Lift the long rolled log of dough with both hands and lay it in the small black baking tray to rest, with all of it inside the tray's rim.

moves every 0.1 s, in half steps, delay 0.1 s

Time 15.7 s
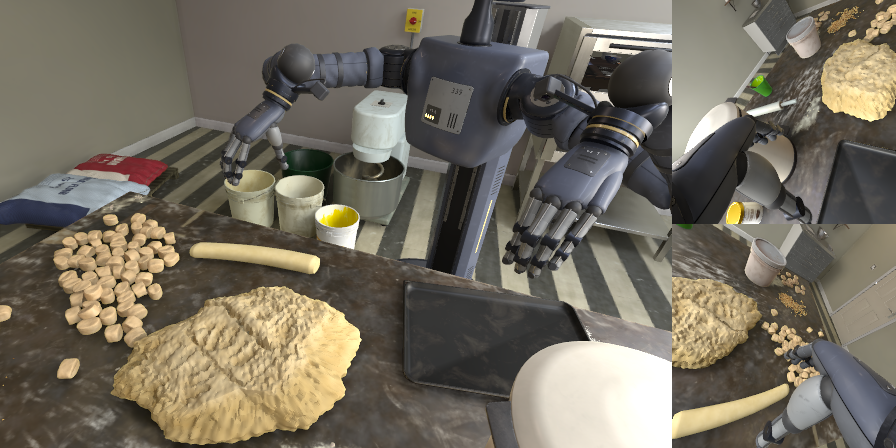C533 R467588429500600500422500437096t515488623i521606624m504606625r487607622l472604602e469560521 L572573352500600500578500563096t515512623i521394624m504394625r487393622l472396602e654571379

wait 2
R503502497499500497500
R509504493496498494500
R517508489493496491500
R522510485490494486500e499504502
R528512480488494481500e499508508
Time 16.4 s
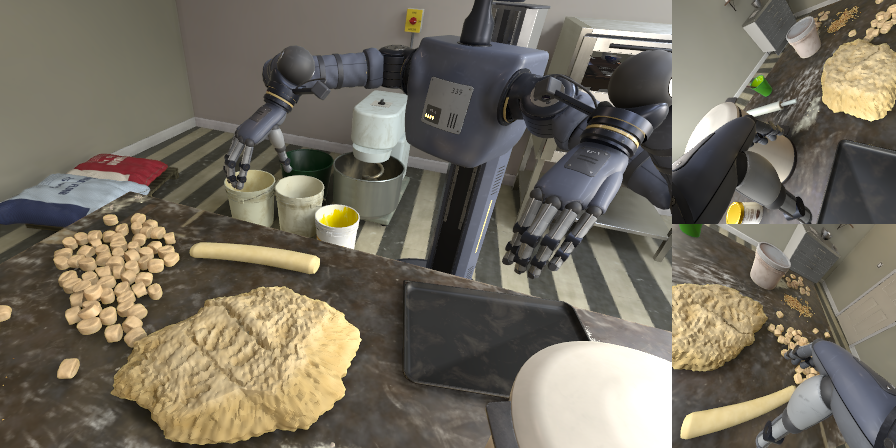C533 R470589427505600496424502435096t515488623i521606624m504606625r487607622l472604602e469561521 L572573352500600500578500563096t515512623i521394624m504394625r487393622l472396602e654572379

R533512478485494478500e500514506
R541512474482494472500e500516506
R548510472480494467500e500520506
R551502469477494462500e500524511
R556498469475496457500e501524509
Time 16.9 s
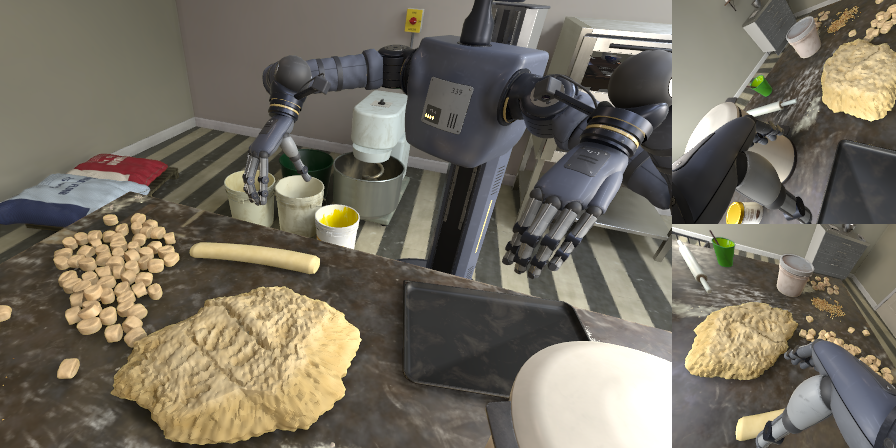C533 R482592419531593482429510430096t515488623i521606624m504606625r487607622l472604602e469565522 L572573352500600500578500563096t515512623i521394624m504394625r487393622l472396602e654572379

R558490469472498454500e501522509
R558482469469500449500e502528513
R555472471467502444500e504534514
R550460473466504439500e504532514
R538450475466506433500e504530514
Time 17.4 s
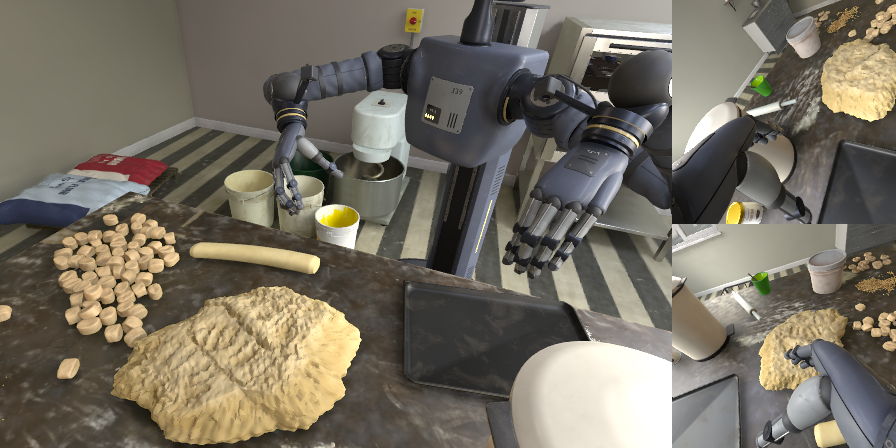C533 R499585410569560460437521425096t515488623i521606624m504606625r487607622l472604602e469572525 L572573352500600500578500563096t515512623i521394624m504394625r487393622l472396602e654571379

R524440479466510428500e505532515
R506434483467514427500e507536517
R487432489465518424500e509538518
R465432496467522420500e508534520
R442436503468526417500e510536520
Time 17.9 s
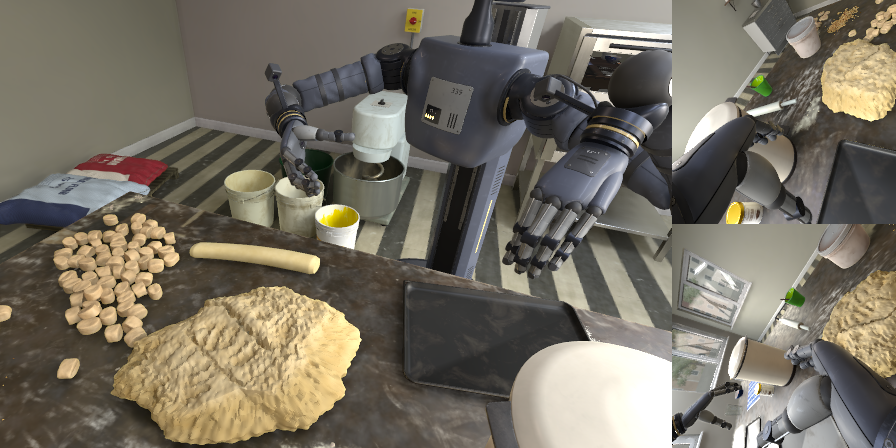C533 R502566404580490441448537423096t515488623i521606624m504606625r487607622l472604602e471581529 L572573352500600500578500563096t515512623i521394624m504394625r487393622l472396602e654572379

R418448511469530415500e512538521
R395466520469534413500e511538523
R379484529470538411500
R363504540472542412500
R351504555468544410500
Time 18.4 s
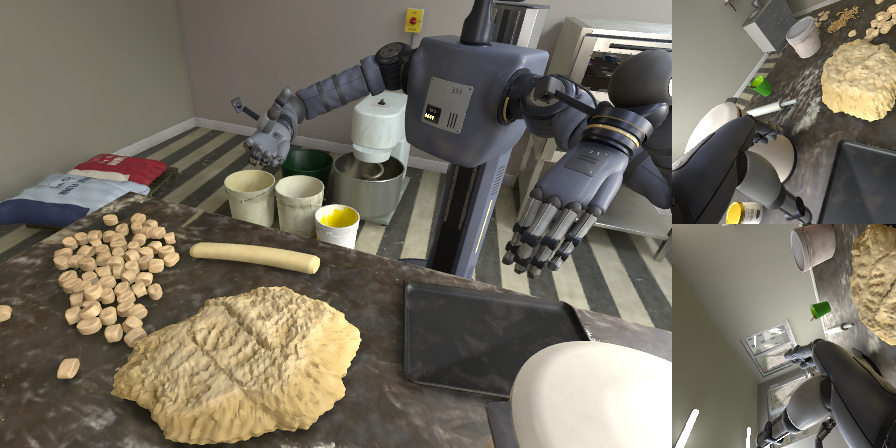C533 R473553409522426437461553424096t515488623i521606624m504606625r487607622l472604602e474589535 L572573352500600500578500563096t515512623i521394624m504394625r487393622l472396602e654571379

R336490573461548408500
R331482593455550406500
R339492606451550404500e500502500
R358516613451548404500e498498499
R383542614452548407500e500500500
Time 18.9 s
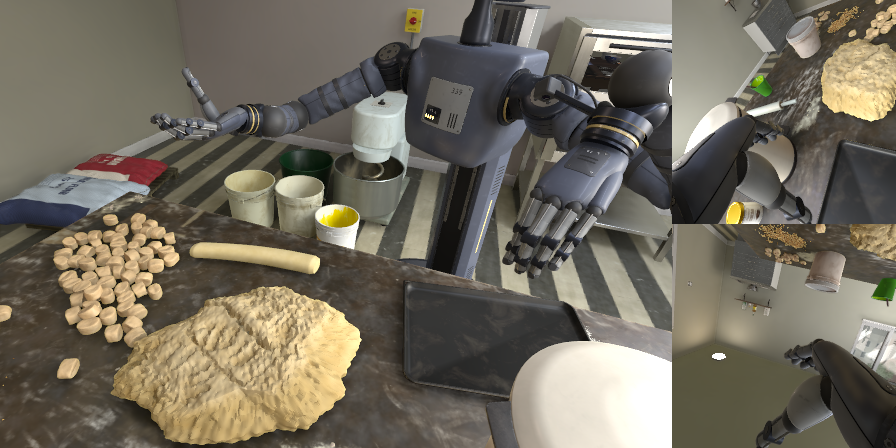C533 R426553434432430479473550418096t515488623i521606624m504606625r487607622l472604602e476594538 L572573352500600500578500563096t515512623i521394624m504394625r487393622l472396602e654572379

R413564609456546408500e501500498
R442578603461546412500e501500498
R469584593465544413500e499500496
R491586573468538412500e500498489
R502578537468528417500e496490475
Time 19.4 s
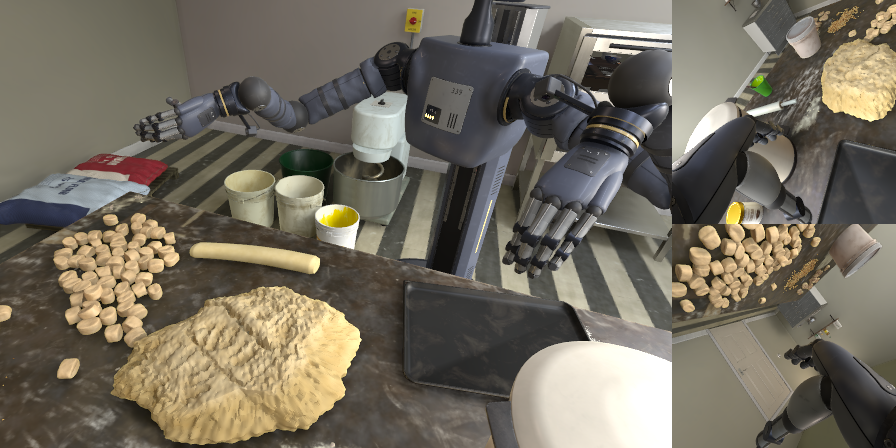C533 R407576464405507530475540412096t515488623i521606624m504606625r487607622l472604602e476595538 L572573352500600500578500563096t515512623i521394624m504394625r487393622l472396602e654572379

R502562494468518423500e493480461
R506548464468512429500e492476451
R515536452468508434500e494474451
R526524450469506438500e496474456
R533512450470504441500e497474461
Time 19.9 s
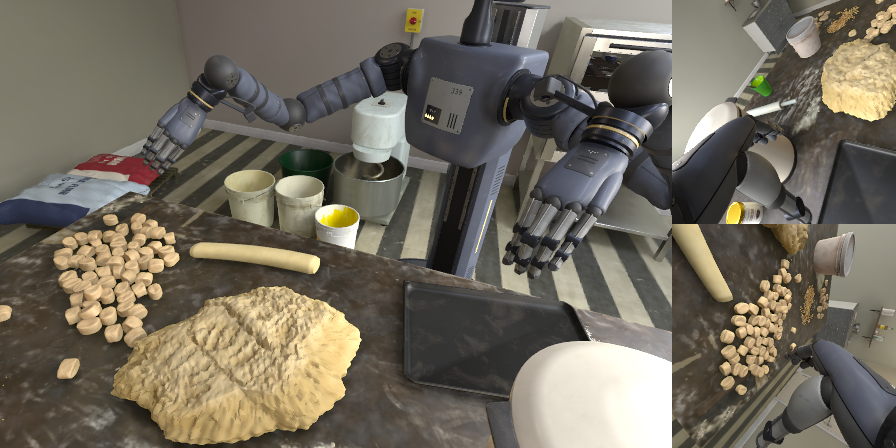C533 R411593459438573529486526405096t515488623i521606624m504606625r487607622l472604602e474590528 L572573351500600500578500563096t515512623i521394624m504394625r487393622l472396602e654572379

R539504450471502443500e498474465
R541496451474500446500e499476466
R541490455477500451500e498476470
R540484459480500455500e500478475
R538478465481498459500e501480479
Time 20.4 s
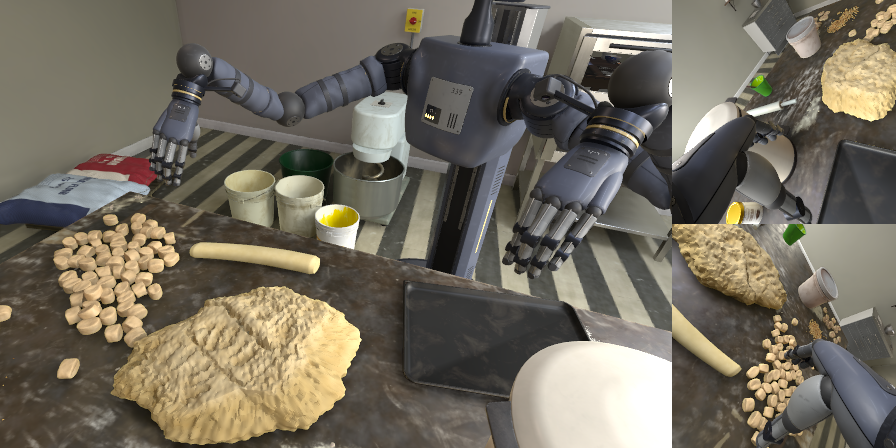C533 R423594445484598509493508401096t515488623i521606624m504606625r487607622l472604602e474583519 L572573352500600500578500563096t515512623i521394624m504394625r487393622l472396602e654572379

R536478470483498464500e501484479
R531480473487498470500e502484484
R525482477490498475500
R521482482490498480500
R517486487493498483500
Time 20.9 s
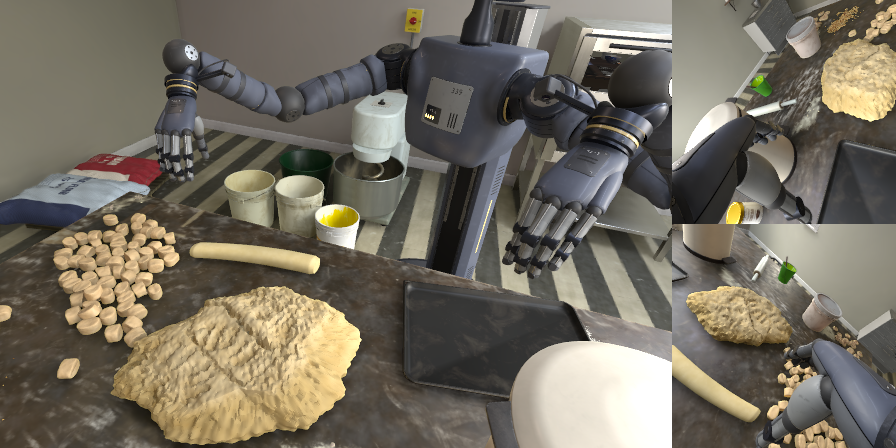C533 R433588437513599495496496400096t515488623i521606624m504606625r487607622l472604602e474578513 L572573352500600500578500563096t515512623i521394624m504394625r487393622l472396602e654571379

R511490493495500490500
R505494498498500495500
hold
hold
hold
R500504500 L500504500
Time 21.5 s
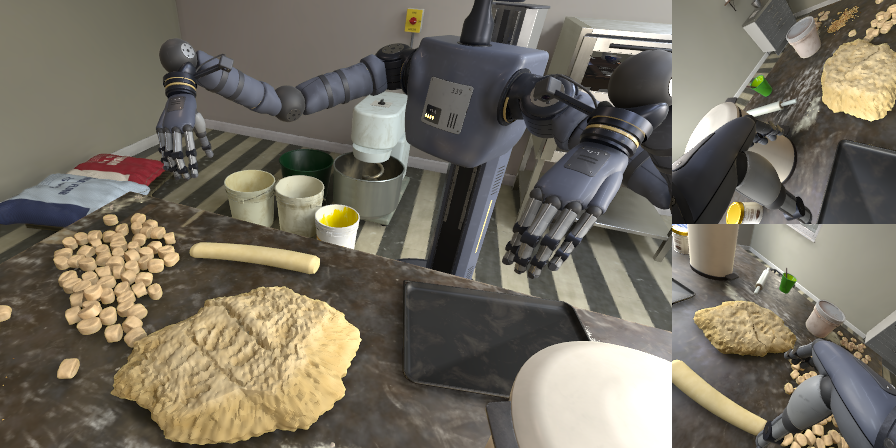C533 R436587435520598493496493400096t515488623i521606624m504606625r487607622l472604602e475577511 L572573352500600500578500563096t515512623i521394624m504394625r487393622l472396602e654571379

R500514500e499512504 L500514500e500514500
R500528500e499528504 L500526500e498530499
R500540500e499540502 L500540500e500540500
R498548499e501546503 L500550500e506542502
R500554500e501550503 L500554500e508544503
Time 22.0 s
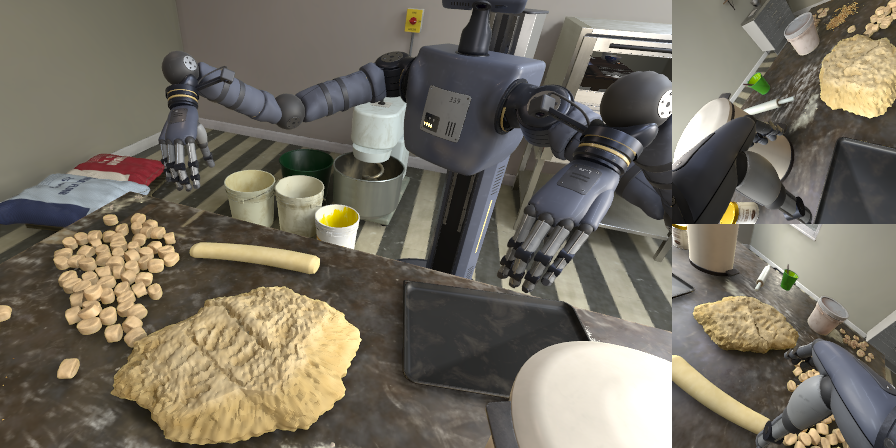C533 R436594435520598493496493400096t515488623i521606624m504606625r487607622l472604602e474582512 L572580351500600500578500563096t515512623i521394624m504394625r487393622l472396602e654577379

R500548500e502548501 L499546502e502546501
R500544500e500546500 L499544502e500546500
R500544500e500546500 L500546500e502546501
R499544502e500546500 L502544501e500546500
R500544500e500546500 L502544501e500546500
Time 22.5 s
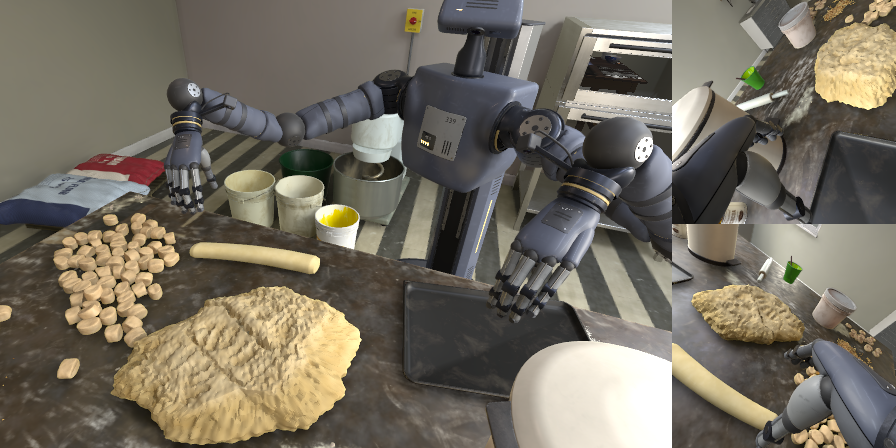C533 R435607435520598493496493400096t515488623i521606624m504606625r487607622l472604602e474595512 L572593352500600500578500563096t515512623i521394624m504394625r487393622l472396602e655589380

R500544500e500546500 L500544500e500546500
R500544500e500544500 L500544500e498544499
R500542500e500544500 L500542500e498544499
R502542501e500544500 L499544502e498544499
R502540501e500542500 L499540502e498544499
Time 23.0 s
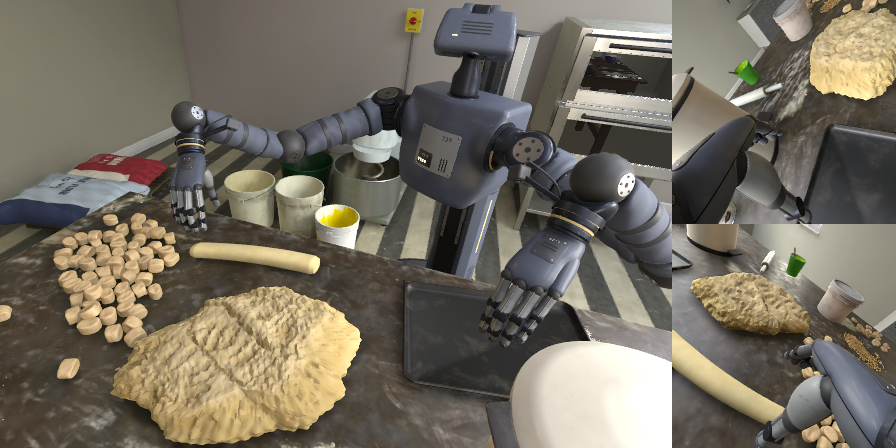C533 R435619435520598493496493400096t515488623i521606624m504606625r487607622l472604602e474608512 L572605352500600500578500563096t515512623i521394624m504394625r487393622l472396602e655602380

R500530500e498534499 L500530500e492540497
R499516502e498520499 L500516500e493526495
R499504502 L500504500
hold
hold
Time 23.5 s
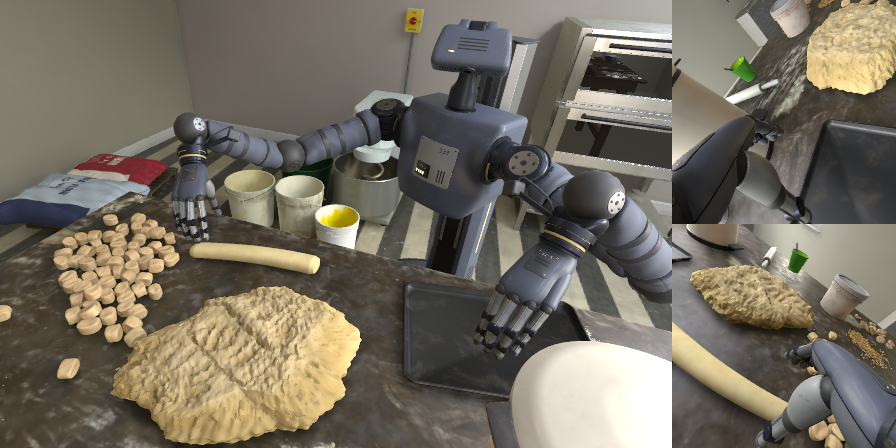C533 R436625435520598493496493400096t515488623i521606624m504606625r487607622l472604602e474615512 L572611352500600500578500563096t515512623i521394624m504394625r487393622l472396602e654610379

hold
hold
Rt500507501i500493501m500492500r500493500l500495503 L493500508500498500500t500496501i500505501m500505500r500505500l500503502
R500502500t500506501m500499500r500494500l500496502 L481500519500496500500
Rt500512503i500493502m500495500r500492500l500494503 L458502534500494500500i500506501m500505500r500505500l500503502
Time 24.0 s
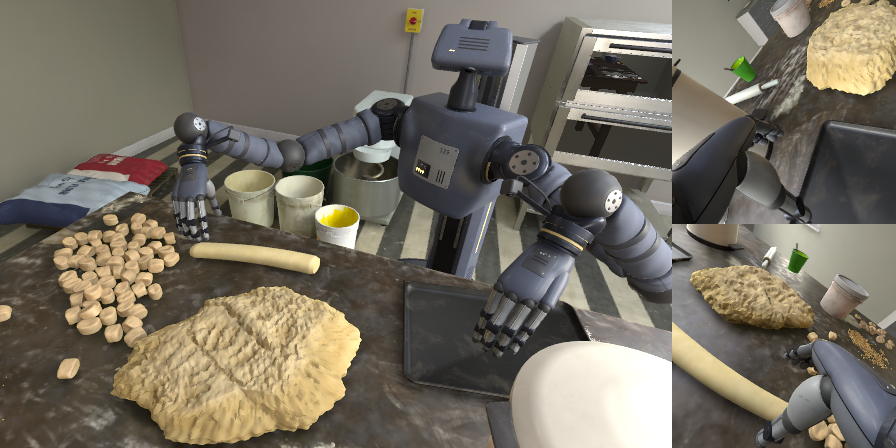C533 R436625435520598493496493400095t515492624i521601625m504602625r488603622l472602604e474615512 L571611353500600500577500564096t515510624i521398625m504396625r487396622l472397603e653610379

R500504500t500504500i500497500m500497500r500498500l500498501 L440502549502492501500t500495500i500504500m500505500r500505500l500504502
R500506500t500504500i500496500m500495500r500495500l500498501 L425500561502488501500t500494501m500501500e428502476
R500506500t500500499i500498499m500495500 L418500569500486500500t500482502i500508501m500504500e421482476
R500504500m500499500 L414502574499486502500t500495501i500502500m500502500e418472479
R500504500t500514501i500494501m500496500 L414504574501486503500t500503499i500499500e417466483
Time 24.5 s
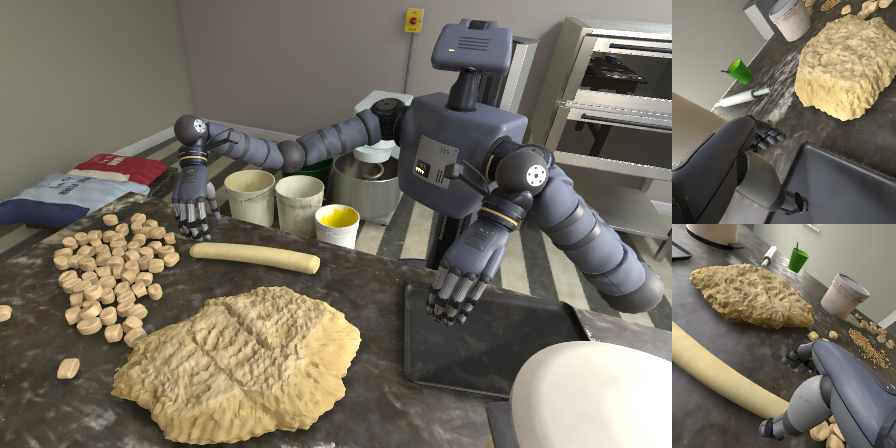C533 R436626435520598493496493400082t515499625i521595626m504597625r488595622l472596607e474615512 L552611368500600501570500571077t515497626i521406626m504402625r488402622l472402606e636611373

R500506500t500501500i500499500m500498500 L415506572502486501500e411460488
Rt500508500i500495500m500497500 L415506572502486501500e412458492
R500504500t500493499i500503499m500499500 L415506572502486501500e411452498
R500504500t500495499 L415508572502486501500e409446506
R500506500i500503500e498502499 L415510572501486503500e407444516
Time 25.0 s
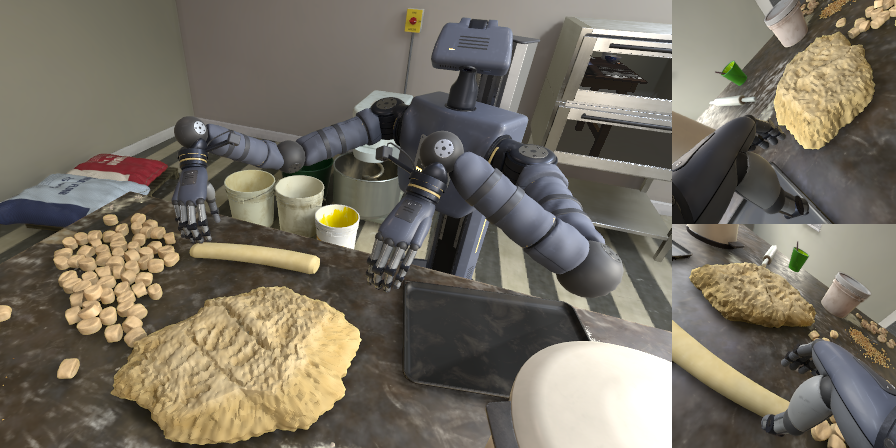C533 R436627435520598493496493400075t515503625i521592625m504594625r488595622l472596607e475616512 L529613388499600502560499580085t515503624i521404626m504403625r488402622l472402606e611599371

R499506502e502508501 L415512572501486503500e407442522
R499504502e502506501 L415514572502486501500e408438533
R502504501 L417516572502486501500e411434543
R500504500 L418518571501486503500e412442551
R500504500 L418522569501486503500e410470557
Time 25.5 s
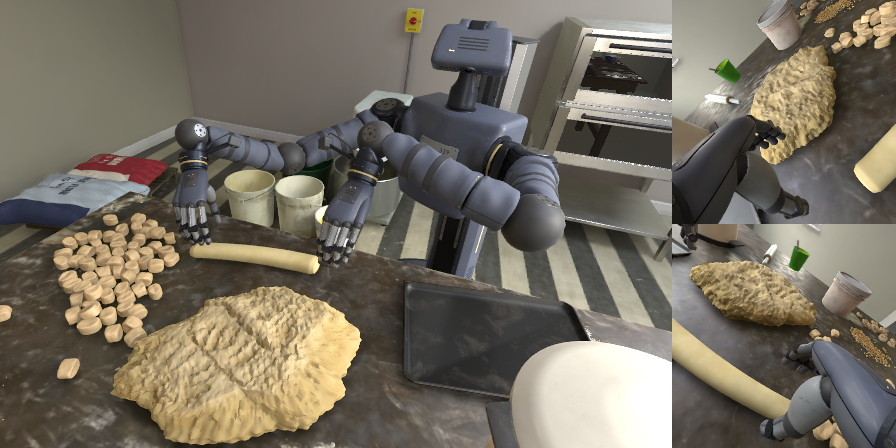C533 R436628435520598493496493400080t515499624i521594626m504594625r488595622l472596607e475617512 L505617407498600502548499587085t515503624i521404626m504403625r488402622l472402606e585582379

R500504500 L418528569501486503500e408496563
R500506500 L421536567501488503500e413514565
R500504500 L431540558502488501500e427520561
R501502498498500499500 L445540546501490503500e443522552
L466534530501492503500e464516536
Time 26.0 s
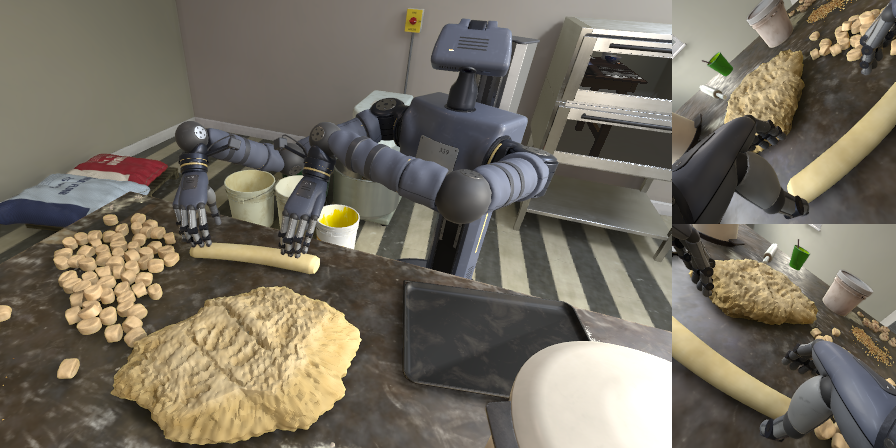C533 R435630435520598493496493400080t515499624i521594626m504594625r488595622l472596607e475618512 L485625424497600503537498593085t515503624i521404626m504403625r488402622l472402606e562581396

L481526517e480512520
R502500501 L492512506
hold
hold
hold
R504512499t500506500i500496500m500495500r500495500l500496502 L504512499t500494500i500504500m500505500r500505500l501504502
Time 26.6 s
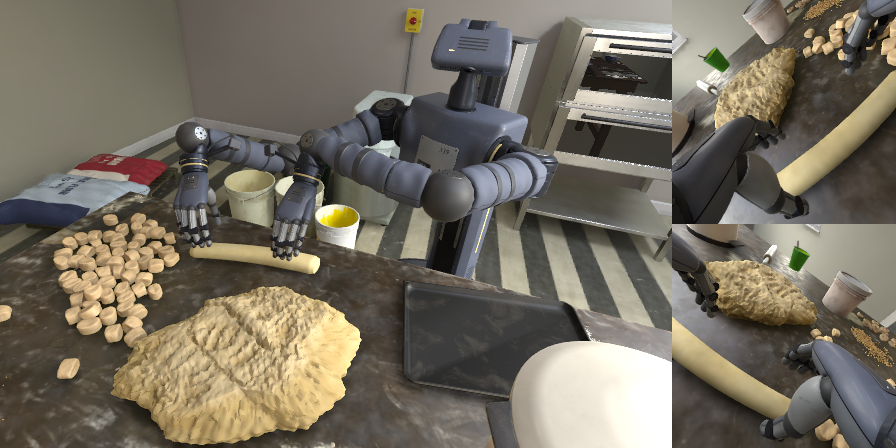C533 R436630435521598492496493400080t515499624i521594626m504594625r488595622l472596607e475618512 L481630428496600504535498594085t515503624i521404626m504403625r488402622l472402606e556584401

R509524499500498500500 L506526500l501507503
R511540498500496500500t500506500i500496500m500495500r500495500l500496502 L506540500501500503500t500495500i500504500m500505500r500505500l501507503
R509548499500496500500t500505500i500496500m500495500r500495500l500496501 L504548499t500495500i500504500m500505500r500505500
R505546498500496500500i500496500l500496501 L503546499r500505500
R503536499t500502500i500501500m500499500r500497500 L500534500502498501500i500504500m500503500
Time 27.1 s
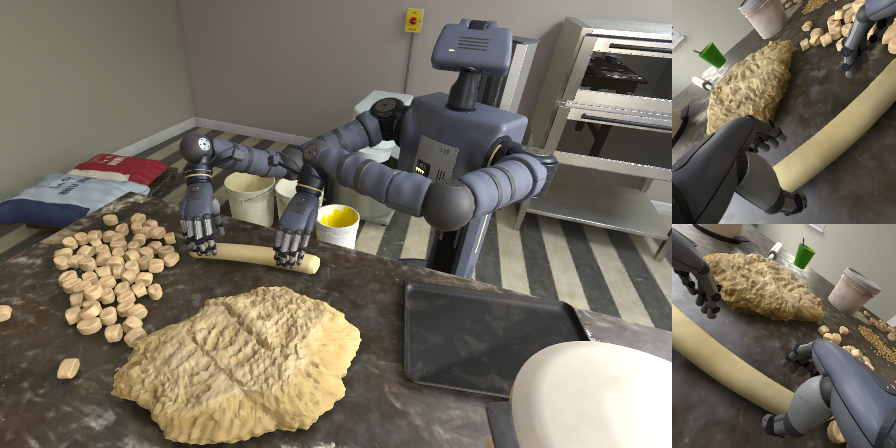C533 R438638435521598493498493400067t515506624i521589626m504588625r488589622l472590609e476623513 L482638428495600504535498594073t515497624i521409626m504409625r488408622l473409609e557588400

R502524501500498500500t500508500i500497500m500498500 L500522500t500493500i500502500m500502500
R500514500t500501500i500498500m500499500l500500499 L503514499t499500500m500501500
R500508500t500499500l500500499 Lt500501500
Rl499504499 L500502500t500503500
Rl499506498 L500500500499500502500
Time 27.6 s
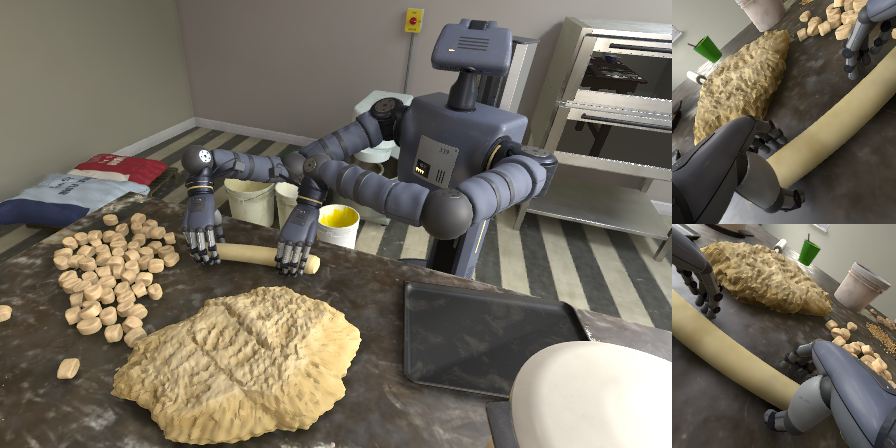C533 R438644435521598493500493400060t515510624i521586626m504585625r488586622l474582611e477626514 L482644428494600505534497594066t515493624i521412626m504412625r488412622l473410609e557592399

R500498500
Rl500500499
hold
Rl499504499
Rt500509500i500492500m500492500r500492500l498501498 Lt500492500i500507500m500508500r500508500l500508500
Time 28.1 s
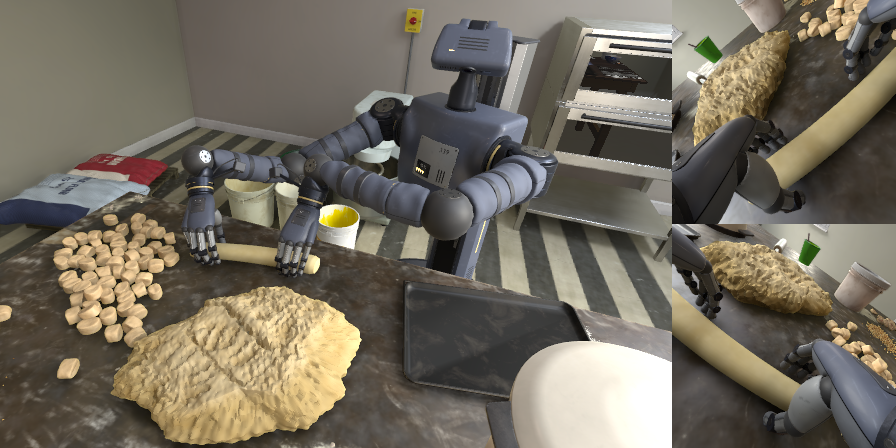C533 R438644435521598493500493400062t515509624i521586626m504585625r488586622l474582611e477626514 L482644428493600505534498594067t515494624i521412626m504412625r488412622l473410609e557592399

Rt500512500i500489500m500488500r500488500l499497498 Lt500488500i500511500m500512500r500512500l500512500
Rt500512500i500489500m500488500r500488500l499494499 Lt500488500i500511500m500512500r500512500l499511500
Rt500510500i500488500m500488500r500488500l500491499 Lt500490500i500512500m500512500r500512500l499511500
Rt500508500i500494500m500495500r500495500l500490500 Lt500490500i500506500m500505500r500505500l500505500
Rt500503500i500493500m500495500r500495500l500496500 Li500507500m500506500r500505500l500505500
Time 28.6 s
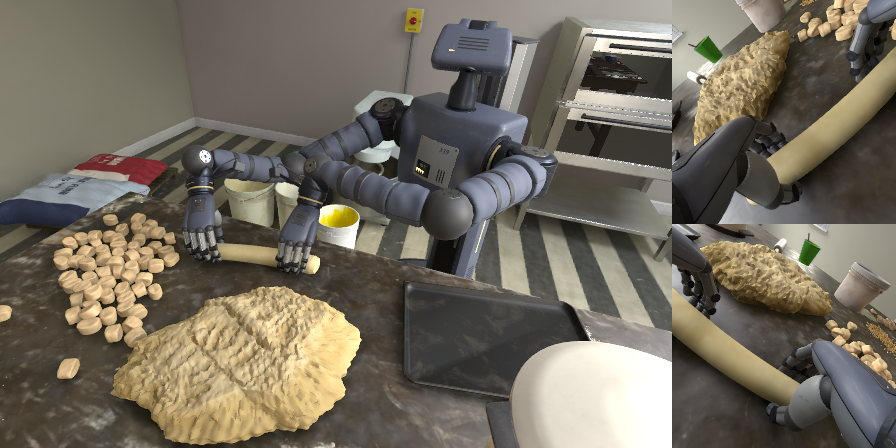C533 R438644435521598493500493400037t515520625i521573626m504572626r488572622l472577609e477626514 L482644428493600505534498594044t515483625i521424626m504425626r488426622l472424609e557592399

Ri500496499m500498499r500494500l500493500 Lt500498499i500504499m500503499r500506500l500505500
Rt501509498i500492499m500495499r500493500l500493500 Lt501491498i500509499m500505499r500508500l500506500
Rt501516496i500490497m500494498r500494500 Lt501485497i500511498m500507498l500505500
Rt501517496 L499500502t501482497i500511498
Ri500491498r500496499l500498500 Lt501484497r500504499
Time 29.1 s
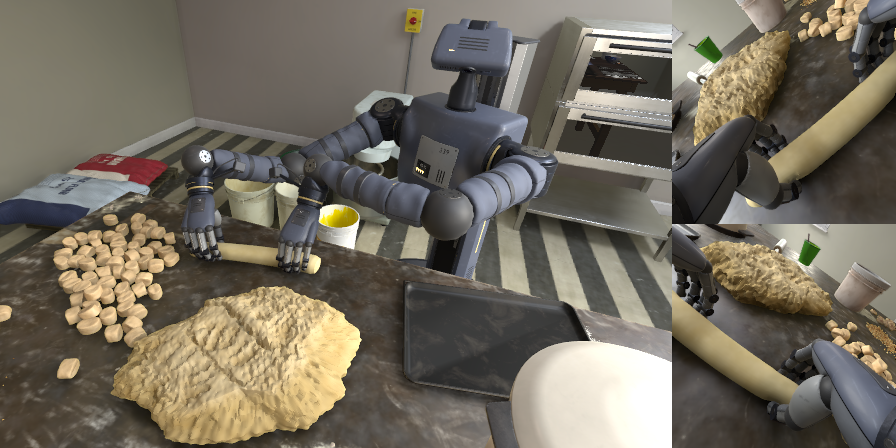C533 R438644435521598493500493400030t515522624i521568626m504567625r487565622l472565609e477626514 L482644427493600505534498594037t515481624i521429626m504429625r487432622l472433609e557592399

Rm500496499l500499500 Lt501485497i500509498m500505499l500501500
Lm500505499l501502500
Rt501513497m500496499l500499500 Lt501486497m500505499
Ri499492498m500496499r500497500 Li499508498m500505499
R502496501 L499496502t501486497
R502488501m500496499 L499488502
R500472500t501511498r501497499l500499500 L500472500i500508498l500502500
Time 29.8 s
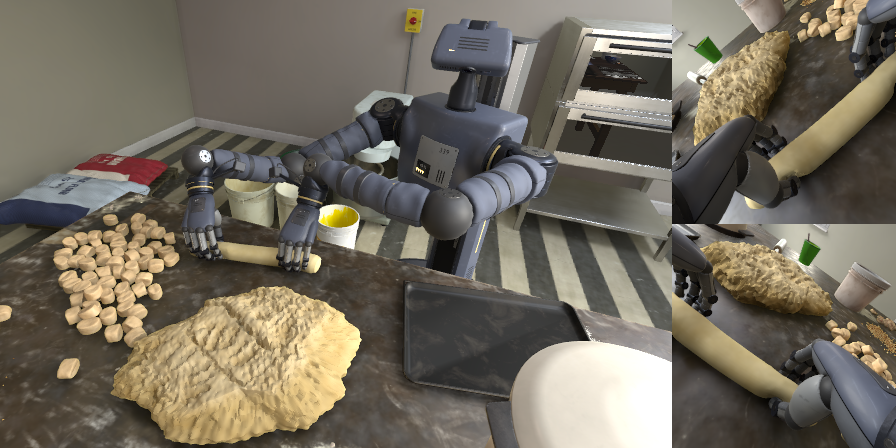C533 R438644435521598493500493400024t515527624i521565625m504565625r487563622l472563609e477626514 L482644428494600505534498594030t515477624i521432625m504432625r487433622l472435609e557592399

R500454500t500510498i500494499 L502454501r501503499e502470501
R502438501t500509498 L502438501t501486497m500505498
R502426501500500500500t500507499i500495499r500497499l500499500 L500426500i500508498
R502432501t500505499i500496499m500498500 L500432500m500504499
R502452501t500504499r500497500 L502454501t500488497
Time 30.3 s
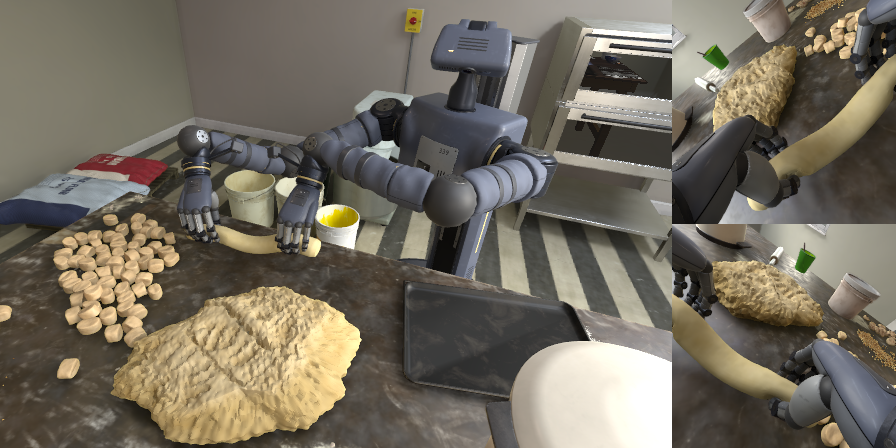C533 R438630435521598493500493400024t515526624i521565626m504564625r487561622l472561609e476620512 L482630428493600505534498594027t516476624i521433625m504433625r488434622l472436609e557585400

R500476500t500504499i500497499r500497500l500499500 L502474501t500489498i500507499
R500490500t500504500 Lt500490498i500506499l500501500
Rt500504500i500498500
R502496501t500504500 Lt500492499i499505499r500501500l500502500
Rr500497499l500499500 Lt500494499i499504499
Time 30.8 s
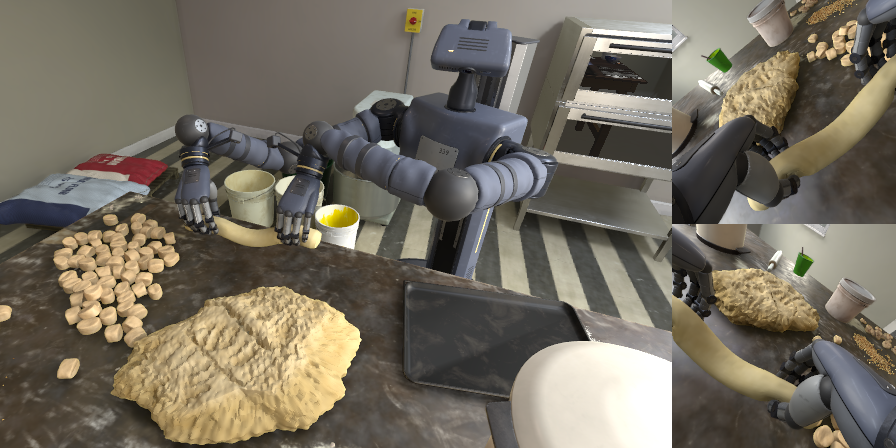C533 R438625435521598493500493400026t515523625i521565626m504564625r487560622l472560609e475616511 L482625428494600505534498594027t516476624i521434626m504434625r488434622l472437610e558582400

Rt500505499i500497499m500498500 Lt499496500m500502500
Li500503499
R502496501r501497499l500499500 Lt499496500
Ll500501500
Li500503500
Ri500498500 Lm500502500
Ll500502500
Lm500503499
R502496501 L503496499
R511494498i500497499 L513494494500502500500
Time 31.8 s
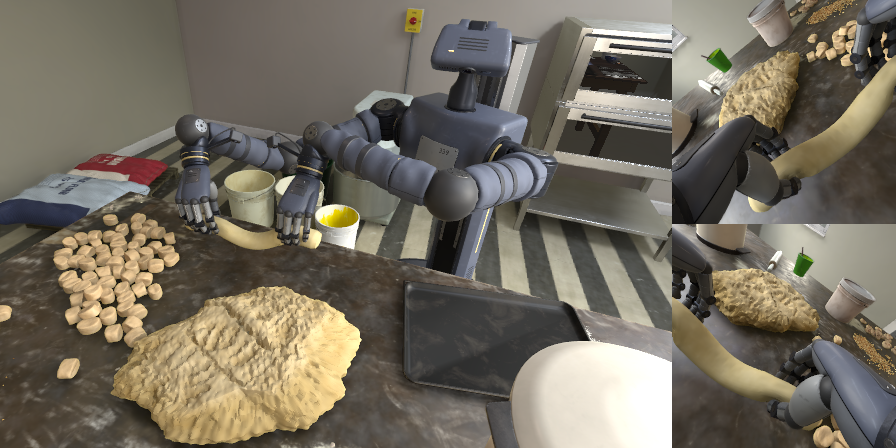C533 R438625435521598493500493400025t516523625i521564626m504563626r488559622l472558609e475616511 L482625428494600505534498594029t516478625i521434626m503435626r487434622l472439610e558582400

R525490494500502500500 L526490488500504500500e523490476
R548486485501504498500 L547484476503506499500i500503499e540468465
R569482478503506499500 L565480466503508499500e563466448
R587480471502506501500 L584480455501510498500e576480440
R596480468500508500500 L594482451501512498500e591492435
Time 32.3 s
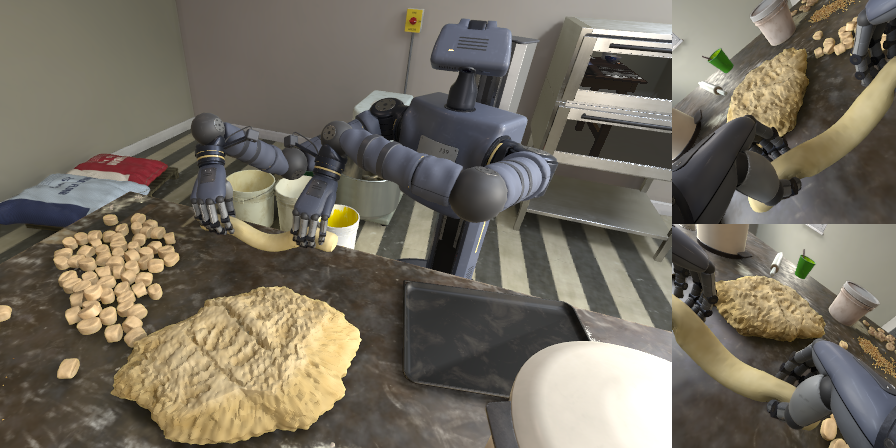C533 R450623431521598493497494400025t516523625i521563626m504563626r488559622l472558609e476620511 L493623422494600506539497592029t516479625i521434626m503435626r487435622l472440610e566577392

R602482468501508498500 L596482449503512499500e601496438
R603484467503508499500 L598484450503512497500e605504444
R603486467503508499500e512508483 L599486448501512496500e610506452
R602488468501508498500e503498491 L597488447501512498500e616506460
R602488468501508498500e499488491 L596488451501512498500e621510469
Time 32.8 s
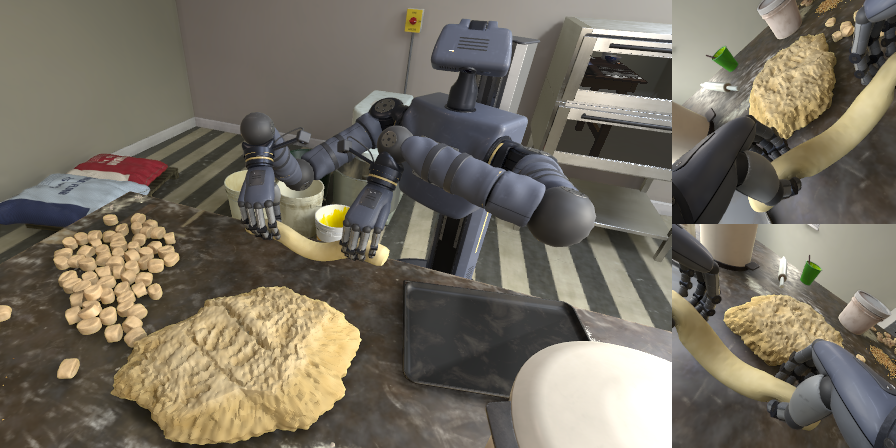C533 R478619422521598493489495401025t516523625i521564626m504563626r488559622l472558609e481627506 L520619407496600508549495587029t516479625i521434626m503435625r487435622l472440610e594577376

R603488467501510498500e498480487 L596488451501512496500e624514478
R603490467503510497500e495468485 L596492449503512497500e629520489
R603494467501508496500e491456484 L597494447503512499500e633524501
R603496467501508498500e499460472 L596496449501514498500e633530509
R602496468501508498500e518476455 L595496449501512496500
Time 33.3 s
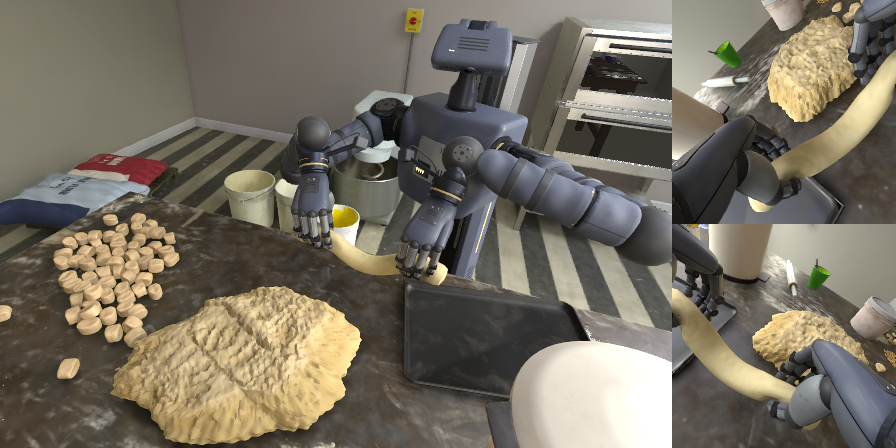C533 R506618412522597492481497402025t516523625i521564626m504563626r488559622l472558609e480620503 L546618393498600510559493580029t516479625i521434626m503435625r487435622l472440610e629582372

R603498467501508498500 L595498449501512496500
R603500467503508499500 L595500449501512498500
R603502467503508499500 L596502449503512499500
R603504467501510498500e536468447 L596504451503512499500
R605508467501510498500e524440456 L594508451501512498500
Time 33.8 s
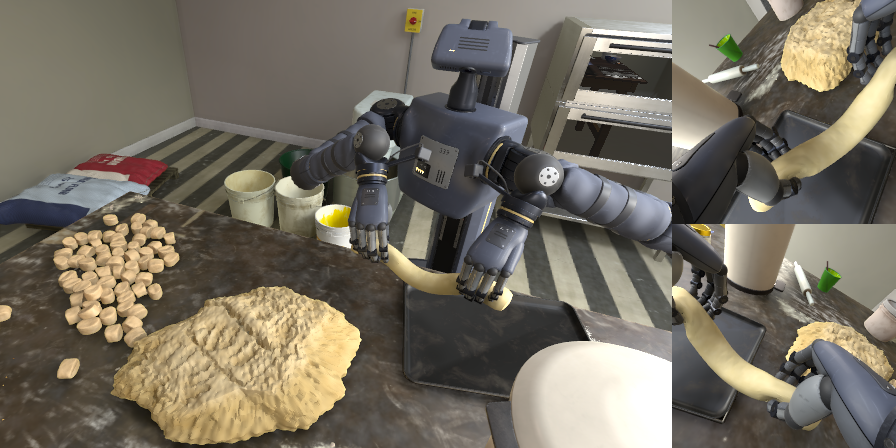C533 R534618403522597492473499404025t516523625i521564626m504563626r488559622l472558609e489616487 L572619380501599511568491573029t516479625i521435626m503435625r487435622l472440610e663591382

R602512468500508500500e526428456 L592512450501512498500
R601520468501508498500e535426455 L591520452501514498500
R596526468501508498500e543430456 L586526454501512498500
R579530475501508498500e541442463 L571530462501510498500
R557530482501506498500e535458474 L552530472501508498500
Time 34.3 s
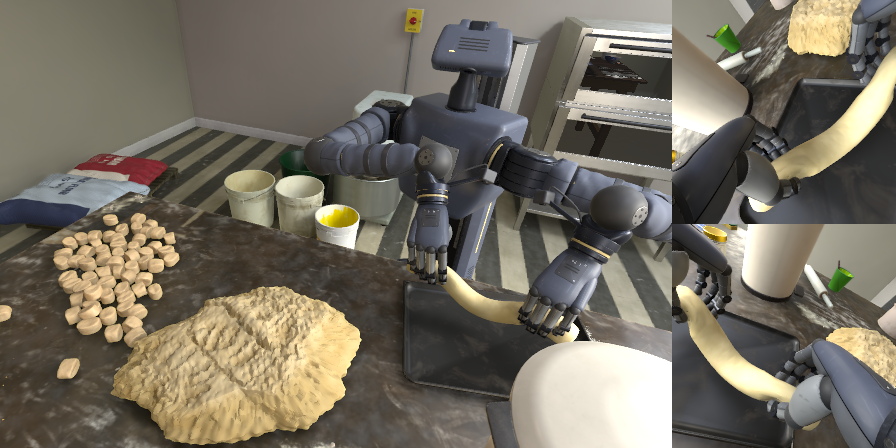C533 R562624394522597492465500406025t516524625i521564626m504563626r488558622l472558609e499598475 L597624366504599512576489565029t516479625i521435626m503435625r487435622l472440610e684597401

R533524491e520472486 L529524483501506498500e514504520
R516516497500502500500e511484493 L513516492
R506508500e505490498 L505508498
L502500501
hold
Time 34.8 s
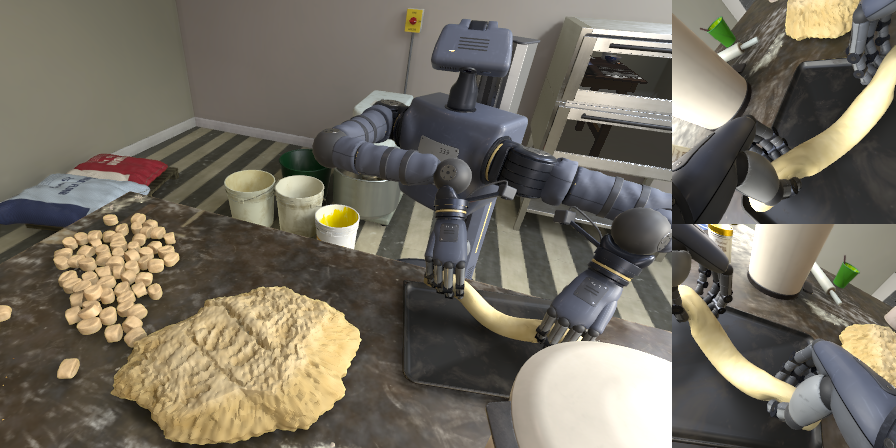C533 R569630392522597491463500407025t516524625i521564626m504563626r488558622l472558609e505591471 L603630363505599513578488562029t516478625i521435626m503435625r487435622l472440610e688599407

hold
hold
L499496502500502500500
hold
R497498503
hold
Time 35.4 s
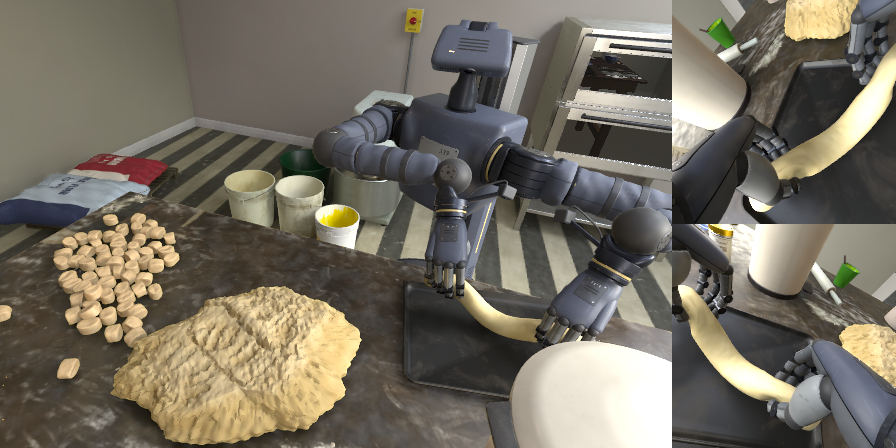C533 R569630392522597491463500407025t516524625i521564626m504563626r488558622l472558609e505591471 L603630363505599513578488561029t516478625i521435626m503435625r487435622l472440610e688599407

hold
hold
R501506498 L504508499
R503518497e503496499 L506520500500498500500
R503534497500498500500e500502500 L504532499
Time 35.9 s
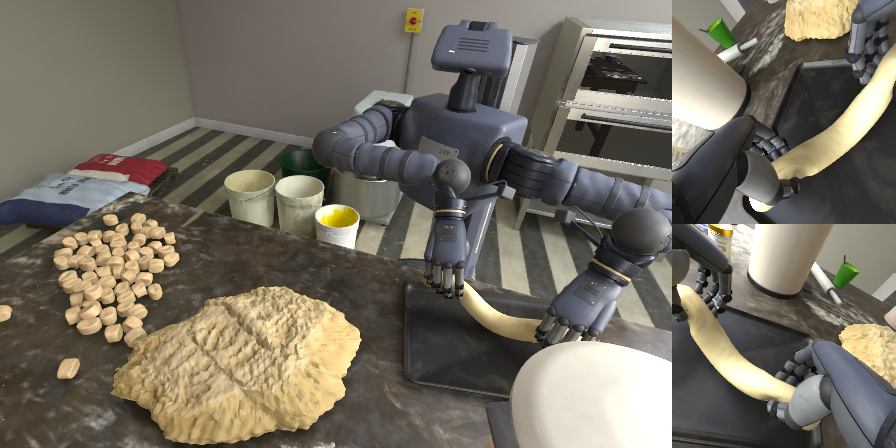C533 R568631391522597491463500407025t516524625i521564626m504563626r488558622l472558609e504591471 L603631363505599513578488561029t516478625i521435626m503435625r487435622l472440610e689599407

R501540498 L504540499498498499500
R499538497500498500500 L502538501498498499500
R500532500 L501530503500498500500
R502522501500498500500 L499520502
R502512501 L499512502
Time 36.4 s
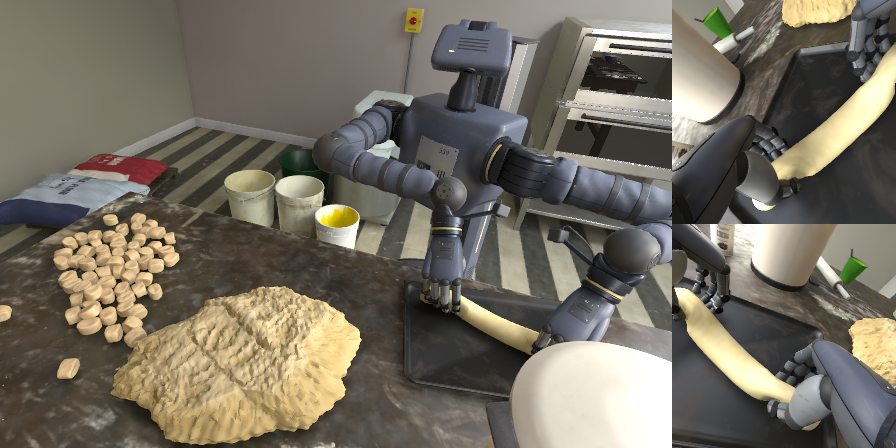C533 R569640391522597492464500407024t515523625i521563625m504563626r488559622l472558609e504595471 L604640363505599512577489563028t515478625i521435626m503435626r487434622l472440610e690599410

L499506502
R502502501
hold
hold
hold
hold
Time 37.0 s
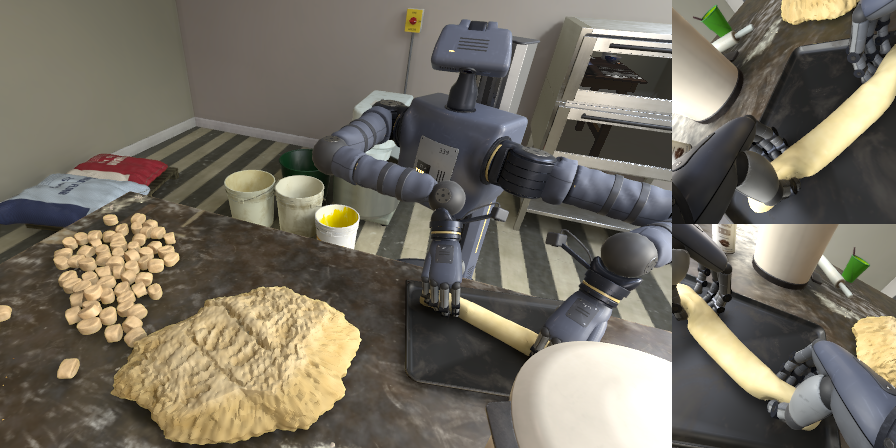C533 R569642391523597492465500406024t515523625i521563625m504562626r488559622l472558609e504596471 L604642363505599512577489563028t515478625i521435625m503435626r487434622l472440610e690599410

hold
hold
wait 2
R500502500t500503499i500501500m500501500r499500500l500502501 L500504500t500497499i501500500m501500500r500499500l500498500
Rt500494500i500511501m500511501r499512501l498514502 Lt500506500i500490501m500490501r500489501l499487502
Rt500483500i500523501m500519501r500521501l498525501 Lt500517500i500477501m500477501r500477500l499473500
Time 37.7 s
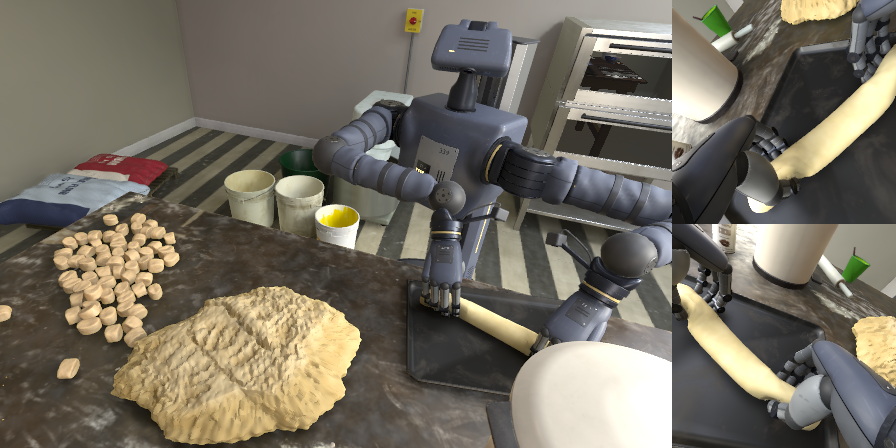C533 R569642391522597492465500406025t515523625i521563625m504563626r487559622l472559610e504596471 L604642363505599512577489563028t515478625i521435626m504435626r487434622l472440610e690599410

Rt500479500i500525500m501522500r501525500l499527499 Lt501521499i500474499m500474499r500479500l499472498
Ri500517499m501516499l502518497 Li500482499r500486500l501483497
Rm500511499r500512499l503509498 Lt500508499r500491499l502492498
Rr500508499l502505498 Ll502496499
Lm500499500l501496499
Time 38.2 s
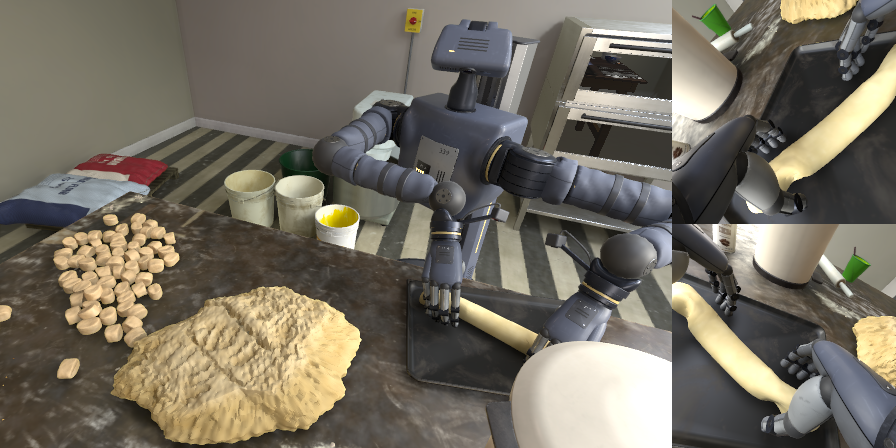C533 R569642391522597492465500406072t515503625i521590626m504588626r488587623l472589609e505596471 L604643363505599512577489563077t515499624i521407626m504407625r487409622l472409608e690598410

R500494500 L500494500l500497499
R500482500 L499482502
R502462501 L501462503
R503436503e502450501 L503436503
R504420506e502422505 L506418506e493502491
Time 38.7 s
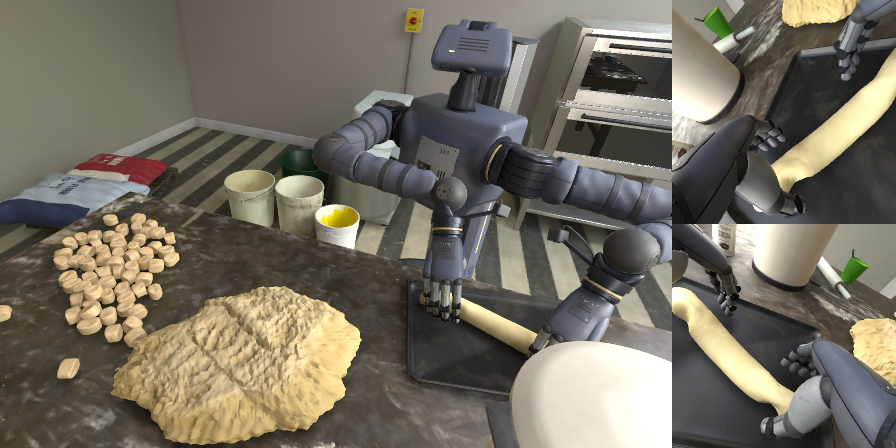C533 R569638391522597492465500406074t515502625i521591625m504591626r487592622l472593608e505594471 L604638363504599512577489563079t515500624i521407626m504406625r487406621l472405607e690598410

R509414510e507402509 L511414510e492506487
R516420514e514398514 L515420512e493506489
R520430516e516416514 L520432516
R520448516e517438512 L520448516
R516468514e513456511 L514466514
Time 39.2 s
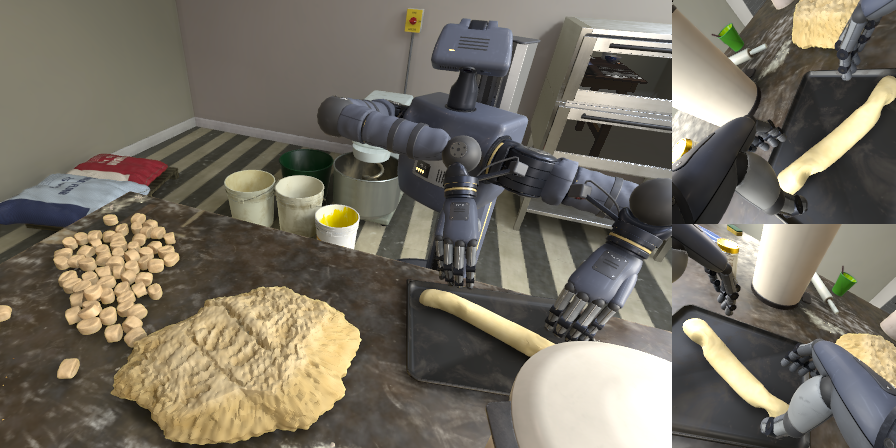C533 R572617394522597492465500406074t515502625i521591625m504591626r487592622l472593608e507570473 L607617366504599512577489563079t515500624i521407626m504406625r487406621l472405607e689599408

R510482508e508474507 L507482509
Re501490503 L503494503
hold
hold
hold
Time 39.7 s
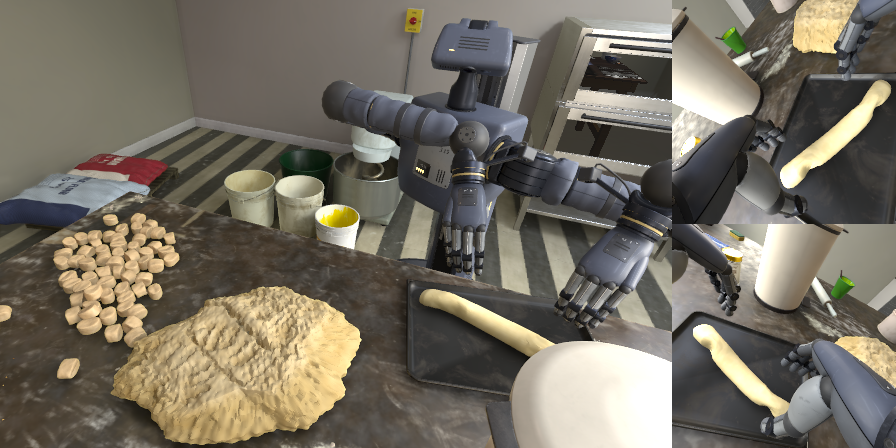C533 R575612395522597492465500406074t515502625i521591625m504591626r487592622l472593608e510564474 L610612368504599512577489563079t515500624i521407626m504406625r487406621l472405607e689600408

R499500502
hold
hold
hold
hold
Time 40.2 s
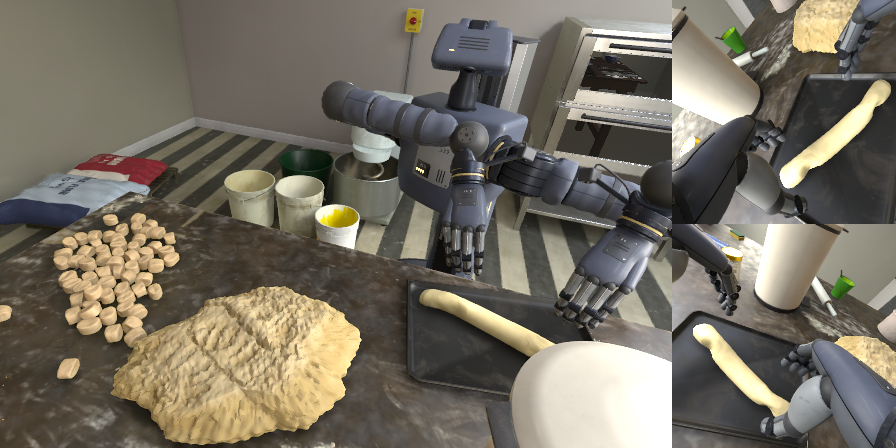C533 R575612396522597492465500406074t515502625i521591625m504591626r487592622l472593608e509564474 L610612368504599512577489563079t515500624i521407626m504406625r487406621l472405607e689600408

hold
hold
hold
hold
hold
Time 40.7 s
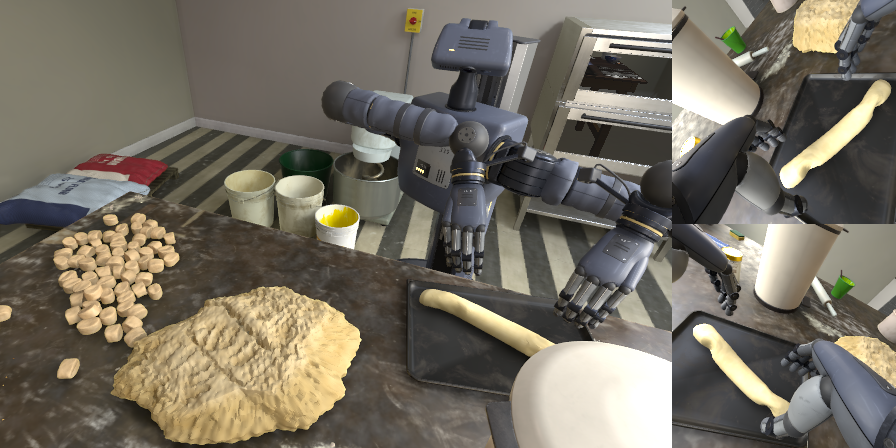C533 R575612396522597492465500406074t515502625i521591625m504591626r487592622l472593608e509564474 L610612367504599512577489563079t515500624i521407626m504406625r487406621l472405607e689600408

done
